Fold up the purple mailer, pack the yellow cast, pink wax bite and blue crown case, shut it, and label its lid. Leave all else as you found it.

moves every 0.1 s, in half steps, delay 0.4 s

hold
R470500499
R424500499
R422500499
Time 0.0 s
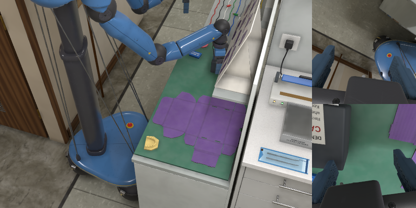C548 R565824603500600500500500400094e491778576 L534824728500600500500500400094e471788685

R460498499
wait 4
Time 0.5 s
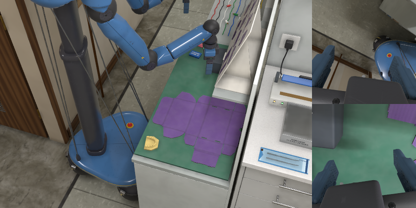C548 R553823603501600500500500400094e482784574 L534824728500600500500500400094e471788685

hold
hold
hold
hold
R502494500 L500494500
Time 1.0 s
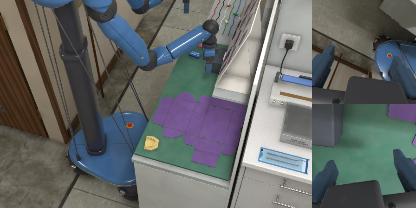C548 R553824603500600500500500400094e481784574 L535824728500600500500500400094e471788685

R500482500e500482500 L500480500e500482500
R500468500e498466500 L500468500e500466500
R498466500e498464500 L498466500e500464500
R498478498e500476500 L498478498e498476500
hold
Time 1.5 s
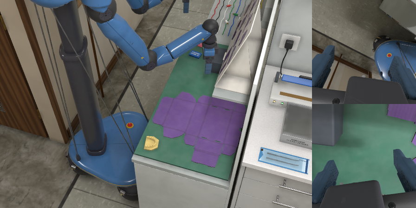C548 R553823603500600500500500400094e481784574 L534823728500600500500500400094e471788685

hold
hold
hold
hold
B499498497
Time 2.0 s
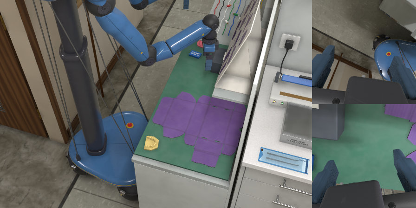C548 R553817603500600500500500400094e481777574 L534817728500600500500500400094e471781685

B494492487
B487483473
B480474459
B475468449
B471464443
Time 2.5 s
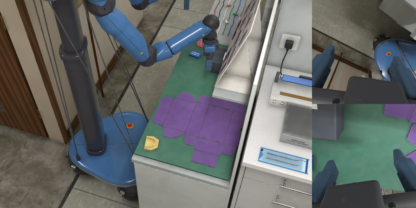C548 R553817601500600500499500400094e481778573 L535817726500600500499500400094e471781684

B470463441
B471464443
B475469449
B481476459
B487484472
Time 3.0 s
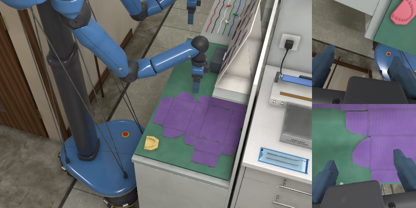C548 R535817561500600500481500402094e462778550 L540817687500600500481500402094e470781662

B494492487
hold
hold
hold
hold
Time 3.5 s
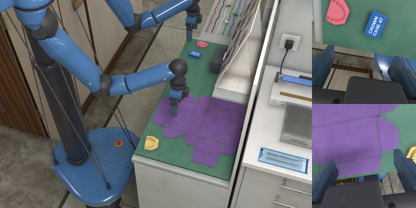C548 R513817531500600500466501406094e437778529 L538816655500600500466501406094e465781637

hold
R474498450500500496460 L479502448500512498482
R452500406497500492460 L465510401500526498500
R444502390497500490460 L460512383500530498500
R446502388497500490500 L460510383500530498500
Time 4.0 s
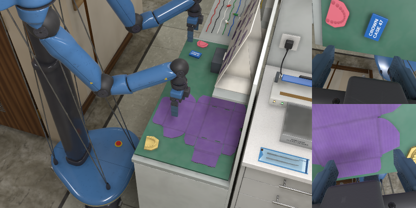C548 R514817532500600500466500406094e437778529 L539817656500600500466500406094e465781637

R446500390495500492460 L460512385500530500500
R447500392495500492460 L462512387498530500500
R447500394495500492472 L462512387498530498500
R447500392495500490500 L462512385498530498500
R446502390495500490500 L460510385498530500500
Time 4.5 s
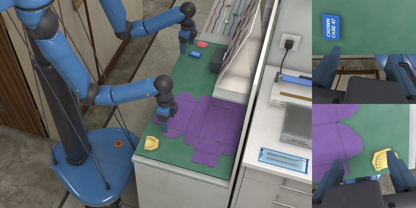C548 R501817506508600498466501406066e423783523 L529820629502600500444501417076e453785629

R446502390495500492500 L460510385498530498500
R448500390495500492500 L462510383498530498500
R451500398495500492500 L462510383500530500500
R471500438 L462510385500530502500
R490500481498502498500 L462510385498530502500
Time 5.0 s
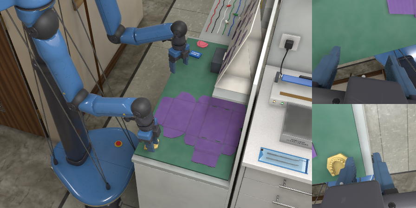C548 R485817477516599495466501406030e412786518 L518823597503600499423502436076e445787624

L462510387498528502500
L462510387500528500500
L462510385500530500500
R500500498 L460508383500530502500
L460508381500530502500
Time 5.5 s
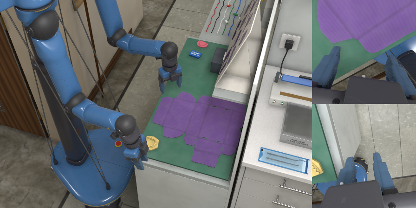C548 R476818460521598493466500406030e409786515 L506826565502600499408502461076e445786618

L462508383498528502500
L462508385498528502500
L460508385500530500500
L460506383500530500500
L463506391500528502500
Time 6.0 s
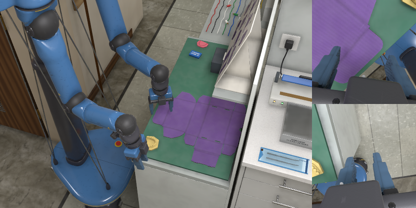C548 R477818460520598492466500406030e408786515 L495829534501600500401501488076e450782602

L478502434500516502500
L494498476
hold
hold
hold
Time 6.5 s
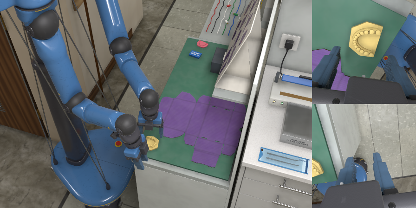C548 R477818459520598492466500406030e409786515 L484831504500600501401500514076e453770579

hold
L500530500500502500500
L502556502
L502554502
L502540500
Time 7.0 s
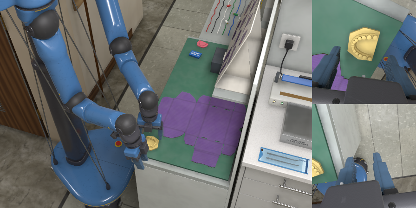C548 R477817460520598492466500406030e409786515 L484831503500600500401500515076e453768576

L500524500498502498500
L500512500
L498506502500500500500
hold
hold
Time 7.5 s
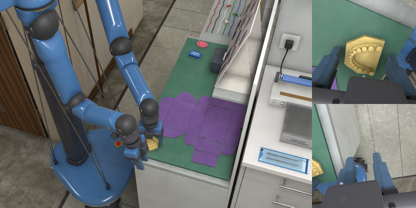C548 R477818459520598492466500406030e408786515 L484843503500600501401500516076e454767575

hold
L500500500500500500497
hold
L500498500
L500498500500500500497
hold
L500500500500500500497
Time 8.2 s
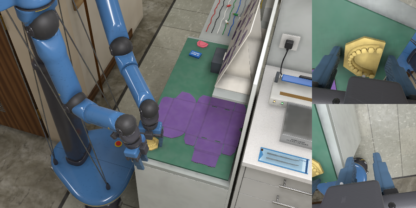C548 R477818460520598492466500406030e409786515 L484844503500600500401500516076e454767575

hold
L500498500500500500497
hold
L500500500500500500497
hold
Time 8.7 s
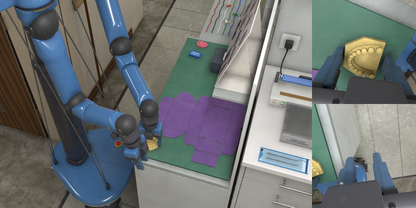C548 R477818460520598492466500406030e409786515 L484844503500600500401500516067e454767575

L500500500500500500497
hold
L500498500500500500497
hold
hold
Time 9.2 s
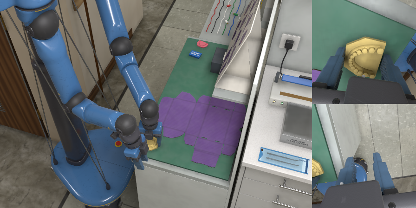C548 R477818460520598492466500406030e409786515 L484844503500600500401500516061e454767575

L498484500
L498454500500500500497
L501450508
L506474518
L513494539500500500500
L521500562
L530502588
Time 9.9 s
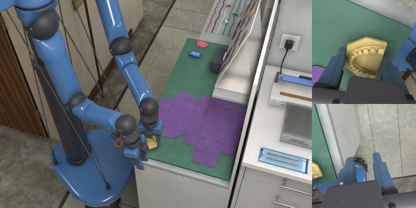C548 R477818459520598493466500406030e409786515 L484839503500600500401500516058e454768576

R500498502 L537500609
L545500629
L549500644
L552500656
L556500662
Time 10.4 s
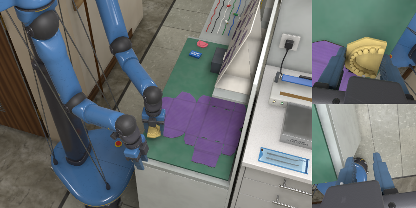C548 R477818459520598493466500406030e409786515 L489836517500600500401500516058e452776588

L558500666502498500500
L559502668
L556502666
L554500660
L553500648
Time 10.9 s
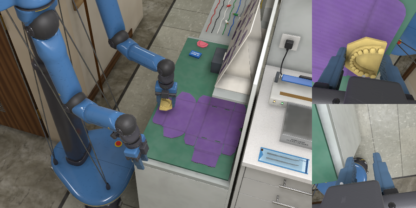C548 R477817460521598493466500406030e409786515 L504836557500600499401500516058e447785613

L548500636
L542500619
L537500599
L526500574
L518500547
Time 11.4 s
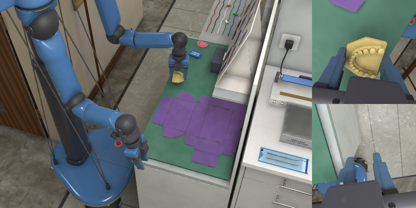C548 R477817460521598493466500406030e409786515 L520836601500600499401500515058e444787625

L510514523
L505538510
L500544502
L500526500
L500510500
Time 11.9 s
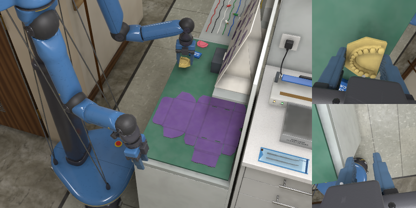C548 R477817460520598492466500406030e409786515 L528836625500600500401500515058e449786628

hold
hold
hold
hold
L500498500500500500513
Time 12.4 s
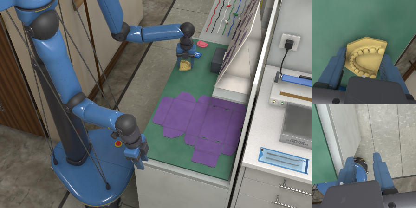C548 R477817460520598492466500406030e409786515 L529844626500600500401500515058e449786628

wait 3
L500500500
hold
L500496500
L500474500
L500452500
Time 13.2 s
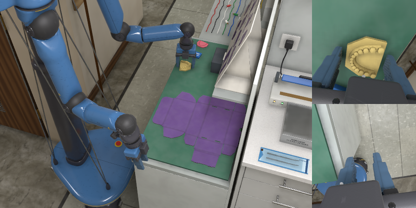C548 R477817460520598492466500406030e409786515 L529844626500600500401500515071e449786628

L500444500
L500446500
L498466500
hold
hold
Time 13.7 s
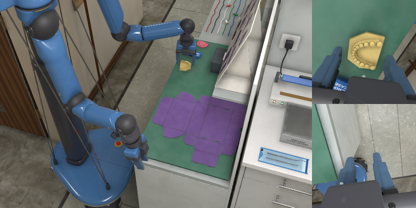C548 R477817460520598492466500406030e409786515 L529837626500600500401500515071e449786628

hold
R551510512497500494500 L541504462489474491460
R602522523495500486500 L580506427481448484460
R621526528495500484500 L593508416478442482460
R623526528494500482500 L595508416476442480460
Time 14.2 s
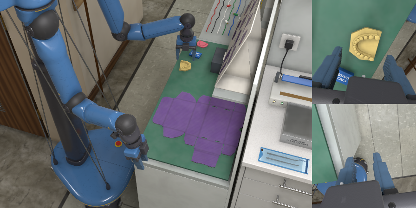C548 R477817460520598492466500406030e409786515 L529831626500600500401500515071e450786628

R623524528494498482500 L595506416476440478462
R619524528494498482500 L591504418476442480500
R617522528494500482500 L591502418474444482500
R619522528494500482500 L593500418473444484500
R621524528494500480500 L595502420471444484500
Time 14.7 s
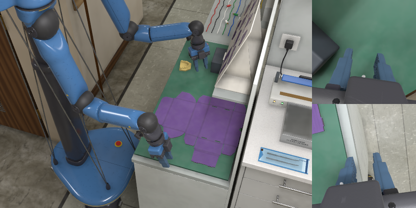C548 R505824465532594488466500406030e417784513 L550833606519597486406513467031e459783625

R619524528494500482500 L596502422471446484500
R611522525495500484500 L590500426475450486500
R602520523497500484500 L585500433477454488500
R572512518497500488500 L558498451483468491500
R531502507 L522496478492486495500
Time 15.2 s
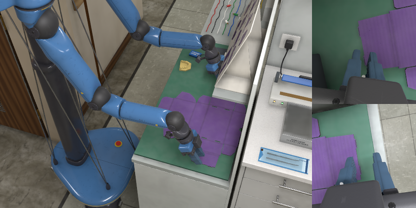C548 R538831472546587483466500406030e434777511 L576834583542588479440510421014e473777618

hold
R496496500500500498500 L498496502
hold
hold
R504514500 L502514500
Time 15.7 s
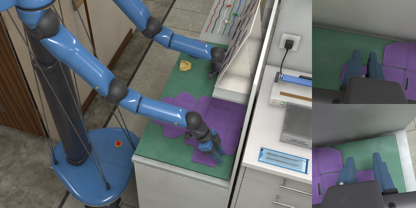C548 R557835476553582481466500406030e451766510 L591835570554582480466500406014e486767608

R506534499 L506534499
R504536500 L504536500
R500522500 L500524500
R496512500 L496512500
R496506500 L496506500
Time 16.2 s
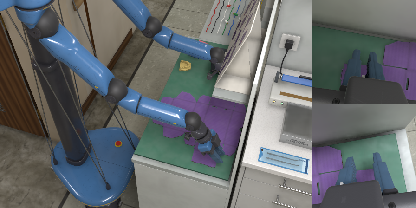C548 R557837476554582480466500406030e452766510 L591837570554582480465500406014e487766608

R490504503 L490504503
R484504505 L484502505
R473504510 L473502510
R459502516 L461502513
R451502518 L453502516
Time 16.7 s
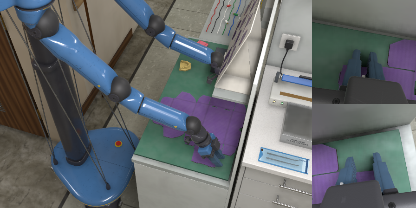C548 R557842476554582480466500406030e455763509 L591842570554582480465500406014e490763607

R451502516 L451502516
R451502516 L451502516
R453502516 L453502516
R453502516 L455502516
R453502516 L455502516
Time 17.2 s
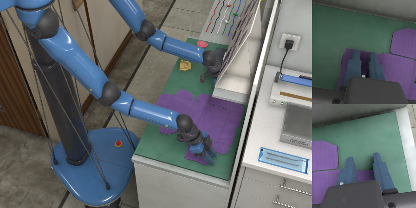C548 R548842480554582480466500406030e444772513 L582842574554581480466500406014e479773611

R453504516 L453502516
R453502516 L453502516
R451504518 L453502516
R451504516 L453502516
R451504516 L453502516
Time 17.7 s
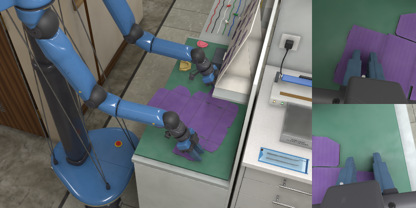C548 R535842484554582480466500406030e429780517 L569842578554582480465500406014e465781616

R451504516 L453504516
R453504516 L455504516
R453504516 L453504516
R453504516 L453504516
R453504516 L453502516
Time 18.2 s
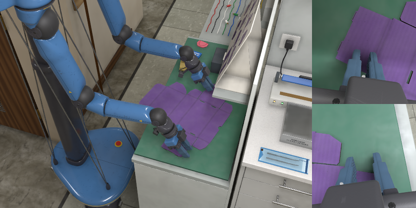C548 R523842489554582480466500406030e416785521 L557842583555581480466500406014e451785621

R467490515 L470484507
R493468513 L493462493
R513460511499486506500 L500462480
R519476512495464514500 L496482472
R519488514492450519500 L483496463
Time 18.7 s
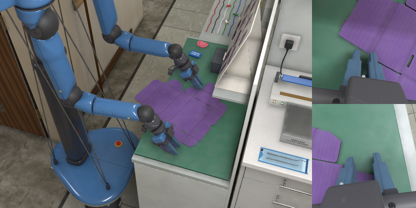C548 R511842493554582480466500406030e403787525 L544842587554582480466500406014e439787626

R516490519492444519500 L470498454
R514490525492442521500 L453498446
R513490529492442521500 L438498437
R513492535492444521500 L426498428
R515494539492444521500 L415500419
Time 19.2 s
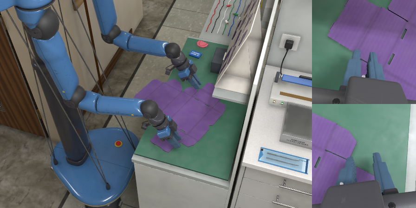C548 R514835497549587492494494400030e407787524 L541836580554582480466500406014e437787626

R516494543492444521500 L402500408
R514496545492442521500 L389502401
R514496551492442521500 L415502425
R513496555492444521500 L463500467
R513496559492444521500
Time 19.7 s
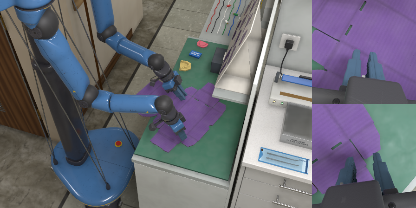C548 R518833506531595507549491414030e421784521 L521836560554582481466501406014e432788628

R515498563492444521500
R512498547493458515500
R504498522
hold
R498500498500500500500
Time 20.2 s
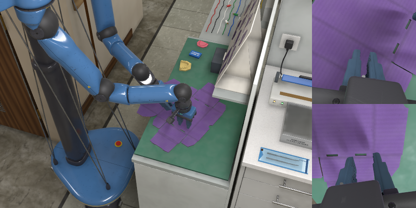C548 R522833521505599510589500454030e438777523 L506836548554582481466500406014e432788628

hold
R500500498
R471504464502500504500 L531496515500504502500
R424510410503500510500 L579490537498512502500
R404514390505500512500 L608488547498518502500
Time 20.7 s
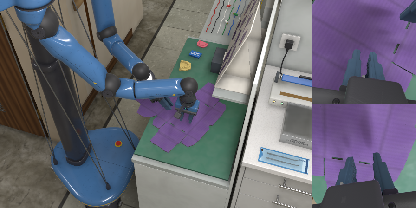C548 R523833526499600508594503466030e444773525 L506836548554582480465500406014e432788628

R413516403505500512500 L616490546500520502500
R440518431503500512500 L618492542500520502500
R469520463503500512500 L620496540498518504500
R489522485 L630504539500518502500
R498522496 L642510538502516498500
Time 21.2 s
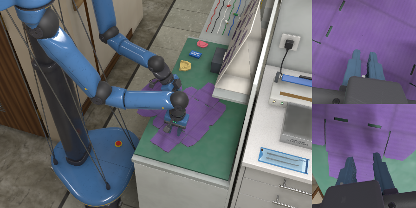C548 R507835508493599511594510466030e435778520 L525834556550583474456499410014e435788625

R500518500 L633516533501514494500
R500512500500500502500 L609520525501514494500
R498508500 L570522516502510496500
R498504500 L525520506500504496500
R498504500 L500516502500502498500
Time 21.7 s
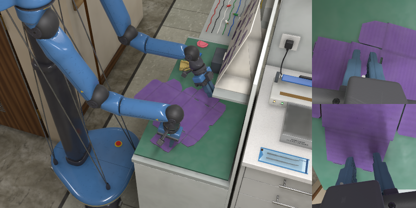C548 R501841501487598513593517467030e432779516 L561835566544583466441498419014e458783617

R498504500 L496510502
L498506500
hold
hold
hold
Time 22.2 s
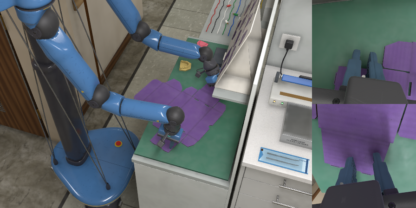C548 R501843500486598513593518467030e433779516 L574841569544582463436500423014e473777615

hold
L498500500
L498504502
L498506502
L500504500
L500504500
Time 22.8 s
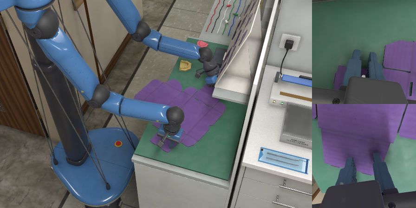C548 R501843500486598513593517467030e432779516 L573842568544582463436500423014e473777615

L500504500
L498504500
L498506500
hold
L500500500500500500500
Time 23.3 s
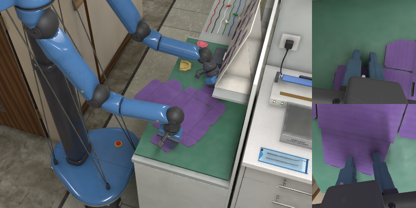C548 R501843500486598513593517467030e432779516 L573843569544582463436500423014e473777615

hold
hold
hold
hold
hold
R502502502 L498502500500500502500
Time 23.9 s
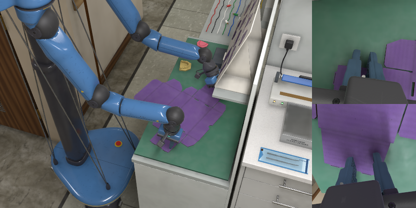C548 R501843500486598513593517467030e432779516 L573843569545582463436500423014e473777615

R504504504 L498504502502498502500
L494504504
R502502504500500500500 L491504509
R502502502 L483504515500498502500
L478504520500492502500
L468504525500488502500
L460504529500488500500
L455506532502486500500
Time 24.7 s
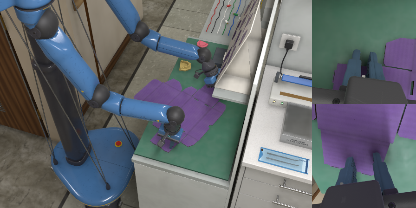C548 R501843501486598512593517466030e433779516 L572843570545582464437500422014e472777615

L453508532502484502500
L451506532500484502500
L448506531500484502500
L450506528502486502500
L452506524502486502500
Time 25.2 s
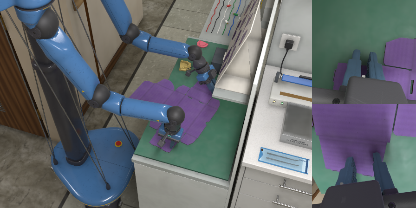C548 R501843501486598512593517466030e433779516 L563842577549582470447500415014e460782619

L456506522500486502500
L459506518500488502500
L465506515502490502500
R500498500 L473502510502492502500
R500472500 L486480501
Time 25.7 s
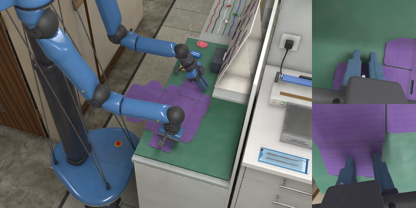C548 R501843501486598512593517466030e433779516 L551842585553582477460500408014e446786624

R502448502 L499460490
R511456513497500494500 L500466480500500500500
R522476528497500490500 L489486471
R543486555497500490500 L475496462
R565488579495500488500 L462498453
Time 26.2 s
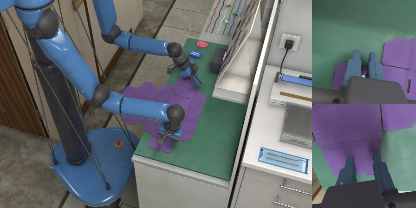C548 R501839501486598513593517466030e433779516 L544839587554582481466500406014e438787626

R585494603495500488500 L449500444
R592496613497500488500 L436500435
R559496575 L423500426
R518498525 L411500417
L396498407
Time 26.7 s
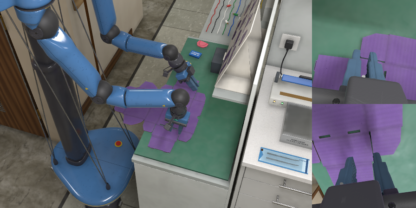C548 R513833515495600509594508466030e436778520 L538836577554582481466501406014e437787626

L391498405
L431500440
hold
L500502500
hold
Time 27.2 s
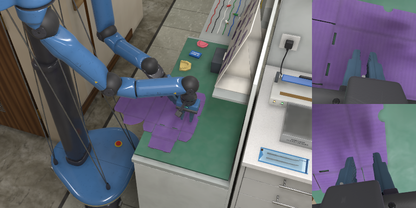C548 R524833528499600508594504466030e445773526 L513836555554582482467501406014e432788629

hold
hold
R498498498
R498498498 L498498498
hold
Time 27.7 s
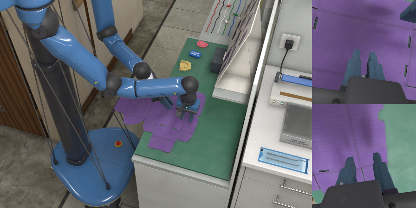C548 R524833528499600508594504466030e445773526 L507836550554582481466500406014e432788628

hold
hold
R500500498 L500500498 B500501500
R501500492 L501500494 B499503499
R503498488 L503500488 B497506499
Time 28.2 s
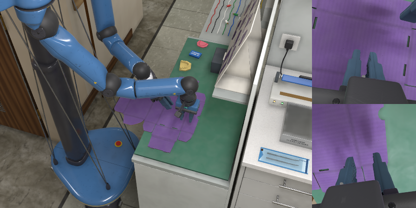C548 R524833528499600508594503466030e444773526 L507836549554582481466500406014e432788628

R503498486500498500500 L503498484 B495509498
R503498486 L503498484 B495511498
R503498486 L503498486500498500500 B495511498
R503500486 L503500486 B496509498
R503500488 L503500486 B497507498
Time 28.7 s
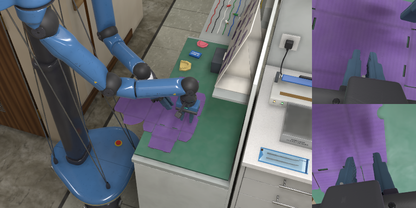C548 R524833527499600508594504466030e445773526 L507836549554582481466501406014e433788628

R503500490
hold
hold
hold
hold
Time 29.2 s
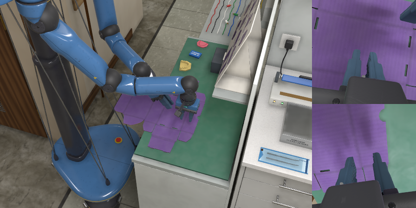C548 R524833528499600508594504466030e445772530 L507836550554582481466501406014e435787630

hold
R515522509495500506540 L503514506
R529544514489500511540 L507528507498502498500
R521542510491500507540 L506528505
R506532503496500502540 L502520504
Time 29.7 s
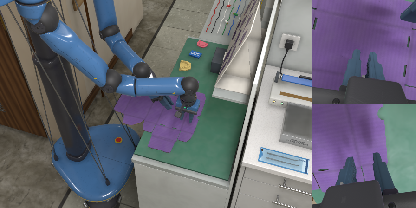C548 R524833527499600508594504466030e445772530 L507836549554582481466501406014e435787630

R498522502500500500540 L500512500
R496512500500500498536 L498510500
R494510501 L498510500
R496508500 L498516500
R498508500 L498518500
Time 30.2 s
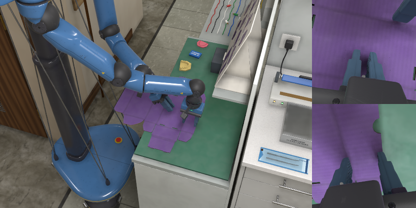C548 R528842529493600502594507465052e454765532 L508842551554582480465500406014e435787631

R496510500 L498520500
R492506503
R488506503
R486506503
R484504503
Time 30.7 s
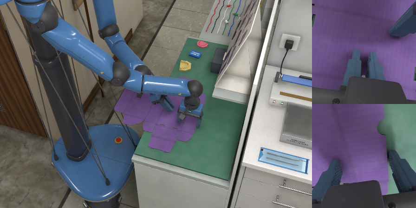C548 R527844530494600502594506465080e453765532 L508842551555581479465500406014e435787631

R484498503
R486492503
R486486503
R486482503
R486480503
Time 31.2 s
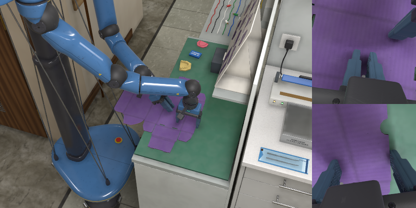C548 R526844530496600501594504465083e450768532 L508842551555581480465500406014e435787631

R484478503
R482476506
R484480503
R502490496
R525502490
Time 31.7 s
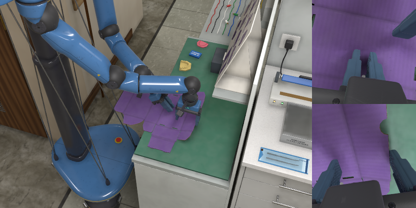C548 R525839531496600501594504465082e448769533 L508842551555581480465500406014e435787631

R529520489
R519532492
R508534495
R498528498
R488518503
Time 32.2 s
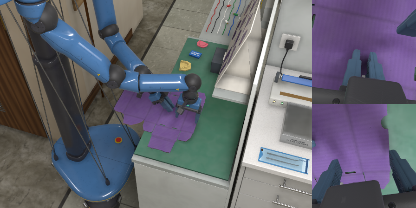C548 R525836531494600502594506465080e449769532 L508842551556581480465500406014e435787631

R484506505
R484490503
R482484506
R484490505
hold
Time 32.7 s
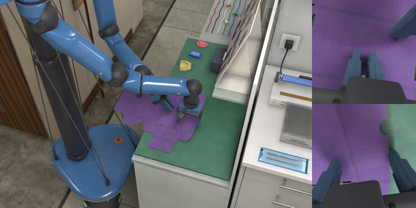C548 R526843530495600502594506465082e452767532 L508842551555581480465500406014e435787631

hold
hold
R480490506503500506460
R471474509503500506460
R467472511503498508460
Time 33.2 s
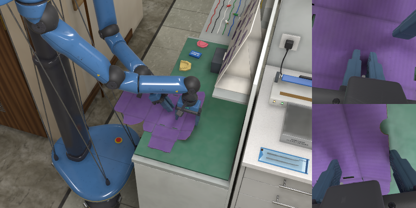C548 R525839531496600501594504465082e448770533 L508842551555581480465500406014e435787631

R463482511505498512460
R465494511511500511469
R471498509515502509500
R472504506519502510500
R472510506521502510500
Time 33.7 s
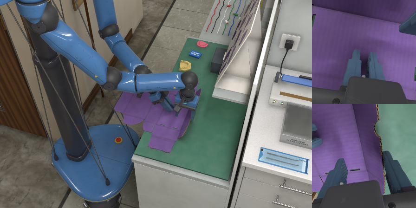C548 R521833532495600502594505465053e445772533 L508842551555581480465500406014e435787631

R471518509523502510500
R471524509523504510500
R474526506521504510500
R480528504519504510500
R484530503513502511500
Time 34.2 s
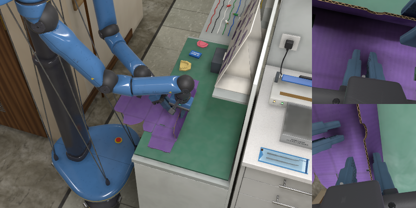C548 R514833535489598517592516466030e441774531 L508842551555581480465500406014e435787631

R484534503509502511500
R486534503
hold
hold
hold
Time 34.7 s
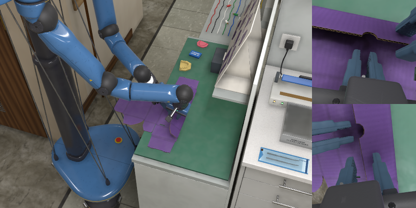C548 R510836536484593532590527466029e441774528 L508842551556581479465500406014e435787631

hold
R490528501
hold
hold
hold
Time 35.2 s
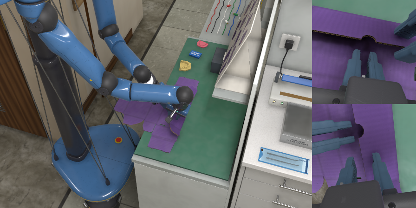C548 R509837537483593533590528466029e441774528 L508842551556580479465500406014e435787630

L498522500
hold
hold
hold
hold
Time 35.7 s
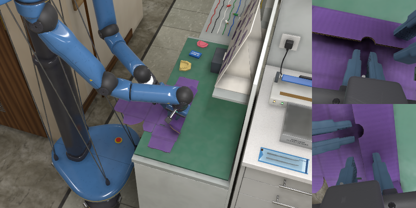C548 R509837537483593534590529466029e441774528 L508842551556580479465500406014e435787631

hold
hold
hold
hold
hold
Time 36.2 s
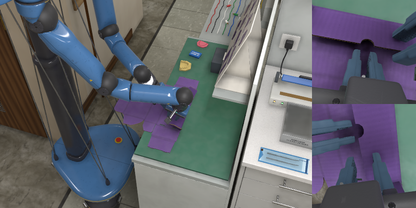C548 R509838537482592534589529466029e441774528 L508842551556580479465500406014e435787631

hold
R498514498502500502471 L496518502503500506522
L489496511
R500514498 L480476526499502508500
R509516493 L478468546479510518500
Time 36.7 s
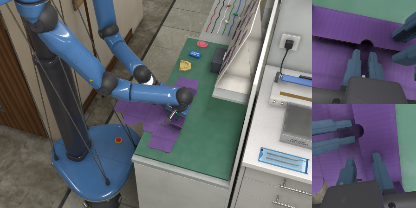C548 R509839537482592534589530466029e441774528 L508842551556580479465500406014e435787631

R517518492 L472478569465516531500
R516516495 L471486579461518533500
R508514497498500500500 L475492578462516529500
L476496576464514529500
L474500570464516529500
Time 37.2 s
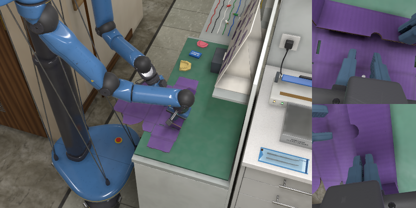C548 R510839536481592535589531467000e442773527 L503838559545584469461487409034e430788638

L474502567462516529500
L472504569461518533500
L468506573459520536500
L468510569455522538500
L471512561453522540500
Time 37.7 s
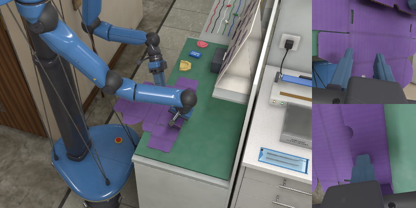C548 R512840535481592535589531467000e446771527 L496836581513575436459445427036e412785643

L474516546453508536500
L478524530454488530500
L479532518456474528500
L481536512456468526500
L483526487467476519500
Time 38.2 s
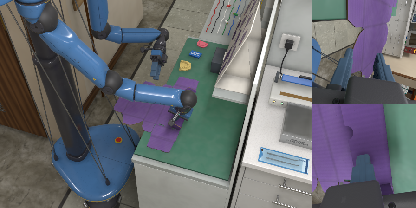C548 R512840535481592535589531467000e446771527 L488837600480540410475410466036e425787634

L484512455487492509500
L486504429498502502500
L487502413500504500500
L489500421
L493500438
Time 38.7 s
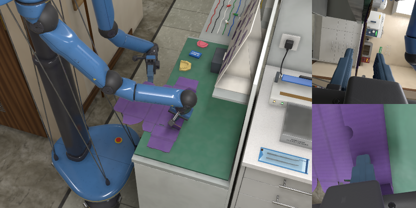C548 R512840535481592534589531467000e446771527 L482844601496500400499400500036e433788636

L497502462
hold
L502500498
hold
hold
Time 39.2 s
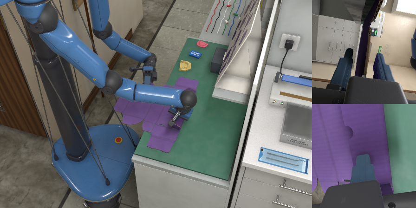C548 R512840535481592535589531467000e446771527 L478844582494499400500400501036e427787635

hold
hold
L504502498
L506502497
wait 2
L500500500500500502464
hold
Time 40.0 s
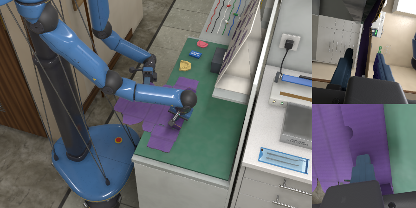C548 R512840535481592535589531467000e446771527 L478844581494500400500400500036e426787635

hold
hold
hold
hold
hold
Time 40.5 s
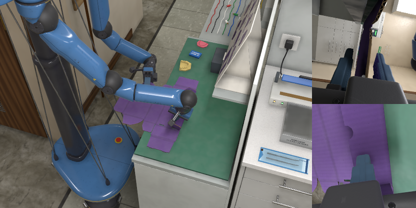C548 R512840535481592535589531467000e446771527 L479844581494500400500400500035e427787635

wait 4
L504490498505500514500
L504476498511500531500
L510460495516500547500
L517446492521500560500
L527438490522500566500
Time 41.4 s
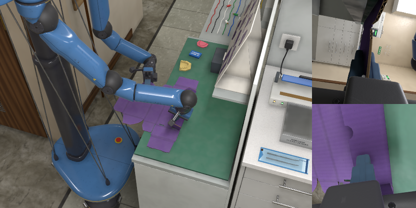C548 R512840535481592535589531467000e446771527 L479844581494500400500400500006e427787635

L537436485522500568500
L545440482519500561500
L550450480516500549500
L552462477511500533500
L554474477505498516500
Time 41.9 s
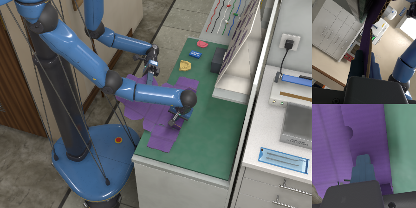C548 R512840535481592534589531466000e446771527 L481833580490515402545413483006e417786635

L552488477500498500500
L550500476495498486500
L546512476496496478500
L542526478496496478500
L538534481498496482500
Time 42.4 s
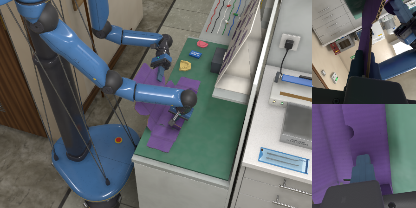C548 R512840535481592534589530466000e446771527 L493820576482523404576442471006e427787636

L531538483501498488500
L519534488
hold
hold
hold
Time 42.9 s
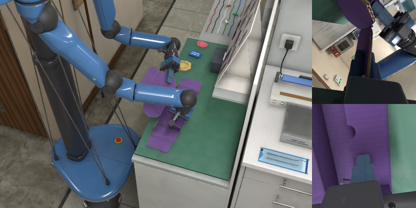C548 R512840535482592534589530466000e446771527 L505822572485519403566429476006e438787635

L484504503
L467490509507496507500
L455490512
L449496512
L462502507
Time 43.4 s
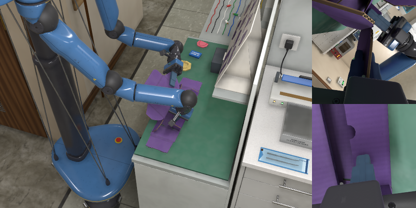C548 R512840535481592534589530466000e446771527 L507824570485518403564427477007e441787635

L484504499504500502500
hold
hold
R508482501500500496500 L502506496
R520454496499500488500
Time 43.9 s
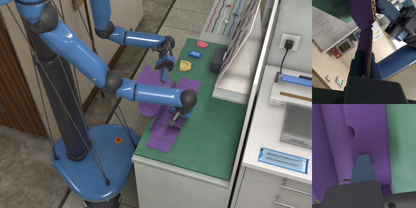C548 R512840535481592534589530466000e446771527 L497821574487520403566429476006e429788636

R534428479498500476500
R544420456499502466500
R558452431501502462500
R563492418501500468500
R543506444500500482500
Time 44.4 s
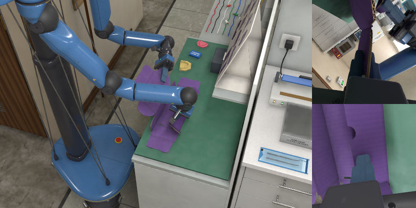C548 R514835535485593533590527466000e444772527 L497821574486520403566429476006e428788636

R516504479
hold
hold
hold
R502500500
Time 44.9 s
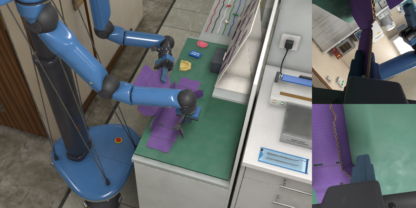C548 R527825519511594532594501466000e444772521 L497821574486521403566429476006e428788636

hold
hold
R496540494494504503500 L504508500
R491576489488506503500 L508510501
R490574483488506503500 L508510501
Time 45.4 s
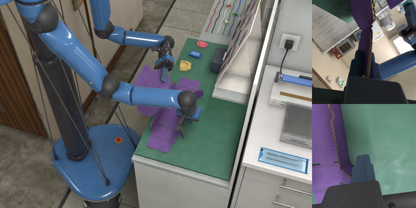C548 R527825518512594532594500465000e444772521 L497821574486521403566429476006e428788636

R492552477490504503500
R487530469488502505500
R477514464486502505500 L502510502
R467508467484500505500
R458506476486500505500
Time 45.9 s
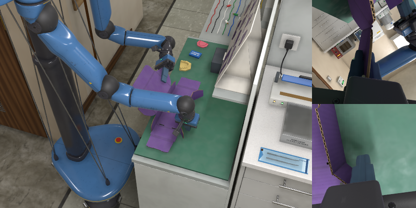C548 R525837516511596526593500462000e443772521 L498821574486520403565428476006e430788636

R451502490492500505500
R448498502
R458492520
R469490535500500500500
R480492542504500498500
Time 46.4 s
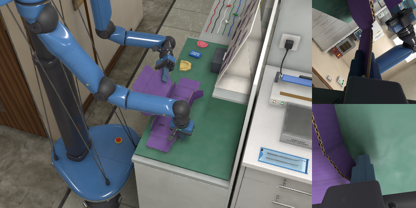C548 R518842508507599514592499461000e438775522 L498821574486520403565428476006e430788636

R490498545508500497500
R496502545506500496500
R502502542503500492500
R508504542499500490500
R516502541495500488500
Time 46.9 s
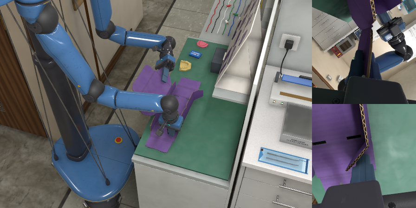C548 R507840514507599514592499461000e426781526 L498821574485519403565428476006e430788636

R523502538493500489500
R531502533495500490500
R538504525497500494500
R539502515498500498500
R527500508
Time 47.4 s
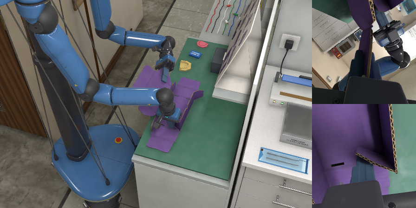C548 R508840526515598514592492461000e421783530 L498821574486520403565428476006e430788636

hold
hold
hold
R502502500
hold
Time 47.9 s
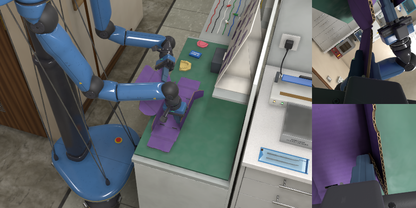C548 R516840531519598510591486461000e426782532 L498821574486520403565428476006e430788636

hold
R470496505505500514500
R436494505512500523500
R427496496517500515500
R430500480524498500500
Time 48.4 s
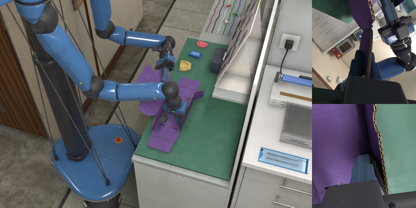C548 R516841531519598511591486461000e426782532 L498821574486520403565428476006e430788636

R440498453535498489500
R452496430543500484500
R447494424543500484500
R438494435541500484500
R431496470531500489500 L502510502
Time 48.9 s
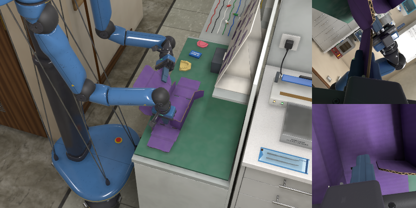C548 R500840529512595527592499462000e417785530 L498821574486520403565428476006e430788636

R434496506521500492500
R459498538512500495500
R487498557
R505500558
R516500545502500502500
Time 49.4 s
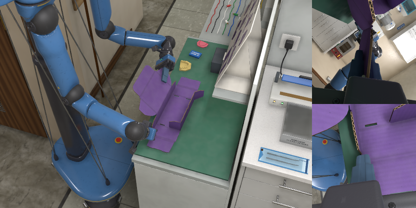C548 R482838515525577559592500461000e405787527 L498821574486520403565428476006e430788636

R521500514
R523500486498500500500
R526500478492500503500
R531500483486500505500
R535500491481500508500
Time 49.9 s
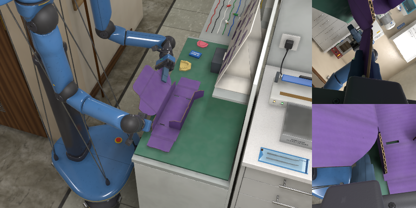C548 R481837527526574562592500461000e397788532 L498821575486520403565428476006e430788636

R536502497477500510500
R536502503477500510500
R535504511479500510500
R532504517479500512500
R528506524481500516500
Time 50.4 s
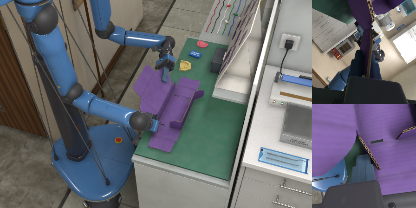C548 R488837523522582552592500461000e404787529 L498821574487521403565428476006e429788636

R522506528481500518500
R519506533481498518500
R511506537481498518500
R503504540483498517500
R495502539489498511500
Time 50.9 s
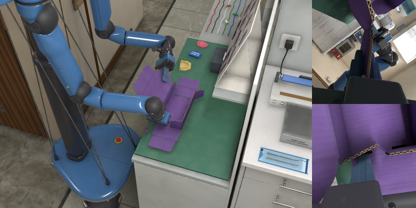C548 R496838527511593535592504461000e413785529 L498821574487520403565428476007e429788636

R489502533495500506500
R492502519
hold
R500500502
hold
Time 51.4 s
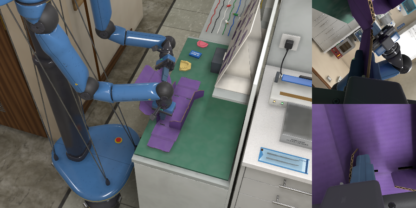C548 R497839537497598521592511462000e420784532 L498821575486520403565428476006e430788636

hold
R532498497495500490500
R559492491492500481500
R551470488495500484500
R529448485499504492500
R506438471508524499500
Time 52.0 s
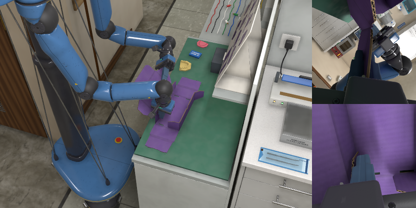C548 R497839538496598520591512461000e419784533 L498821574485519403565428476006e430788636

R488438457518546504500 L502510502502498502500
R479458446525556508500 L503508506496496504500
R477482440525558512500 L505504510491494509500
R476494436525556514500 L507502509487494509500
R476498432527554514500 L509500511487494509500
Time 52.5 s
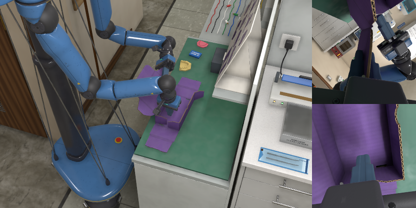C548 R506829534508598518589502454000e423783531 L498821574485519403565428476006e430788636

R474500432527554514500 L507500513485494509500
R474502434527554516500 L507500511485494507500
R474504434528554520500 L505504508491496507500
R476506434528552522500 L504506506
R476512434530548522500
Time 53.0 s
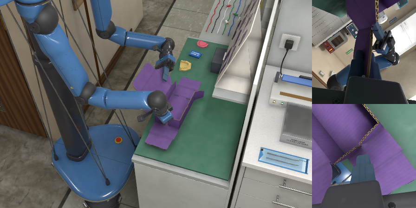C548 R499823517514592537551525418000e418784525 L499820576488509401569429486007e431788635

R478522436532546523500
R484532451530542522500
R491540471528536518500
R497558490519522510500
R505566508510506501500
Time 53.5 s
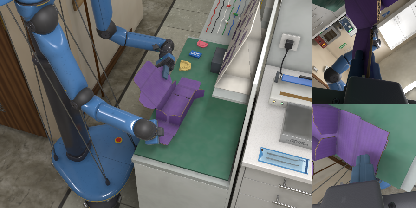C548 R491824498521582553500554416000e416783516 L499818578490501400571430492007e431788635

R513550533504500498500
R520526548
R515510535
R507502511500500500500
hold
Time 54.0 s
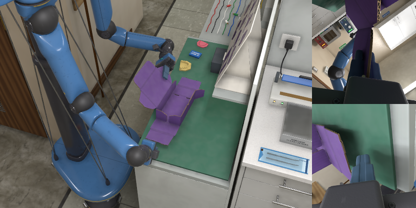C548 R488838491527571565472570434000e418781510 L499818578490502400571430492007e431788635

hold
hold
hold
R504500502
hold
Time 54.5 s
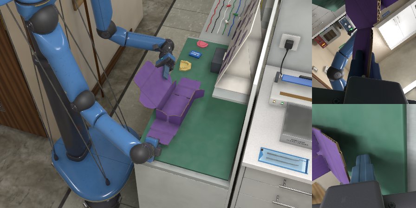C548 R491841498527571565473571435000e418782512 L500818578490501400571430492007e431788635

R504500502
hold
hold
R504480506496500502540
R505462510492500503540 L502508500500498504500
R505462512490500505540 L500512496510502501500
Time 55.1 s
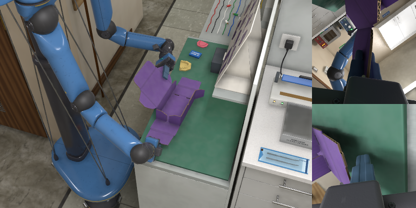C548 R491841498527571565473571435000e418781512 L500818578490502400571430492007e431788635

R505470512488500505540 L497516490520506496500
R507470515486500505540 L495518488524506494500
R510468521485500507537 L495518488522508494500
R513470529483500508500 L499514494514504497500
R515472535481500508500 L500512498
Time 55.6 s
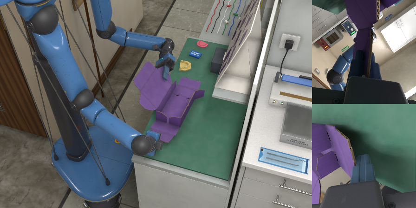C548 R492834500526575561471566431000e417783515 L499819577489507401570430487007e431788635

R518476545479500508500
R521482552481500510500 L500510500504500504500
R523492554481498510500
R525500552481498508500
R522510548483500508500
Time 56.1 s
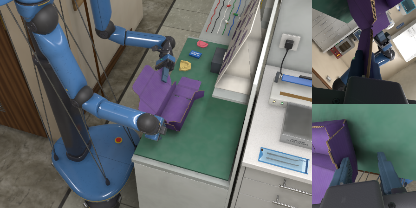C548 R495825507520586546466550420044e416784521 L498821575487519403565428477006e430788636

R520518544483500508500
R517522539486500505500
R515526535490500503500
R513532529492500503500
R510536521492500505500
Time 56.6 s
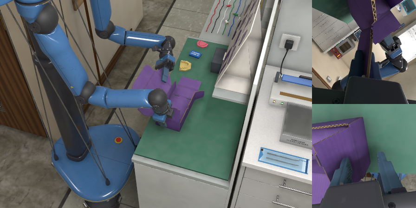C548 R501825521512595529463532413044e418784526 L498821575486520403565428476006e430788636

R509530515485500507500
R511520509477500510500
R510528503481498508500
R506540499488500505500
R506544499492500503500
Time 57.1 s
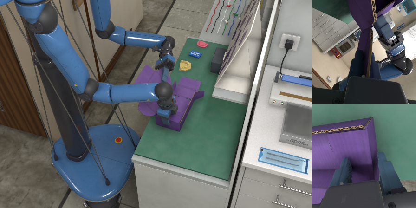C548 R504833529508598519462521410044e421783530 L498821575486520403565428476006e430788636

R504536500492500503500
R504524502
hold
R502506502
hold
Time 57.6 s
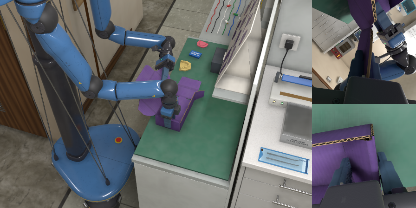C548 R506840529502600504461504408045e425782532 L498821575486520403565428476006e430788636

R502504502500498500490
R502502500500498500490
R500500498500500502490
R497500492500500502490
R497500492498500502490
R497500488496500502490
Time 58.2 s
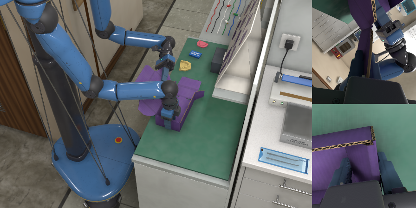C548 R506842529502600503461503408045e425782533 L498821575486520403565428476006e430788636

R497500486496500500464
R497500488496500500500
hold
R502502502
hold
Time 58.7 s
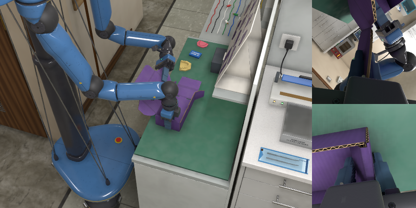C548 R505842527500600501461502408030e425782532 L498821575486520403565428476006e430788636

hold
R502502502500500500504
hold
R502508502
R502514502
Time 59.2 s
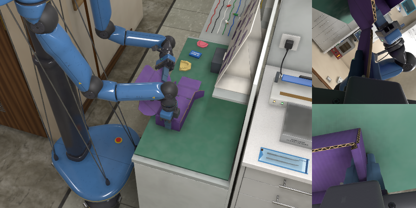C548 R504842525500600500461500408013e425782532 L498821575486520403565428476006e430788636

R502520502
R502526502
R502532502502498500504
R502536502502498502504
R500534502502498502504
hold
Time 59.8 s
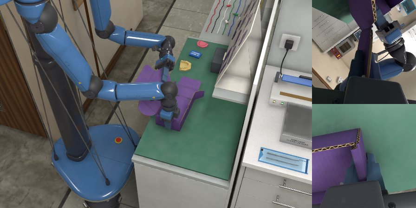C548 R504842525500600499461499408013e425782532 L498821575487520403565428476006e430787636

hold
R494508504500500502538
R491496507
R497494506502498502500
R500488502
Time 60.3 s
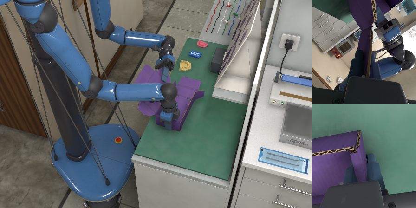C548 R504844525501600499461500408013e425782532 L498821575487520403565428476006e430788636

R500464500
R500436496504502500500
R496416482522512500500
R487414465544522498500
R478448450555524491500
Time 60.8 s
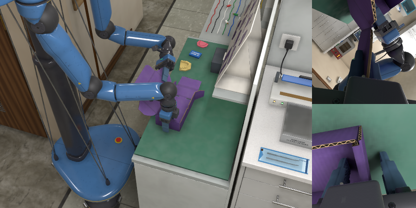C548 R503843526500600500462500408051e424783532 L498821575487520403565428476006e430788636

R469490444557526485500
R460510449557526483500
R454514458557528483500
R456512478555532489500
R457506496556534495500
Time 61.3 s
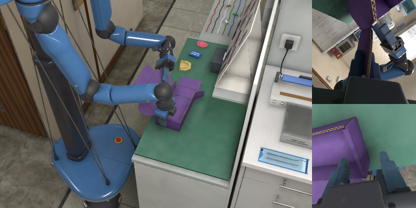C548 R500824520506596527451527417051e421783526 L499821575486520403565428476006e430788636

R460504507554536501500
R459504516555536505500
R452504520552534504500
R442500527551532504500
R426490547542526502500
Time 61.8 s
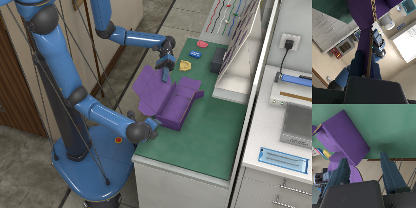C548 R488826511532567567439569461051e408786523 L498821575486520403565428476006e430788636

R419484565532518499500
R456488568526502498500
R501492560524488494500
R523488532520484494500
R529480508514486497500
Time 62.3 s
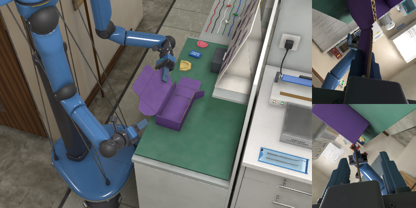C548 R472826519554532578433573517051e393788535 L499821575486520403565428476006e430788636

R532476503506492497500
R533476511
R532478517
R528482522
R526488528
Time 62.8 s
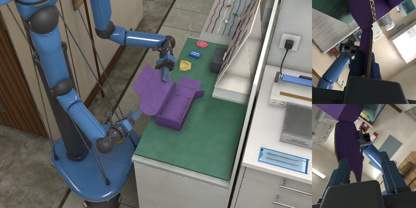C548 R470821531550513585435570528051e391787538 L499821575487520403565428476006e430788636

R525492534
R521496534
R517500535
R511506535
R505512536
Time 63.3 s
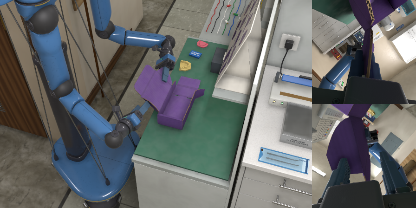C548 R477816536550512586435571527051e391788537 L499821575487520403565428476006e430788636

R500512528
R500508518
R501504510
hold
hold
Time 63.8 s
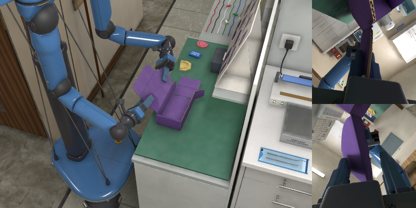C548 R481816545550512586435571527052e389787538 L499821575487520403565428476007e430788636

R504498500502502500460
R506494497504504500460
R506494497504504498460
R506494497504504498500
R504496500504502500460
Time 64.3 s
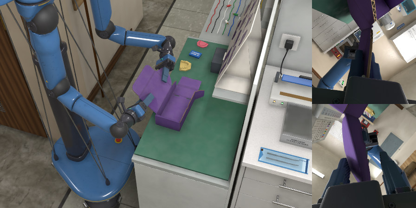C548 R481817548550512586435571527052e387787539 L498821575486520403565428476007e430788636

R502500500502500500472
hold
hold
hold
R500500500
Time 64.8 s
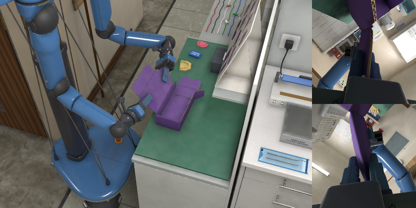C548 R482816547553509585437571532014e387787539 L498821575486520403565428476007e430788636

L502500500500500500500
hold
hold
hold
hold
L500500500
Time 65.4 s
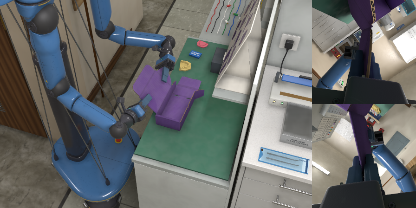C548 R482816547553508584438571533008e387787539 L499821575487520403566428476006e429788636

hold
hold
hold
L500500500500500500512
hold
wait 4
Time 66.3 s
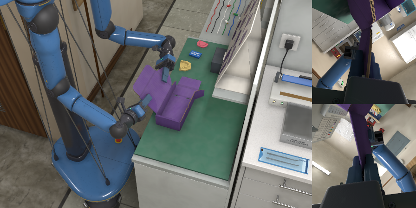C548 R482816547553508584438571533008e387787539 L499821575487520403566429476006e429788636

L501500506
L503498536500500502500
L510496567
L518494593
R500502500498500502500 L523492602504502504500
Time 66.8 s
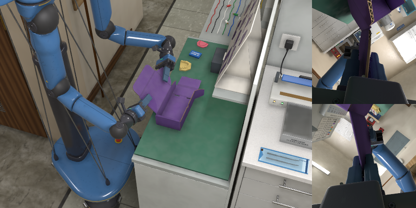C548 R482816547553507585437571533008e387787539 L499821575487520403566429476018e429788636

R502500500499500506500 L524498574515498517500
R504498500501500508500 L523508536529496530500
R504498498501500510500 L521524512539494539500
R504498498501500510500 L518538504544492544500
L516552505544492546500
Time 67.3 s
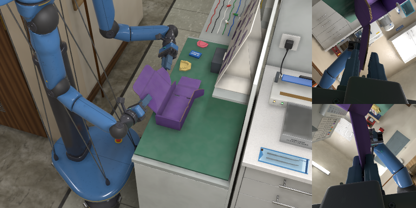C548 R482816547553508585437570533008e387787539 L503819596486523404568432474018e434788636

L514560505542492545500
R500502500498500502500 L508540501526494526500
L502512500509498507500
hold
hold
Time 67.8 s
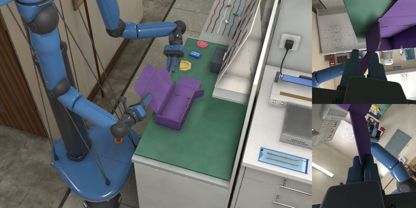C548 R483815547552509585433566535008e388787538 L509829599477551417589477461018e442787637

hold
hold
L498500502
hold
hold
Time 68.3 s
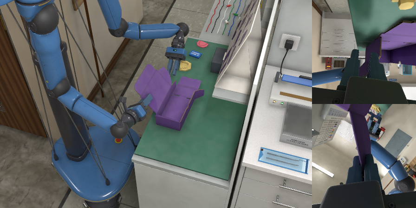C548 R483815547553508585433566535008e388787538 L509833599475555421591486461018e446787637

L500498500
hold
L502502498504500502482
L502518482527500506500
L503532466547498510500
L496524454537498505500
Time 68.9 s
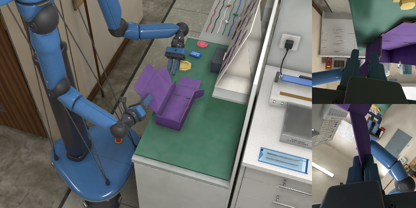C548 R483815547553508585433566535008e388787538 L509832600475555421591486461018e445787637

L490508451516500501500
R500500500 L489500461506500499500
L496498476504500498500
L513500491
L528500500504500498500
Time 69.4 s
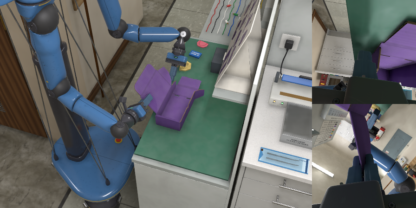C548 R483815547553508585433566535008e388787538 L508838591473573437592500460000e445787635

L534500497510500495500
L531500489515500493500
L529500483519500492500
L526498478521500492500
L520500474521500492500
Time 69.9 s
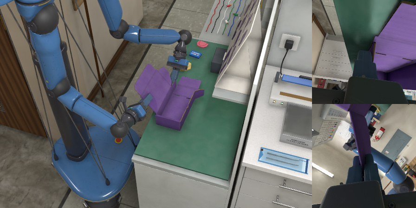C548 R483815547553509585433566535008e388787538 L511837587474576441592500460000e447786633

L514502471521498492500
L507504467524500494500
L503504466524500498500
L495504466524500500500
L487504469524502500500
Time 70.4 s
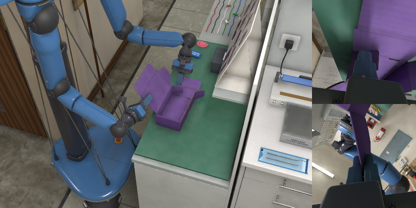C548 R483815547553509584434566535008e387787539 L518838581480588457592501460000e453785630

L481506469524502500500
L476504472522502498500
L468502481514502499500
L467500487508500501500
L479500494
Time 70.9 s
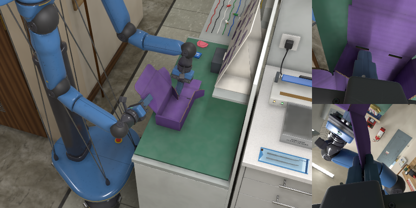C548 R483815547553509584433566535008e388787539 L516839572482596479591509460000e456783623

hold
hold
hold
L523488484497500494500
L548474470493500489500
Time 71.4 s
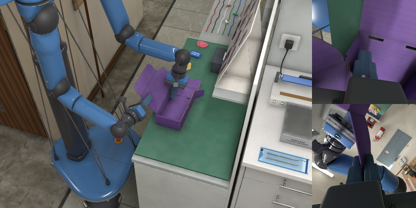C548 R483815547553509585433566535008e388787539 L510840568482598489591512461000e455783620

L554452473491500487500
L555434481489500485500
L569438484489500485500
L587456487487500487500
L596484492487500489500
L592510500487500489500
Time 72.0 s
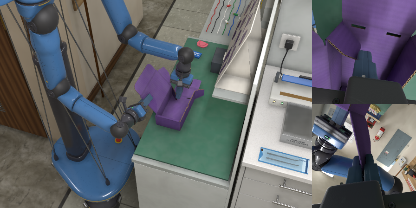C548 R483815547553509585433566535008e388787539 L518834563489598485592504460000e459782617

L564540503491500493500
L532564503496500496500
L513570507498500496500
L505562512500500498500
L506538524502500500500
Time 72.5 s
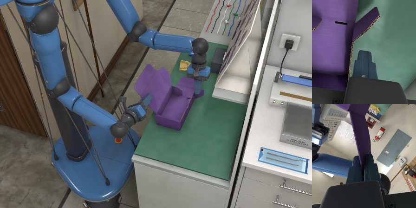C548 R483815547553509585433566535008e388787539 L541825560500596473591489461000e471776614

L511514535506500501500
L508506543512498505500
L502506546519498506500
L490506547519500506500
L478504546515500509500
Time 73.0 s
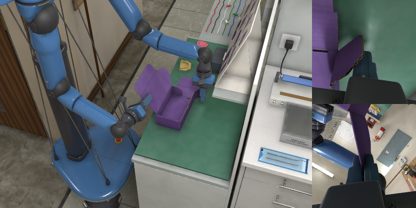C548 R483815547553509585433566535008e388787539 L546841563501596471591487461000e475774614

L465498537509500507500
L458492526
L455492510
L455492494498500502500
L458494481496500502500
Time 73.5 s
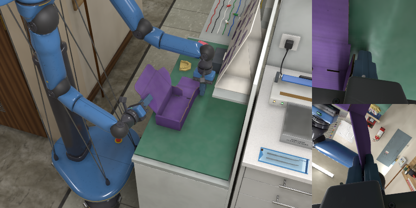C548 R483815547553509585433566535008e388787538 L545842575496599485592498460000e475774616

L466498477494500503500
L472500472492500499500
L475502470492500495500
L477502468495500490500
L483502463497500490500
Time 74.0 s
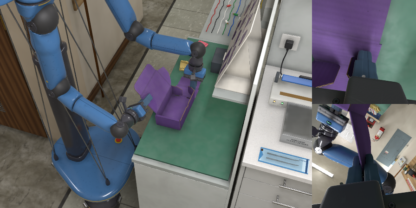C548 R483815547552509585433566534008e388787538 L534840577494599485592499460000e465780620

L491502461497500490500
L500502458497500490500
L510502457497500492500
L517500462
L512498479500500498500
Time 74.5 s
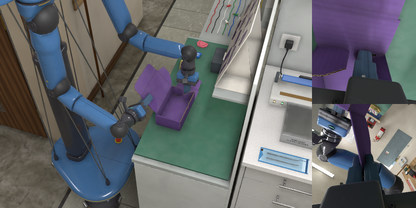C548 R483815547553509584433566535008e388787539 L527841568500598480591492460000e458782620

hold
hold
L469500509505500512500
L443496517510500523500
L451474518508500519500
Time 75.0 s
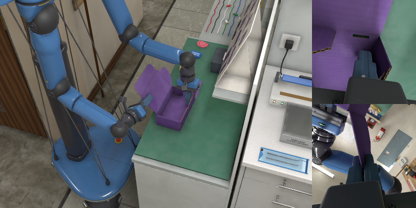C548 R483815547553509584434566535008e387787539 L529841558506598479591486461000e460781616

L473448516501504510500
L494432525492520503500
L509430537486538497500
R498498496504498500500 L518450551479550494500
R497498490508498497500 L525472560475558492500
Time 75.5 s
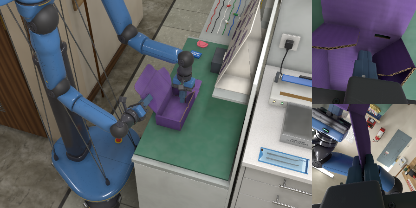C548 R483815547553509584433566535008e387787539 L520838561495598483592498460000e458782617

R497496488510500495500 L528486568475560490500
R497494488512502497500 L530494570475558486500
R495494488512502497500 L528500570473556486500
R495496488510500495500 L528500570473556486500
L528500570472554482500
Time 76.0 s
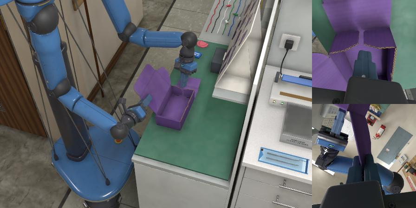C548 R483815546552506585434565536008e389787538 L523824572490595471571487431000e458783623

R500498498502500500500 L528502568470554480500
L528512568468552479500
L528520568468548477500
L521530552468546477500
L513540531470540478500
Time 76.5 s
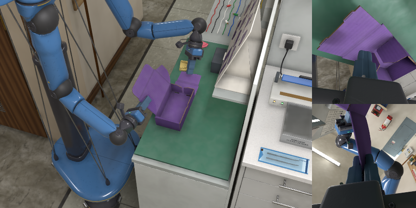C548 R482814543552496585436565542008e390788537 L532823592482587454523458412000e464782631

L505556512479524488500
L498566496488508499500
L487550471
L480526454
L485510465
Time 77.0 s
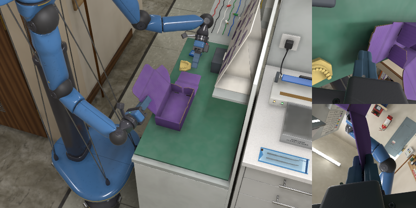C548 R482814543553496585436564542008e390788537 L538830607474574438474433431000e474777638

hold
hold
L500500502
hold
hold
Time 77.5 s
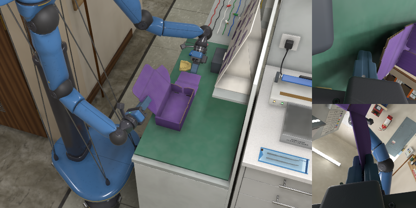C548 R482814543552496585436564542008e390788537 L535841600471571435472429435000e476776637

R498500500
R496500500
hold
hold
hold
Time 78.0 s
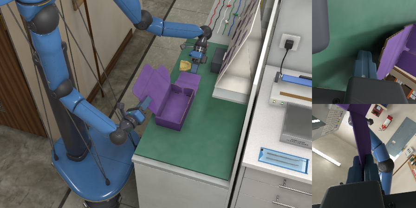C548 R482814543553496585436564542008e390787537 L535841600472571435472429435000e475776637

L498480496504500498540
R500500502 L495462490508500497540
R503502508494500503500 L495460490510500495540
R503504516486498505500 L495466488512500495540
R506506518485498507500 L493470485514500495540
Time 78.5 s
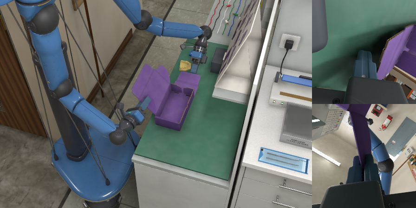C548 R481814543552496585436564542008e390787537 L535841600472571435472430435000e475776636

R506506518486498505500 L490470479516500495527
R505504512492498503500 L488470473517500492500
L487470465519500492500
R500502500498498502500 L482476455519500492500
L480482450519500492500
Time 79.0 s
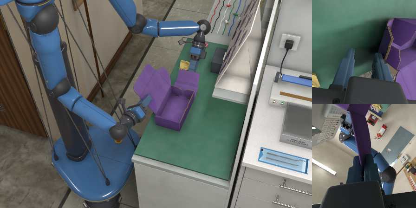C548 R483815546553507585434565536008e388787538 L534831597476580444468439427039e469780634

L477490446519500492500
L477500448519500492500
L480510452519500492500
L482516455517500492500
L485520461512500495500
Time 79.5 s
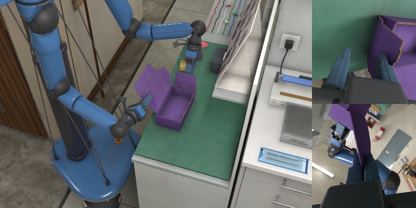C548 R483815547553509585433566535008e388787539 L529824585483590461464457417044e463782629

L485526467508500497500
L488532473508502497500
L490536481510502497500
L495528484517500492500
L499520486523500490500
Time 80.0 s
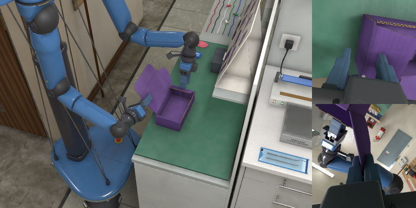C548 R483815547553509584433566535008e387787539 L524828573490596475462473411044e459783623

L503528492519500492500
L504542498512500495500
L504542502508500497500
L504532502508500497500
L502516502506500497500
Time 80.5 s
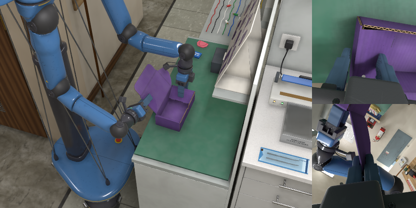C548 R483815547553509584433566535008e387787539 L522835568496599490460489409044e458782619

L500504502
hold
hold
hold
L502498504500500500460
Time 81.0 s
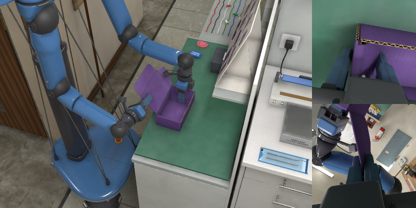C548 R483815547553509585433566535008e388787539 L523843568498600497460496408045e459781616

L503498506500500500460
L505498510502500498460
L507500513504500498500
R500500500 L507500515504500498500
L505500514504500498490
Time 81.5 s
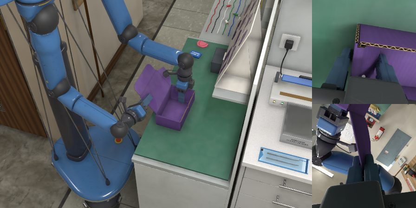C548 R483815547552509585433566534008e388787538 L523843568498600497460496408045e459781616

L501502508506502497490
L500500504504502498477
hold
L500500502502500500500
hold
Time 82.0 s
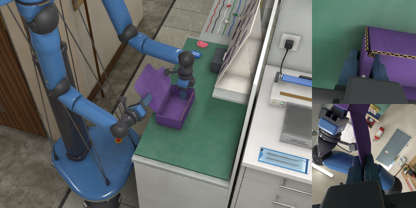C548 R483815547552509585433566534008e388787538 L524842571499600498461498408023e458782617

hold
hold
hold
L500500500500502500504
L500502500
L500506500
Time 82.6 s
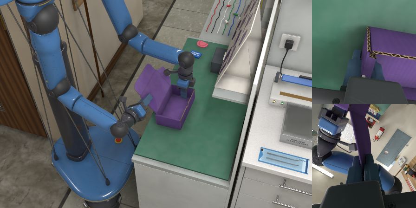C548 R483815547552509585433565534008e388787539 L524842572500600500461500408013e459782617

L500512500
L500518500
L498522500500502496504
L496524502
L494526503500500498504
hold
L494524504500500500500
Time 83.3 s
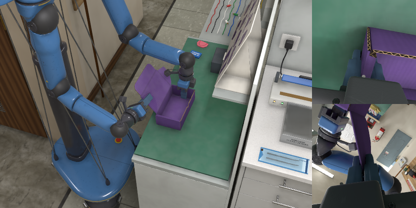C548 R483815547553509584433566535008e388787539 L525843571499600500461500408013e460781616

hold
hold
hold
L492512503500500500525
L490502499
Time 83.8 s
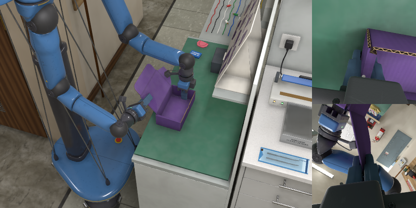C548 R483815547553509584433566535008e387787539 L525844571500600500460500408013e460781616

L489498491498502500500
L489498485494502503500
hold
L498498496498500500500
L500492498
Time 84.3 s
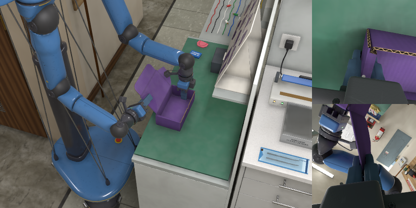C548 R483815547553509585433566535008e387787539 L524844571500600500461500408013e459782617

L502486500
L500490500
L500496500
hold
hold
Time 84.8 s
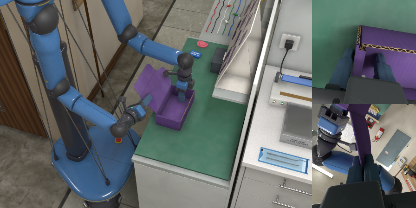C548 R483815547552509585433566534008e387787539 L523843569499600497460497408038e458782617

L500504500500500500462
L500508500
L502504504502500500500
L505500512
L505500514504500498500
L505500512504500498500
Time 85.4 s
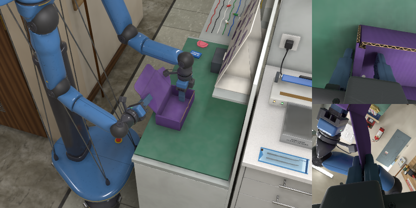C548 R483815547552509585433566534008e388787539 L523842569499600497460497408038e458782617

L500500504
hold
hold
L500500500502502500506
hold
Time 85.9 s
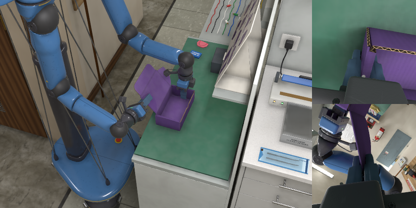C548 R483815547552509585433566534008e387787539 L524843571500600499460499408013e459782617

L500504500
L500510500
L500514502
L498518502
L498522502
L498526502
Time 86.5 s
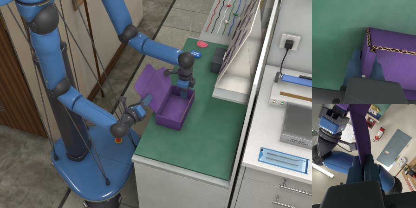C548 R483815547553509585433566535008e387787539 L524843572500600500461500408013e459781617

L496524502500500502506
L496522502
hold
hold
L502502500500500500500
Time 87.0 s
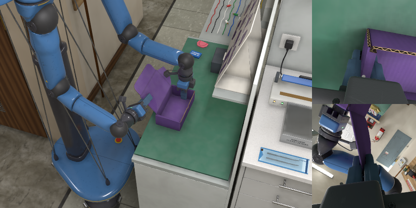C548 R483815547553509584433566534008e387787539 L525844571501600500461500408014e459781617

hold
hold
hold
L500500500500500500500
hold
hold
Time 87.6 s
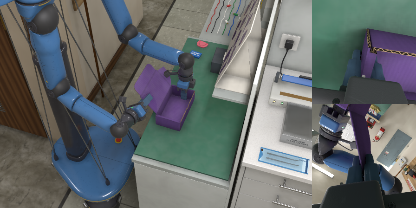C548 R483815547553509585433566535008e387787539 L525844571500600499461499408014e459782617

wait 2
L500500500500500500540
L500500500500500500540
L500500500500500500540
L500500500500500500540
L500500500500500500540
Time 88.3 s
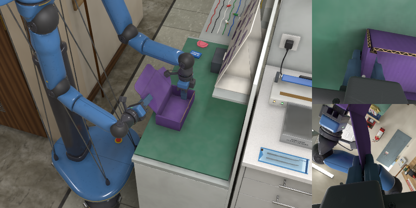C548 R483815547553509585433566535008e387787539 L525844571500600499461499408014e459782617

L500500500500500500527
hold
hold
hold
hold
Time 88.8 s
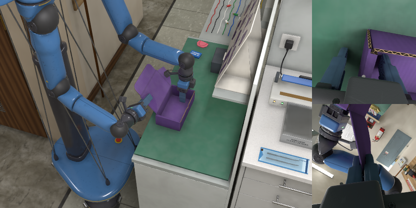C548 R483815547552509585433566534008e387787539 L525844571500600499461499408054e459782617

hold
hold
L496486502502500500500
L488464505502498500500
L491436509500496500500
L499410514500496500500
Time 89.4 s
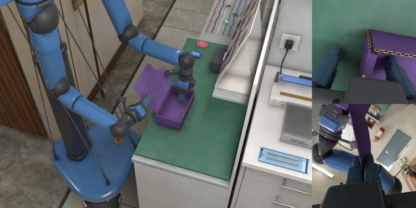C548 R483815547552509585433566534008e387787539 L525844571500600499461499408076e459782617

L508414521496508500500
L513446531486526497500
L514478545475544494500
L513498561467558491500
L510506573463564489500
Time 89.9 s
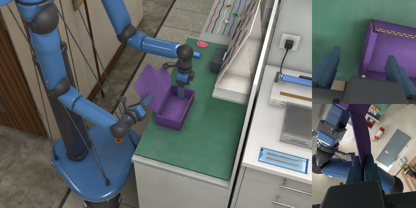C548 R483815547552509585433566534008e388787539 L523831573501600499463500407076e457782618

L507510584463568489500
L508512588467568489500
L508512588471566488500
L506514588495562486500
L504518588531556483500
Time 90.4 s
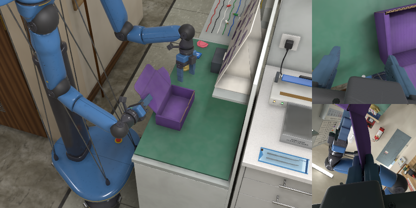C548 R483815547552509585433566534008e388787539 L527824587501596474427483434076e453785628

L502520590552550477500
L502520594560548475500
L501516576549538482500
L501506536525518492500
L501502508508504497500
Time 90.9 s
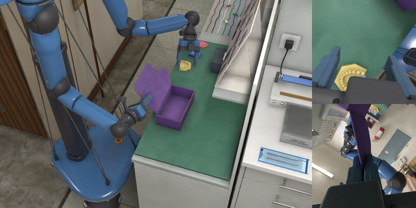C548 R483815547552509585433566534008e388787539 L529828612490594467401487491076e456784635

hold
hold
hold
L498528498
L498556498
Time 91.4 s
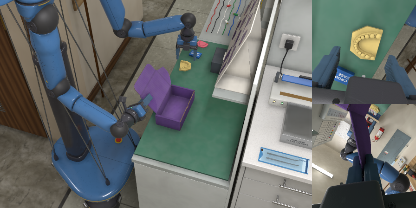C548 R483815547552509585433566534008e388787539 L530831627499600499401500515076e451785634

L498556500
L498540500
L498526500
L500514500
hold
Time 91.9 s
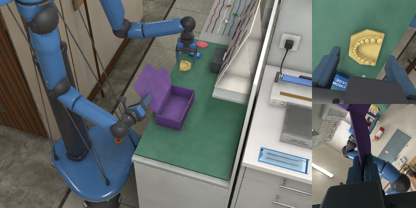C548 R483815547552509585433566534008e388787539 L529838627499600500401500515076e450786634

hold
L500500500
hold
L500500500500502500497
hold
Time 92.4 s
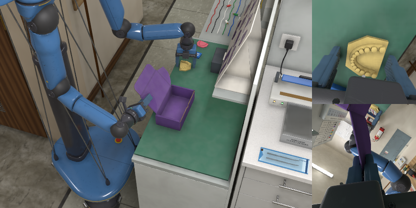C548 R483815547552509585433566534008e388787539 L529844627500600500401500515076e450786634

hold
L500500500500500500497
hold
L500500500500500500497
hold
L500498500500500500497
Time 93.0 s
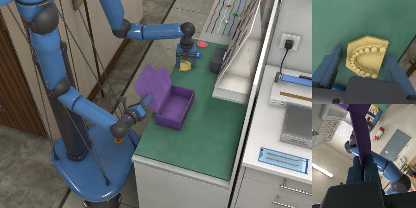C548 R483815547552509585433566534008e388787539 L529844627500600500401500516070e450786634

hold
L500500500500500500497
hold
L500500500500500500497
hold
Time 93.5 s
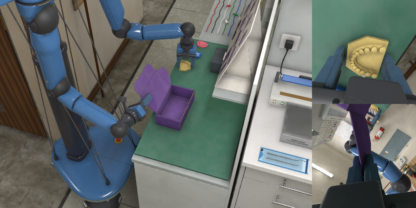C548 R483815547552509585433566534008e388787539 L529844627500600500401500516064e450786634

L500500500500500500497
hold
L500500502500500500497
L500494502
L500468500
L500444500
L500438500500504498500
L499444494502514498500
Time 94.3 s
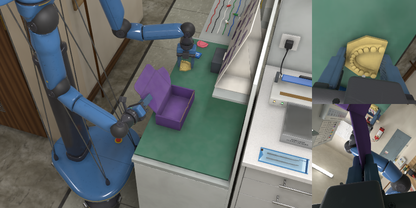C548 R483815547552509585433566534008e388787539 L529844627500600500401500516058e450786634

L499452468504538496500
L501458438505562492500
L498464406505572490500
L498466378505572490500
L496470360505572490500
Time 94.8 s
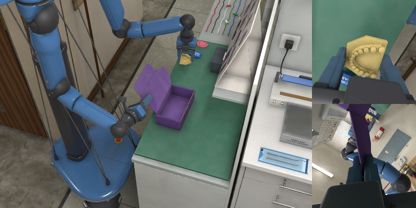C548 R483815547552509585433566534008e388787539 L529831626501600500402501521058e450786634

L495478354505574492500
L490488360504574496500
L483496371502574502500
L467504368503576508500
L453512370505576514500
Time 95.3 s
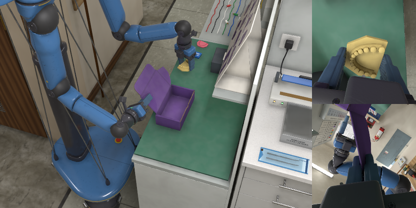C548 R483815547552509585433566534008e388787539 L528821598512599502436506576058e451785627

L451520392505576516500
L461528421505572516500
L478548460503544510500
L493568489498514504500
L500572502
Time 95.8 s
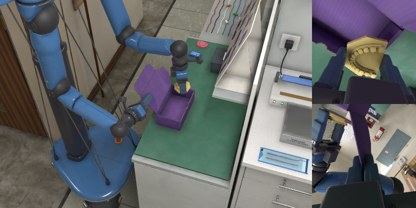C548 R483815547552509585433566534008e388787539 L520821561508600499503501600058e457781613

L502564504
L500548502
L500532500
L500516500
hold
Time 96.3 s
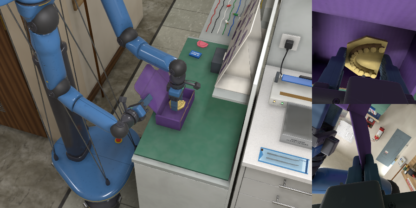C548 R483815547552509585433566534008e388787538 L514836550500600500538500593058e459779608

hold
L500500500500500500510
hold
hold
hold
hold
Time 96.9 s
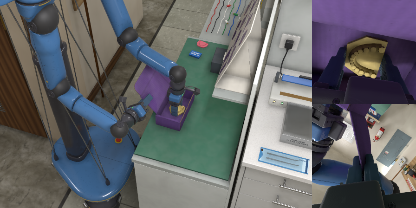C548 R483815547552509585433566534008e388787539 L514844550500600500537500593058e459779608

hold
L500482502
L500452502
L500426500
L500410500
L503422512498490500500
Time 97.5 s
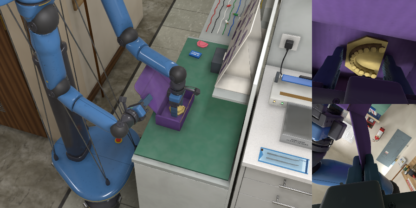C548 R483815547552509585433566534008e388787539 L514844550500600500537500593068e459779608

L509452535492472499500
L520476569488462499500
L531484606488458499500
L538488633486458499500
L543492651486458499500
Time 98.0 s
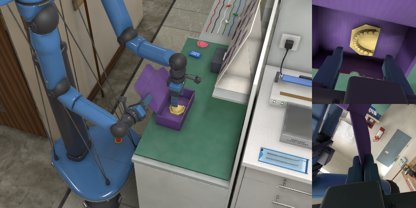C548 R483815547552509585433566534008e388787539 L515825551500600499534501594068e459779608

L545494653488458499500
L545496645490458499500
L542500635494460501500
L541504627502464504500
L540508621509466507500
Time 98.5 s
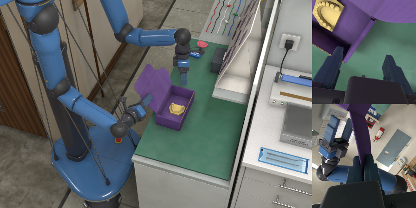C548 R483815547552509585433566534008e388787539 L524820582504599486496514599068e453784625

L540512619511466509500
L540516617511466507500
L540520619509466507500
L540524619509466507500
L540528619511466507500
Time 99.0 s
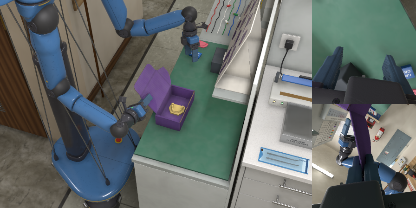C548 R483815547552509585433566534008e387787539 L536820619508599485460517590068e455784634

L542532619511466507500
L544534619509466507500
L532526592508474505500
L514512541
L505502508502498500500
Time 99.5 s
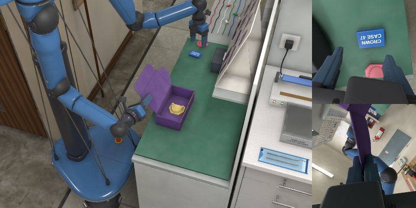C548 R483815547552509585433566534008e388787539 L548826651503600495432506573068e468780642

hold
hold
L500530498502500500514
L500556498
L500554498
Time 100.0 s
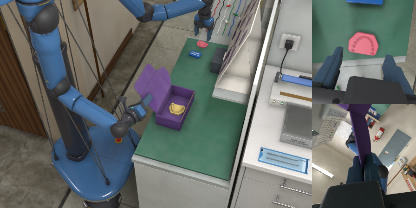C548 R483815547552509585433566534008e388787539 L555832670500600499419500559068e478774649

L500540500
L500526500
L500512500
L500504500
hold
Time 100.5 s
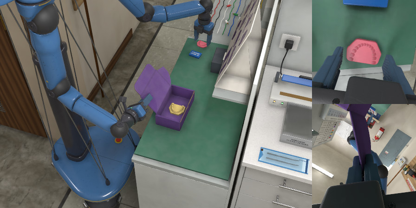C548 R483815547552509585433566534008e388787539 L555841669499600500419500559073e478774648

hold
hold
L500500500500500500497
hold
hold
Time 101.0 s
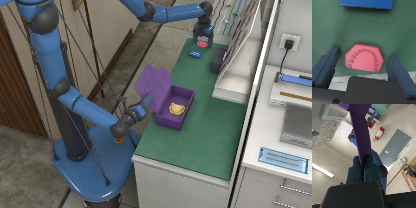C548 R483815547552509585433566534008e388787539 L555845669500600500419500559081e479773648

hold
L500500500500500500497
hold
L498500500500500500497
hold
L500500500500500500497
hold
L500498502500500500497
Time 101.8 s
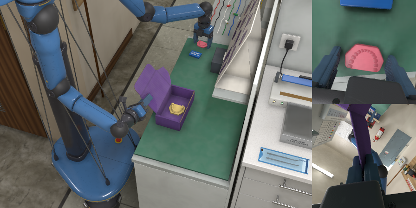C548 R483815547552509585433566534008e388787539 L555845669500600500419500559075e479773648

hold
L500500500500500500497
hold
L500500500500500500497
hold
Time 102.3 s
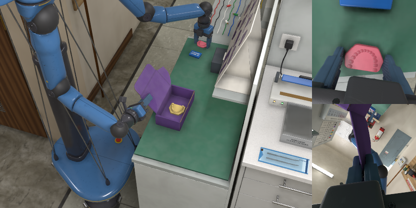C548 R483815547552509585433566534008e388787539 L555845669500600500419500559066e479774648

L500500500500500500497
hold
L500482500
L500452500
L500436500
L498440498498500498500
L494452482498500496500
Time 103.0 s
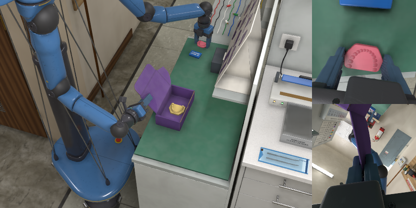C548 R483815547552509585433566534008e388787539 L555845669500600500419500559062e479773648

L490460455497500494500
L483464421497502492500
L474466390497502490500
L469470368495500490500
L465476354495500490500
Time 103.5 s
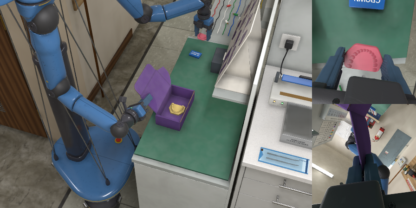C548 R483815547552509585433566534008e388787539 L554829666503600499419503559062e476775647

L463484353495500492500
L462490359495500492500
L460496363498496496500
L454500363498490504500
L450504360501486510500
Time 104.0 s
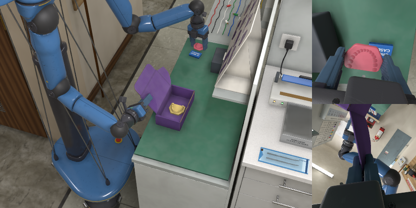C548 R483815547552509585433566534008e388787539 L545821633512599496421512560062e462782637

L445506354501484512500
L444508358501484510500
L447512368501484510500
L455514391501484512500
L465514421499484512500
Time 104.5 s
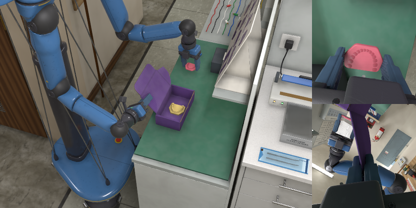C548 R483815547552509585433566534008e388787539 L532821595511599497416510553062e455784627

L480530454499488508500
L492556481500494504500
L498570496
L500570500
L500558500
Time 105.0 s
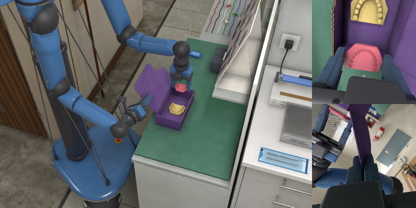C548 R483815547552509585433566534008e388787539 L519824566501600500408501540062e457782615

L500544500
L500526500
hold
hold
hold
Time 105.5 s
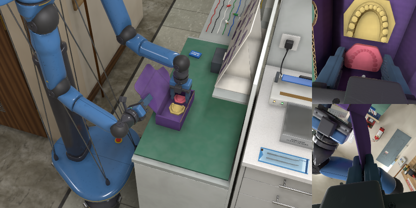C548 R483815547552509585433566534008e388787539 L519842564500600500408500538062e457782615

hold
L500500500500500500510
hold
hold
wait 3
L500484500
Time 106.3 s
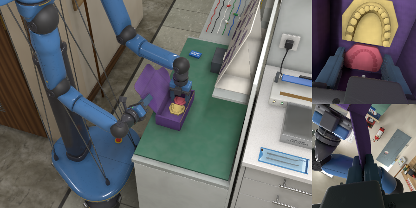C548 R483815547552509585433566534008e388787539 L519844564500600500408500538062e457782615

L500456500
L498430500
L498412500
L505418510500498498500
L515442529497498494500
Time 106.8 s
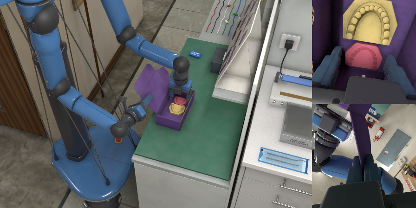C548 R483815547552509585433566534008e388787539 L519841564500600500408500538072e457782615

L529464560497498490500
L546474594497498486500
L556480620497496486500
L558486634497496486500
L552492634497500488500
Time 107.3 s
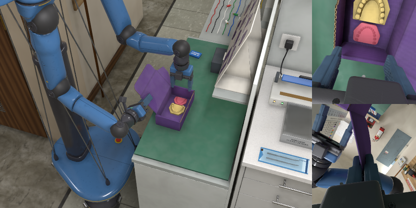C548 R483815547552509585433566534008e388787539 L521822569504600498407504537072e457782616

L539500625500504496500
L530508616504506504500
L524516612505508508500
L522526611505510512500
L520534613507512511500
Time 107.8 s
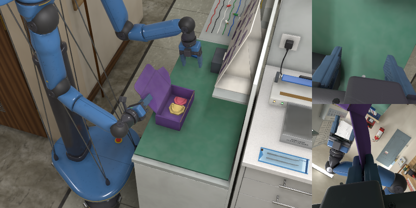C548 R483815547552509585433566534008e388787539 L536818603515599494408516536072e455784627

L514544615505512512500
L510550614505512512500
L506542588505508510500
L501520540
hold
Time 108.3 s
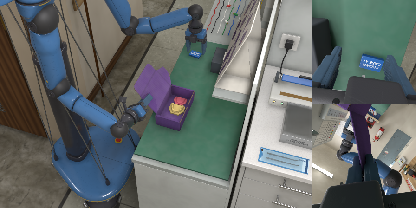C548 R483815547552509585433566534008e388787539 L543825634506600497411506545072e461783635

L500498498502502500500
hold
hold
L500530498500500500506
L498556496500502500500
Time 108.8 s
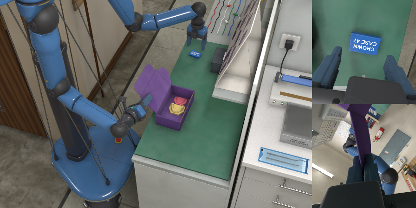C548 R483815547552509585433566534008e388787539 L544832649500600499413500549072e465781640

L496556496
L500540498
L500526500
L500514500
hold
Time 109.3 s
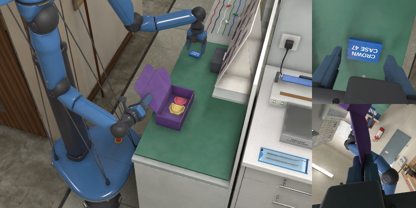C548 R483815547552509585433566534008e388787539 L544839648500600500414500550074e465781639

hold
hold
L500500500500500500497
hold
hold
hold
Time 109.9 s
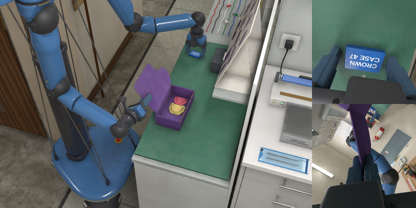C548 R483815547552509585433566534008e388787539 L544845648500600500414500550078e464781639

hold
L500498500500500500497
hold
L500500500500500500497
hold
L500500502500500500497
hold
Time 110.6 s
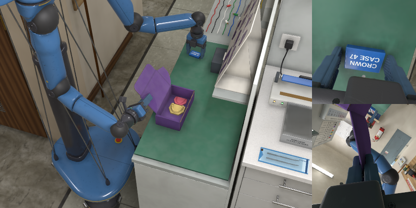C548 R483815547552509585433566534008e388787539 L544844648500600500414500550072e464781639

L500500500500500500497
hold
L500500500500500500497
hold
L500498500500500500497
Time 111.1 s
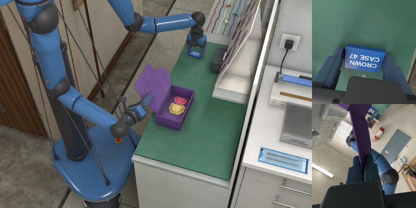C548 R483815547552509585433566534008e388787539 L544845648500600500414500550063e464781639

hold
L500500500500500500497
L500482500
L500450500
L498436500
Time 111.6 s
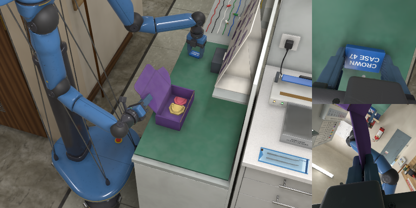C548 R483815547552509585433566534008e388787539 L544844648500600500414500550060e464781639

L498442498
L496454480500498498500
L492464451500498496500
L485470417500500496500
L478472383500500496500
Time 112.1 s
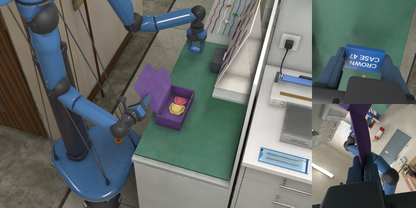C548 R483815547552509585433566534008e388787539 L543834648500600500414500550059e464782639

L474476362500498496500
L469482350500498496500
L467486348500498496500
L466492356500498496500
L464496361498498498500
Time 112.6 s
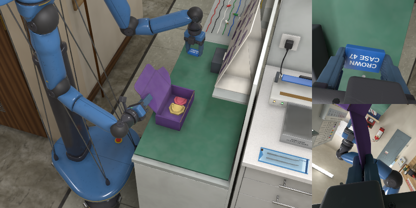C548 R483815547552509585433566534008e388787539 L539824626504600500413504549059e460783634

L458500361496494502500
L450502358499492506500
L443502352499494506500
L441504354498494504500
L442506364498494504500
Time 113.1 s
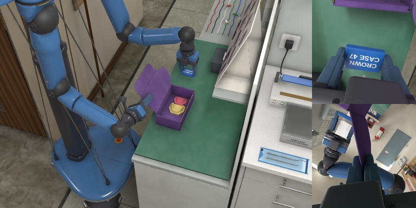C548 R483815547552509585433566534008e388787539 L529822586507600501412506547059e456783623

L450508386497492506500
L463510415497492506500
L477522448498494504500
L490546477
L499564494
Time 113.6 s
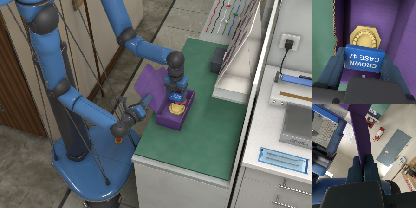C548 R483815547552509585433566534008e388787539 L512823548503600501409502541059e458779608

L500572500
L500562502498500500500
L500546502
L500526500
L500510498
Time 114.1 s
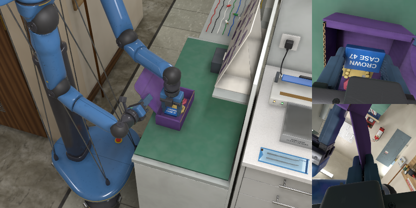C548 R483815547552509585433566534008e388787539 L508835538500600500407500538059e459776601

hold
L500498500
hold
L500500502500500500510
hold
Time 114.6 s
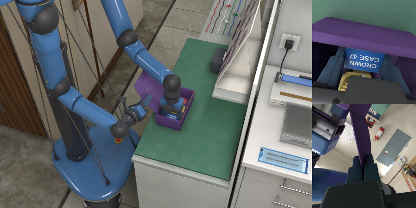C548 R483815547552509585433566534008e388787539 L508844538500600500407500538059e459776601

hold
hold
hold
hold
L500482500
L500454500
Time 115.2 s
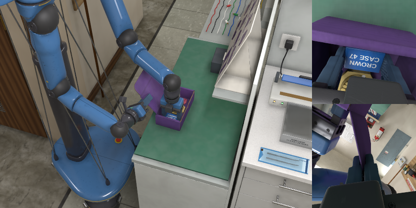C548 R483815547552509585433566534008e388787539 L508844538500600500407500538068e459776601

L500428500
L500410500
L498424500
L498464500
L500492500
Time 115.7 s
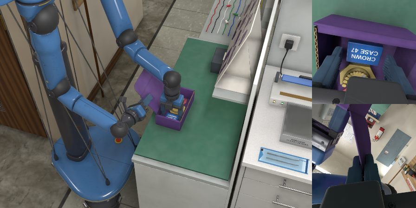C548 R483815547552509585433566534008e388787539 L508837538500600500407500538069e458777601

hold
hold
L516490569488492503460
L530480638474486506460
L532478668466482507460
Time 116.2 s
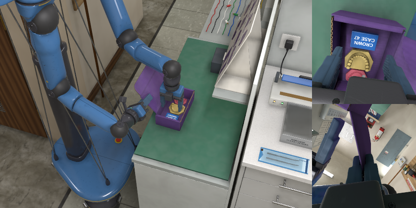C548 R483815547552509585433566534008e388787539 L508824538500600500407500538069e459776601

L528480668464480507500
L521486657464480507500
L516490635464480507460
L510492612464480507460
L506496588462480507500
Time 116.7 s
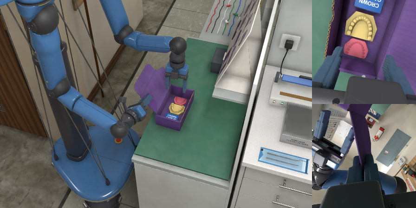C548 R483815547552509585433566534008e388787538 L514820566497598479404502527061e454783619

L501498564462480507500
L497500540464482505500
L467510517466490503500
L409528496468500503500
L386532480470506501500
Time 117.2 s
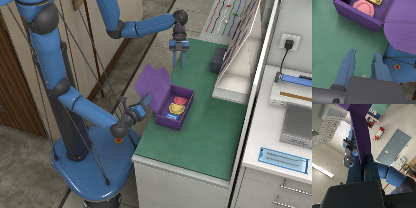C548 R483815547552509585433566534008e388787539 L518818598497584445400501507026e443787634

L401526468472508498500
L440508461480506498500
L486486457
R502502502 L517476462
R504504502498498502500 L526476478
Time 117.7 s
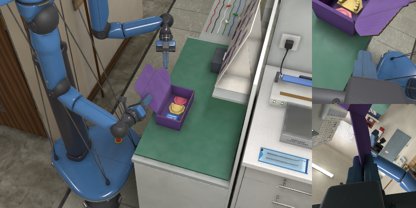C548 R483815547552509585433566534008e388787538 L500823599496562422400499504000e425787635

R504504504498496502500 L527476490
R502502504498498504500 L527476490
R504500502501498508500 L529476481498502500500
R506498499501496514500 L530476473
R510494497506496524500 L533480469500504500500
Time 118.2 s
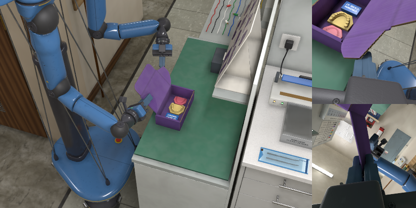C548 R483815547552509585433566534008e388787538 L498819590495558418400500506000e421787635

R516490495509496533500 L539486467500508500500
R520490494511496539500 L541492464500512500500
R523490492514496541500 L537496465500514500500
R527492492514496545500 L533502467498516500500
R529494491516498547500 L528506472498518500500
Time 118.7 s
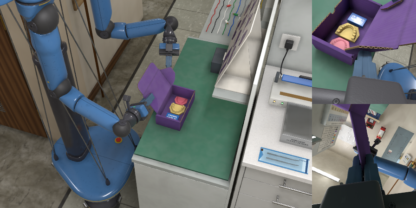C548 R486813546551512585425554537008e389787537 L506813583492558419400500509000e430788636

R531498491516498551500 L528510476500518498500
R535500491519498557500 L530516479500518498500
R539506489521498560500 L531522483500516500500
R541510488521496562500 L529526487500514500500
R541516488522498564500 L525530492502508500500
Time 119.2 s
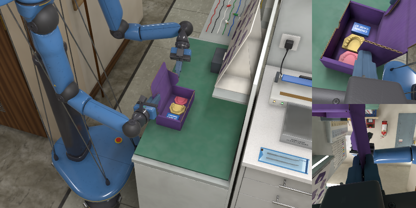C548 R493811543544516588410514542008e398787532 L516814574479557420403500525000e447786633

R539522489522498564500 L522534496
R527518492518500549500 L516528499
R512510497508502521500
L500502500
R500500502
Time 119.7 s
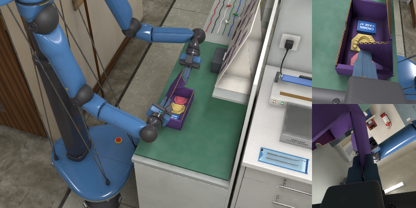C548 R504813539532518593420453537008e415784523 L524821570470557424407500537000e462782630

hold
hold
hold
R506510501505498512500 L518474521
R512516501510498521500 L533444537498498500500
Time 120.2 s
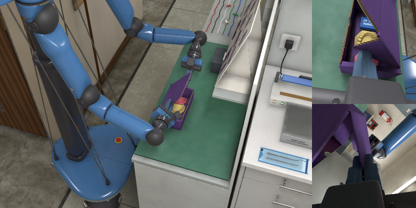C548 R506815538529518594429439534008e422782520 L525823570470557424407500536000e465781629

R512520499510498525500 L542428519
R512520499510498525500 L541426486500498500500
R510518499508498521500 L528438453
R506514501505500514500 L510460433
L494494428
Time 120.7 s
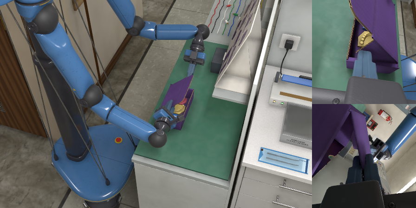C548 R508817538527517595436429530008e425780518 L530815575471557423406500535000e467780631

L488522435
L504540449
L521550464500500500500
L514556477
L493560491
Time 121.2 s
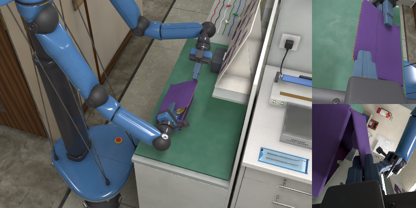C548 R510819537524515596448419526008e431777515 L533805560471557423406500535000e473777626

R498500504499496494500 L474554506
L465546513
L462540521
L464534525
L477522518
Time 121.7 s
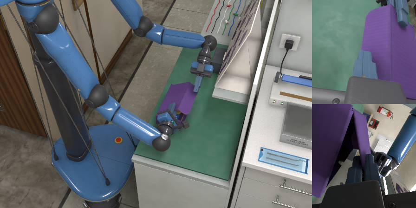C548 R510820537525515596449418526008e431777515 L534818553471557423406500535000e476775622

L491510507
hold
hold
R500504502502502500500 L489506509500498500500
R500506504502500504500 L483510515500496500500
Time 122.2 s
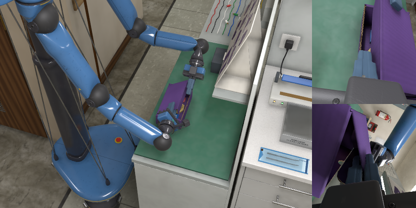C548 R509820538522515596448418525008e432777515 L527825558472557423406500535000e468779625

R504510502505500510500 L489510513
R508514497505502516500 L501508508
R509516493506504520500 L508504501
R509518493506506522500 L512500497
R509516493504506520500 L511494493
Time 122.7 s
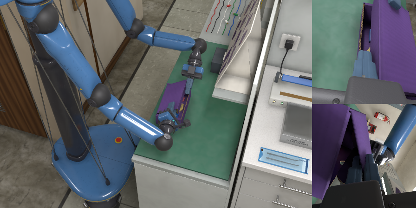C548 R509820539519514597451416522008e434776514 L526826559473557422406501533000e466780626

R509510493504504518500 L513486491
R506508496501502512500 L519470490500498500500
R504506498 L523456492
R500500498500502502500 L505452492
L481454492
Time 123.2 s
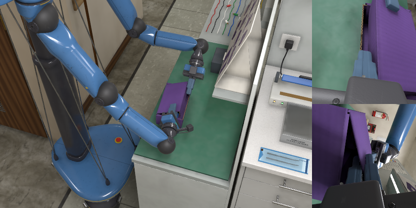C548 R510822538517510598465408516008e442770510 L528826559472557423406500533000e468779625

L449486492
L429518494
R500500500 L449520496
hold
hold
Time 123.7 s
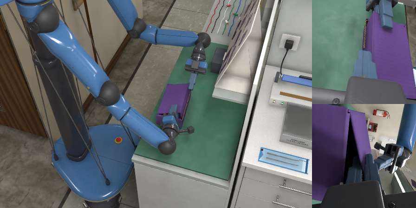C548 R511823538518511598469406516008e444768509 L528815556473557422405500532000e468779625

hold
hold
R502498500e485520507 L498502500e500506500
Re473538514 Le500516500
Re467550515 Le500524500
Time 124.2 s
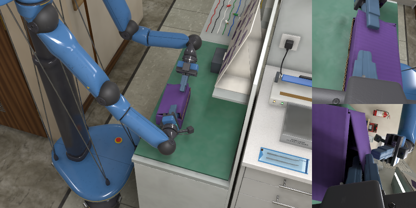C548 R511823538517511598470406516008e444768509 L520818556474557422405500532000e459783626

Re469552515 Le502528500
Re473550514 Le502530500
Re477544512 Le502528500
Re483536510 L500504500e502522500
Le502514500
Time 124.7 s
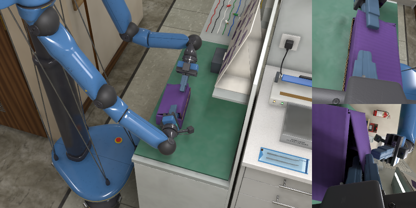C548 R511823538517511598469406516008e440774511 L520818556473557422405500532000e459786626

hold
hold
hold
hold
R502498500500502498510
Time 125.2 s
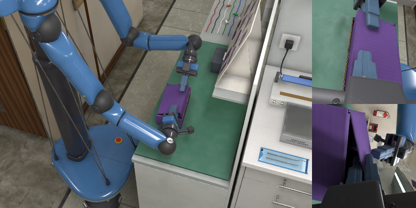C548 R511823538517511598470406516008e436785513 L520818556473557422405500532000e460793626

R500496498502504498509
R500496498
hold
R500498500500500500500
R498498496
R494498472
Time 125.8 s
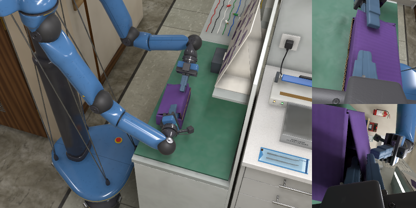C548 R511823538518511598469406516017e435785514 L520818556473557422405500532000e460793626

R489498445502502500500
R486496431502506498500
R482496429504512498500 L500506500
R472484430508526497500 L500520500502494500500
R463472439512534495500 L500536498502490500500
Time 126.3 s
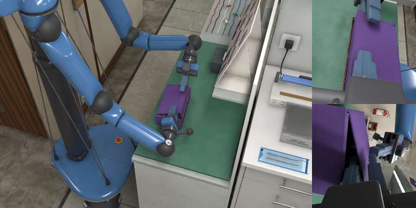C548 R510822533519511598469406516017e435785512 L520818556473557422405500533000e460793626

R473478466508522495500 L502540498500492500500
R491490493 L508538497
L510528499
R504502502502500500500 L508516499
L504508500502500500500
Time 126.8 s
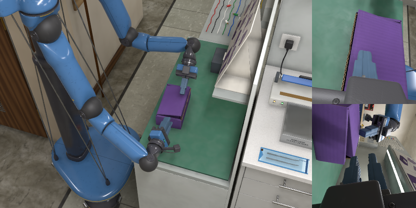C548 R503819515538504592469406516017e424789509 L520823555477557421404500528000e458793627

L498502504
L498474524
L504446542
L505456532
L501484510
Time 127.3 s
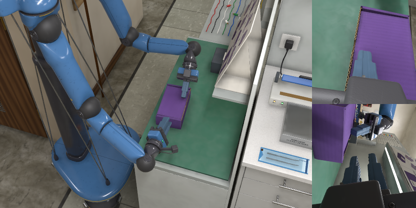C548 R503818515539502592469406516017e422789510 L522827555478557421404500527000e459793627

hold
hold
hold
R498500500
R498500500
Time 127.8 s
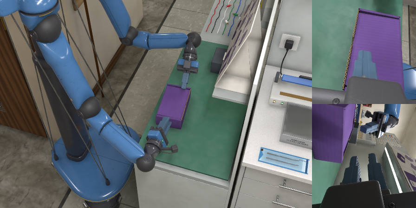C548 R502818515539502592469406516017e422789510 L522819561478558421404500527000e458793628

R498500500
hold
hold
R480458506495500484500
R459416514487500469500
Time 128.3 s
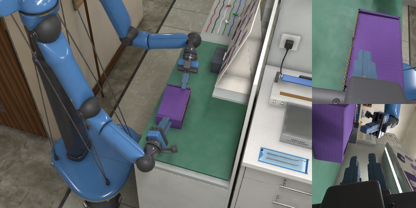C548 R502818515539502592469406516017e422790510 L522819561478558421404500527000e458793628

R447398519485500461500
R447392519486500459500
R461420515491500471500
R484468505
hold
R502500498
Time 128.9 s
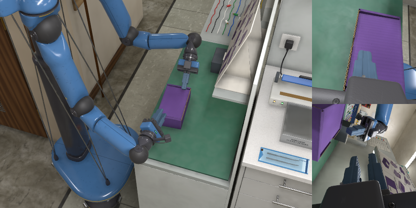C548 R495803517540503592452416524017e413794517 L522819561477558421404500527000e458793628

hold
R498498502500500498500 B501503505
B503510516
B505520530
B506529543
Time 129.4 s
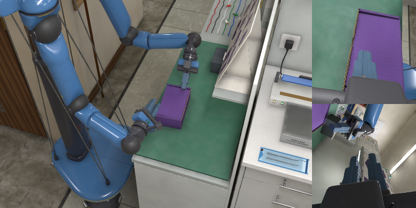C548 R490793519540502591442423527017e409795520 L522819561477558421404500527000e458793628

B507537554
B509542562
B509545568
B509546571
B509546570
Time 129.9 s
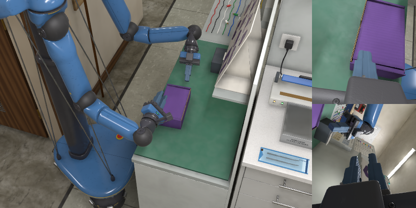C548 R500793533532501595439424522017e419795529 L528819578485558420402500519000e460793641

B509543566
B508539559
B507532550
B505525539
B503516525
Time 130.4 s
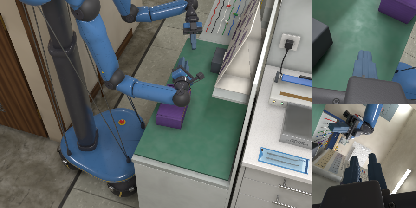C548 R524793587507501600435424505017e447795560 L540820637506558419400500493000e457793678

B502507511
hold
hold
hold
hold
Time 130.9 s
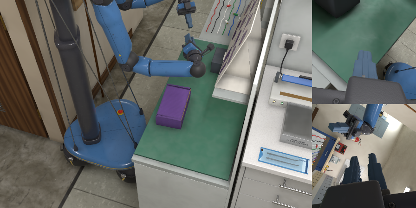C548 R531793625489502599436424494017e460795584 L538820677520557420403500476000e449793702

hold
hold
hold
hold
hold
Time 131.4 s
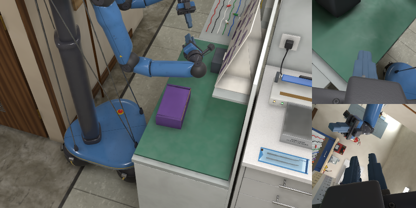C548 R532793624489501599436424494017e460795584 L538819676520558421403500475000e449793702

R500508500e500508500 L500508500e500508500
R500524502e500524500 L500524502e500524500
R500538502e500538500 L500538502e500538500
R500548500e500542500 L500548500e500542500
R500550498e500542500 L500550498e498542500
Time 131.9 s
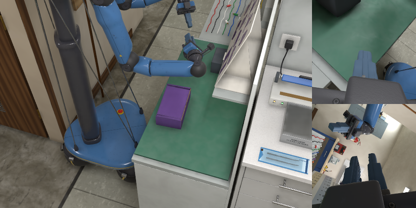C548 R531793624489501599435424494017e460795584 L538819676520558421403500475000e449793703

R500544498e500540500 L500544498e500540500
R500538500e500540500 L500538500e500540500
R498528502e500540500 L498530502e500540500
R498514502e500528500 L498514502e500528500
L500502500
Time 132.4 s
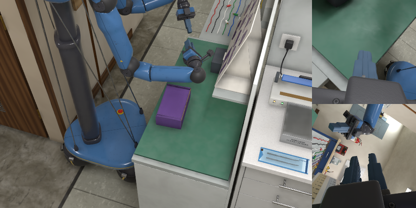C548 R531804624489501599436424494017e460805584 L538830676520558421403500476000e449803703

hold
R500500498
hold
R502500498500500498513
R521500482500504474500
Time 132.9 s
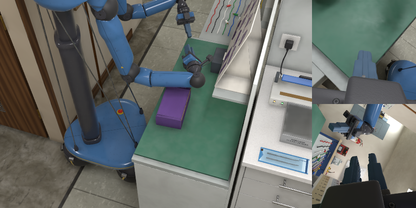C548 R531811625489501599435424494017e460813585 L538837677520558421403500475000e449811703

R543500462499506442500
R556498455498508426500
R560498455499510422500
R561500461499510422500
R561500467497508422500
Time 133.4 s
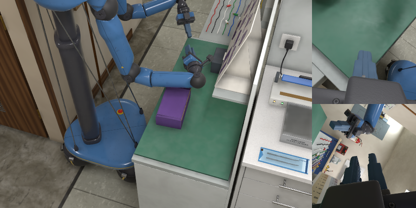C548 R533811623491502600429430495017e461812584 L538837676520558421403500475000e449811703

R564500472493506422500
R566500478489504423500
R569506482482500425500
R571512484478498426500
R571518486476498426500
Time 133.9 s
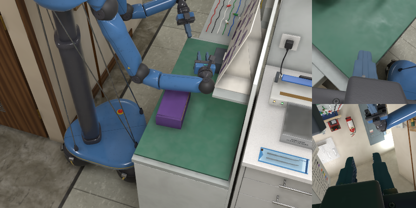C548 R550810611503508600400496503030e472808578 L538837676520558421403500475000e449811703

R571522486474498426500
R573526488474498426500
R576530492473498424500
R578534493474498426500
R578534495474498428500
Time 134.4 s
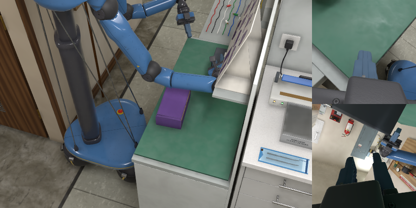C548 R569813605512520597423563497030e486801574 L538837676520558421403500475000e449811703

R552524498482500451500
R518508500492502481500
R502500500
R498498500500500500500
R498500500
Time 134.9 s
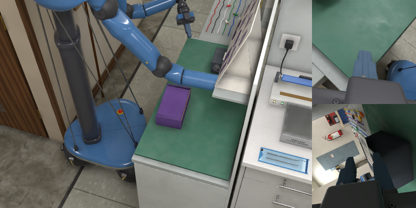C548 R590822602528531591482595474030e498792572 L538837676520558421403500475000e449811703

hold
hold
hold
hold
R500498502
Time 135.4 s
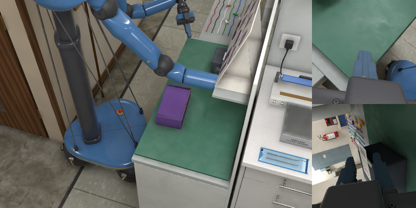C548 R593823602531531590490595470030e499792572 L538837676520558421403500475000e449811703

hold
hold
R508508525
R516516549
R519518557
R516516551
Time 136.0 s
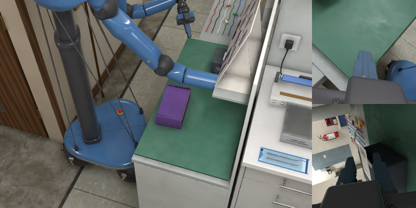C548 R593823603531531590490595471030e499791572 L538837676520558421403500475000e449811703

R509510531500502500500
hold
hold
hold
hold
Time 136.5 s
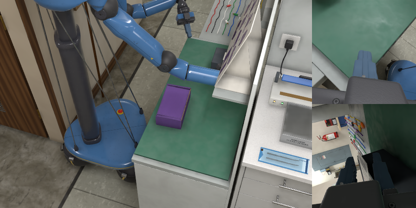C548 R597827614531531590490595471030e503789576 L538837677520558421403500475000e449811703

hold
R500500500500500500470
hold
hold
hold
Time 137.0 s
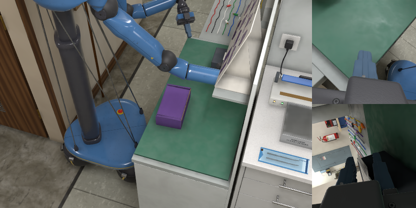C548 R597827615532531590490595471030e502789577 L538837676520558421403500475000e449811703

hold
hold
hold
hold
R500494500
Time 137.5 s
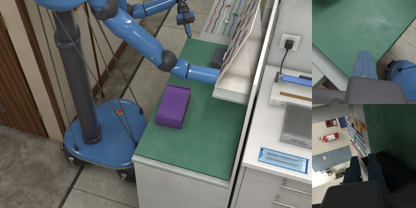C548 R597827615532531590490595471009e503789577 L538837676520558421403500475000e449811703

R504472498
R509444489
R510426475
R508436473
R503468488
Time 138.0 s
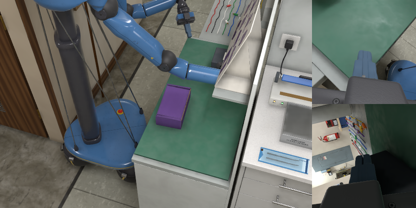C548 R597825615531531590489595471000e502789577 L538837676520558421403500475000e449811703

hold
hold
R500500500
R478500506
R437498517
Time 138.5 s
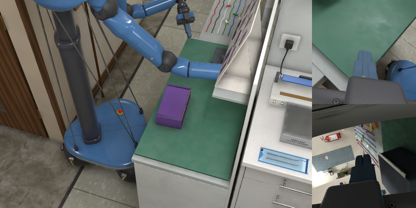C548 R599812610532531590490595471000e503789575 L538837676520558421403500475000e449811703

R408500526
R400498529
R402498528
R404500528
R402502528
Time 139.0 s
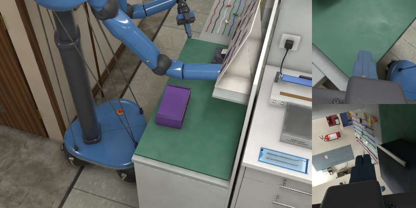C548 R591812613532531589490595471000e496795577 L538837676520558421403500476000e449811703

R402500528
R425498520
R465500509
R492500503
hold
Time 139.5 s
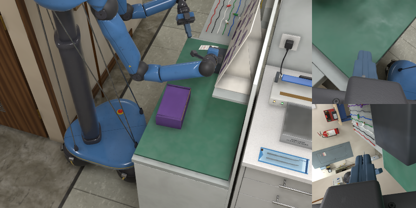C548 R564812621532531589490595470000e471810583 L538837676520558421403500476000e449811703

hold
hold
hold
R498492500e500494500 L498492500e500494500
R498480500e500480500 L500480500e500482500
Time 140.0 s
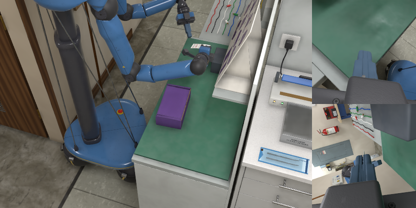C548 R557812623532531590490595471000e462812585 L538837676520558421403500475000e449811703

R500468500e500466500 L500468500e500466500
R500458500e502458500 L500458500e500460500
R500448500e504458500 L498448500e500458500
R498448500e502460500 L498448500e500460500
R498456500e502460500 L500456500e500460500
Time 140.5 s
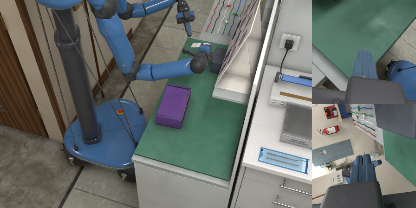C548 R557808623532531590490595471000e462810585 L538834676520558421403500475000e449809703

R500462500e500460500 L500462500e500460500
R500462500e500460500 L500462500e500460500
R500460500e500460500 L500462500e500460500
R500460500e500460500 L500458500e500460500
R500460500e500460500 L500460500e500460500
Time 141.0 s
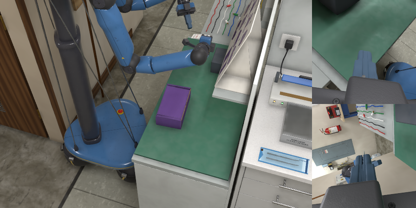C548 R556795623532531590490595471000e462799585 L538821677520558421403500475000e449797703

R498460500e500460500 L500460500e500460500
R498462500e500460500 L498462500e500460500
R500462500e500460500 L498462500e498460500
R500470500e500460500 L500470500e498460500
R500482500e498470500 L500482498e500470500
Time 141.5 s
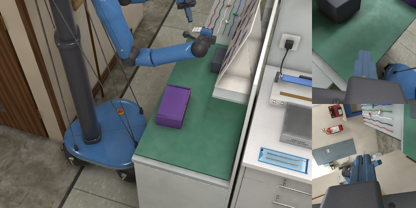C548 R557784623532531590490595471000e462788585 L538810677520558421403500475000e449786703

hold
R500498500 L500498500
hold
hold
hold
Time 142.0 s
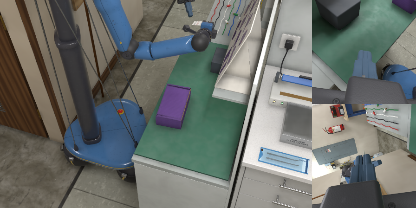C548 R557777623532531590490595471000e462777585 L538802676520558421403500476000e449776703

B500500498
B499498487
B498494470
B497491455
B497489445
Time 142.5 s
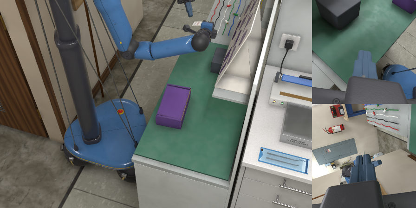C548 R557777623532531590490595471000e462777585 L538802676520558421403500476000e449776703

B496488438
B496487436
B496489440
B496491449
B497493462
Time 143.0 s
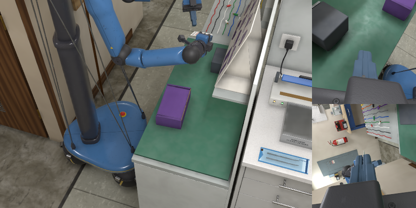C548 R552777597545531584485595473000e454777576 L541802652507558419400500491000e456776694

B499496478
hold
hold
hold
hold
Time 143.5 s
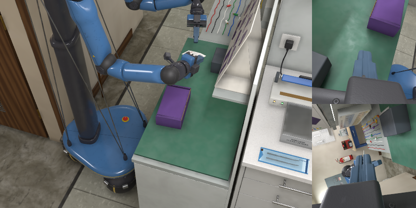C548 R539777565560531574481595476000e438777562 L540802621492558419400500510000e465776677

hold
hold
R478524454500490498500 L468510457514506497500
R457548417498478498500 L439522417528510496500
R450564430496474500500 L427526400534512495500
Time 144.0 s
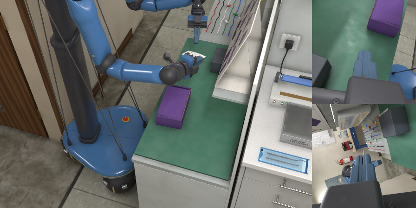C548 R540777565561531573480595476000e437777562 L540802621491558419401500510000e466776676

R453574462494474503500 L427522402534512493500
R453586486490474505500 L428522404534512493500
R452594500485474507500 L428524408532512493500
R454606504483474510500 L430524408532512493500
R460608503485476509500 L434522413530510495500
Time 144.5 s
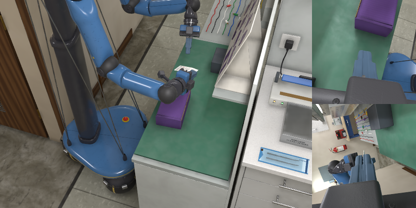C548 R531788552549532581485595472000e440776556 L527807604488573433402501518000e461777672

R476568502490486505500 L461510445518506496500
R492522499496496502500 L488502483
hold
hold
hold
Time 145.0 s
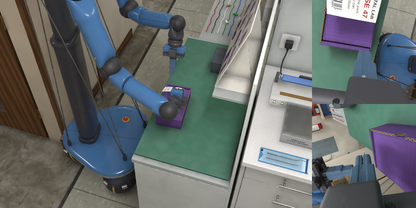C548 R519815552527544586487590458000e443774552 L508813579488590459404500528000e459775659

hold
hold
hold
L500500500
hold
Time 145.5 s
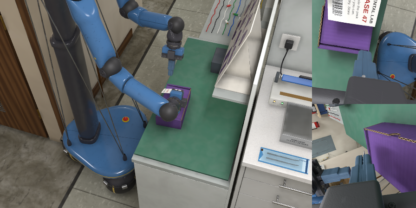C548 R518816552526545585487589457000e443774552 L508813579488591459404501529000e459775658

hold
R506518499500498500500
R512536497 L499502494
R514542495500498500500 L497520460
R512540495 L495538424
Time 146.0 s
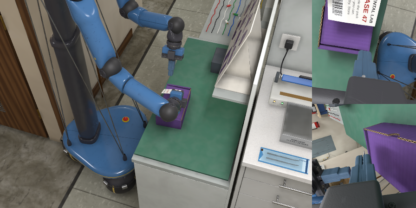C548 R518816552526545585487589457000e443774552 L508813579488591459404501529000e459775658

R506524496 L495542422500498500500
R502508498 L497538438
L497532462500498500500
L496530480
L497526490
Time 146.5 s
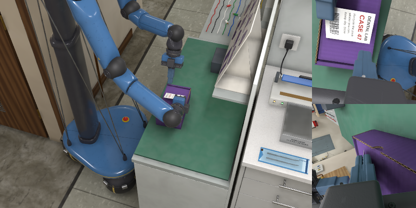C548 R521825551525545586487589457000e448771548 L507819568488591459404500529000e461773653

L497522494
R500500500500498500500
L498508500
R500500498500500500500
hold
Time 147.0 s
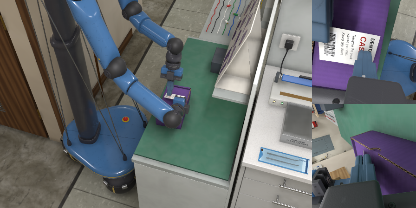C548 R521826551525545586487589456000e449771548 L506827560488591459404500527000e463770647

hold
hold
hold
R502500496
R501500494
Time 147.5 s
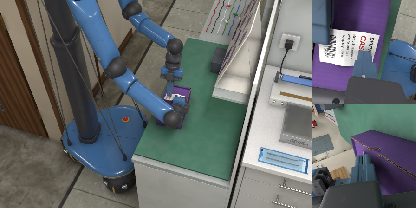C548 R521826551524545586488589456000e449771548 L506828560489591459404500527000e463770647

hold
hold
R500500498
hold
hold
hold
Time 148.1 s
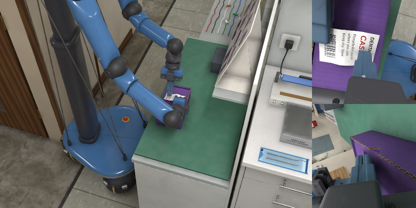C548 R521826551524545586488589456000e449771548 L506828560489591459404500527000e463770647

R500500498500500500512
hold
hold
hold
hold
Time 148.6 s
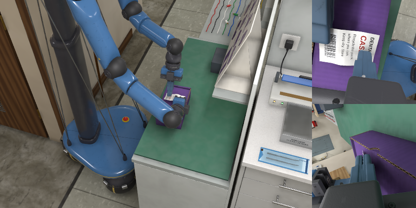C548 R521826551525545586488589456000e449771548 L506828560489591459404500527000e463770647

hold
R500498498
R494486476
R487472447
R481484447
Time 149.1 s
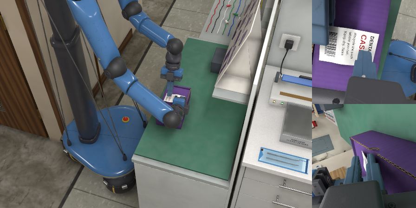C548 R521826551525545586488589456012e449771548 L506828560489591459404500527000e463770647

R477512470
R483526487
R496526496
R500518500 L499506508
L499506514
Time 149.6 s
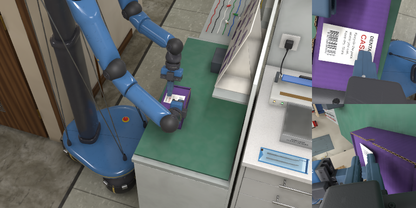C548 R517823542525545586488589456012e449770544 L506828560489591459404500527000e463770647

L515506509
R502508500 L536506499
L551506492
L555506487
L553506485
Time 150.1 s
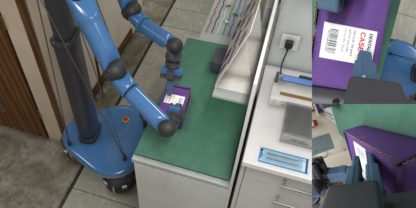C548 R516827541525545586488589457011e449769542 L506828561488590459404500527000e463771648

L553504483
L532494473
L505482459
L493490462
L492512479
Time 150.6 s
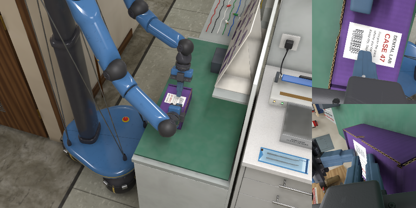C548 R516827541525545586488589457011e450769542 L518828558488591460404499527000e472765642

L482516496
L464506505
L453502512
L451502514
L451504512
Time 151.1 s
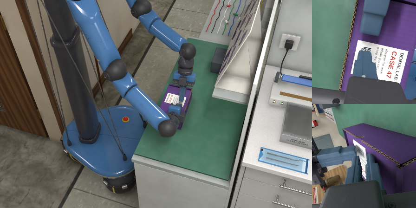C548 R516827541525545586488590457011e450769542 L519828551488591460404500527000e476760635

R500506502 L451502512
R502482502 L467484515
R502450502 L486464519
R500452502 L497466514
L499486506
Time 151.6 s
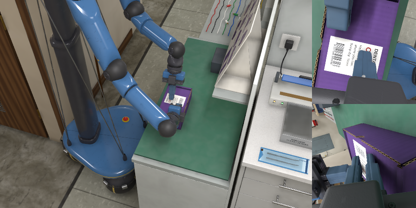C548 R516827541524545586488589457011e450769542 L507828554489591459404501527000e466767641

hold
hold
hold
hold
hold
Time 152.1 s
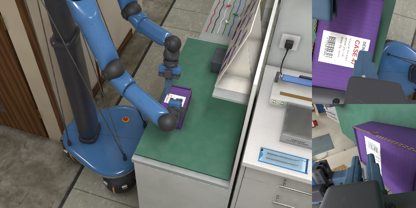C548 R516819541525546586488589456012e447771545 L503822558489591459404500527000e463770646

R500498502 L500500500
hold
hold
hold
R490496479478504502540 L481466536500500500540
R480492458458510506540 L462432574500500500540
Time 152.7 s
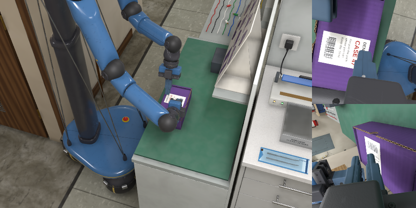C548 R516819541525545586488589456012e447771545 L503822557488591459404500527000e463770646

R474486454450512506540 L456420590500500500540
R472486456450512504540 L457426586500500500540
R476488454450512504540 L474456552500500500540
R480490454454510506528 L491488515500500502537
R489496469472506504500
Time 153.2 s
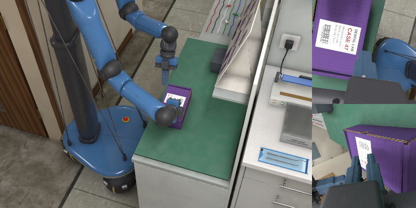C548 R514818535527563573482578440012e443773548 L499813567489591459404500527002e458774652

R499502488
L502500500
hold
hold
hold
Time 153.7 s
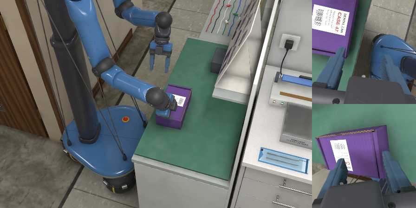C548 R508815525528586543473550418060e435777556 L494805577489590459404500527060e453777660

hold
hold
L500500498
hold
hold
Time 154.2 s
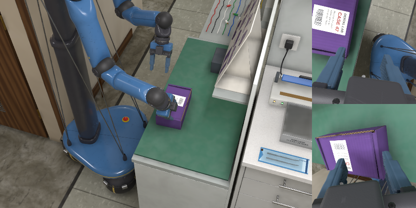C548 R508815525528586543473550418060e436777556 L494805577488590459404500527060e454777660

R498498502
R498498502 L498498502
hold
hold
hold
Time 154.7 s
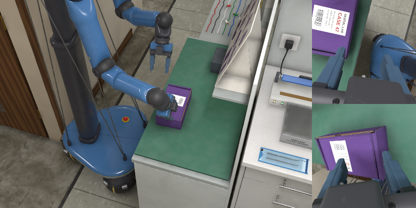C548 R508815525528586543473550418060e436777556 L494805577488591459404500527060e454777660

hold
hold
hold
hold
hold
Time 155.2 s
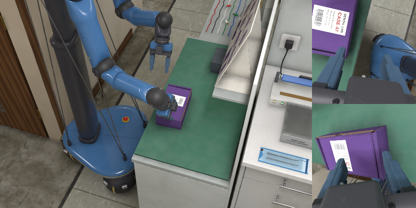C548 R508815525528586543473550418060e435777556 L494804577488591459404500527060e453777660

hold
hold
hold
hold
hold
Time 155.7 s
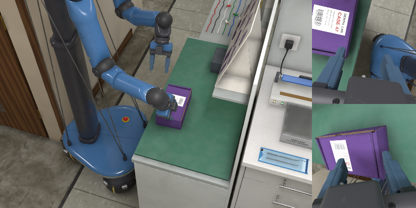C548 R508815525528586543473550418060e435777556 L494804577488591459404500527060e453777660

done
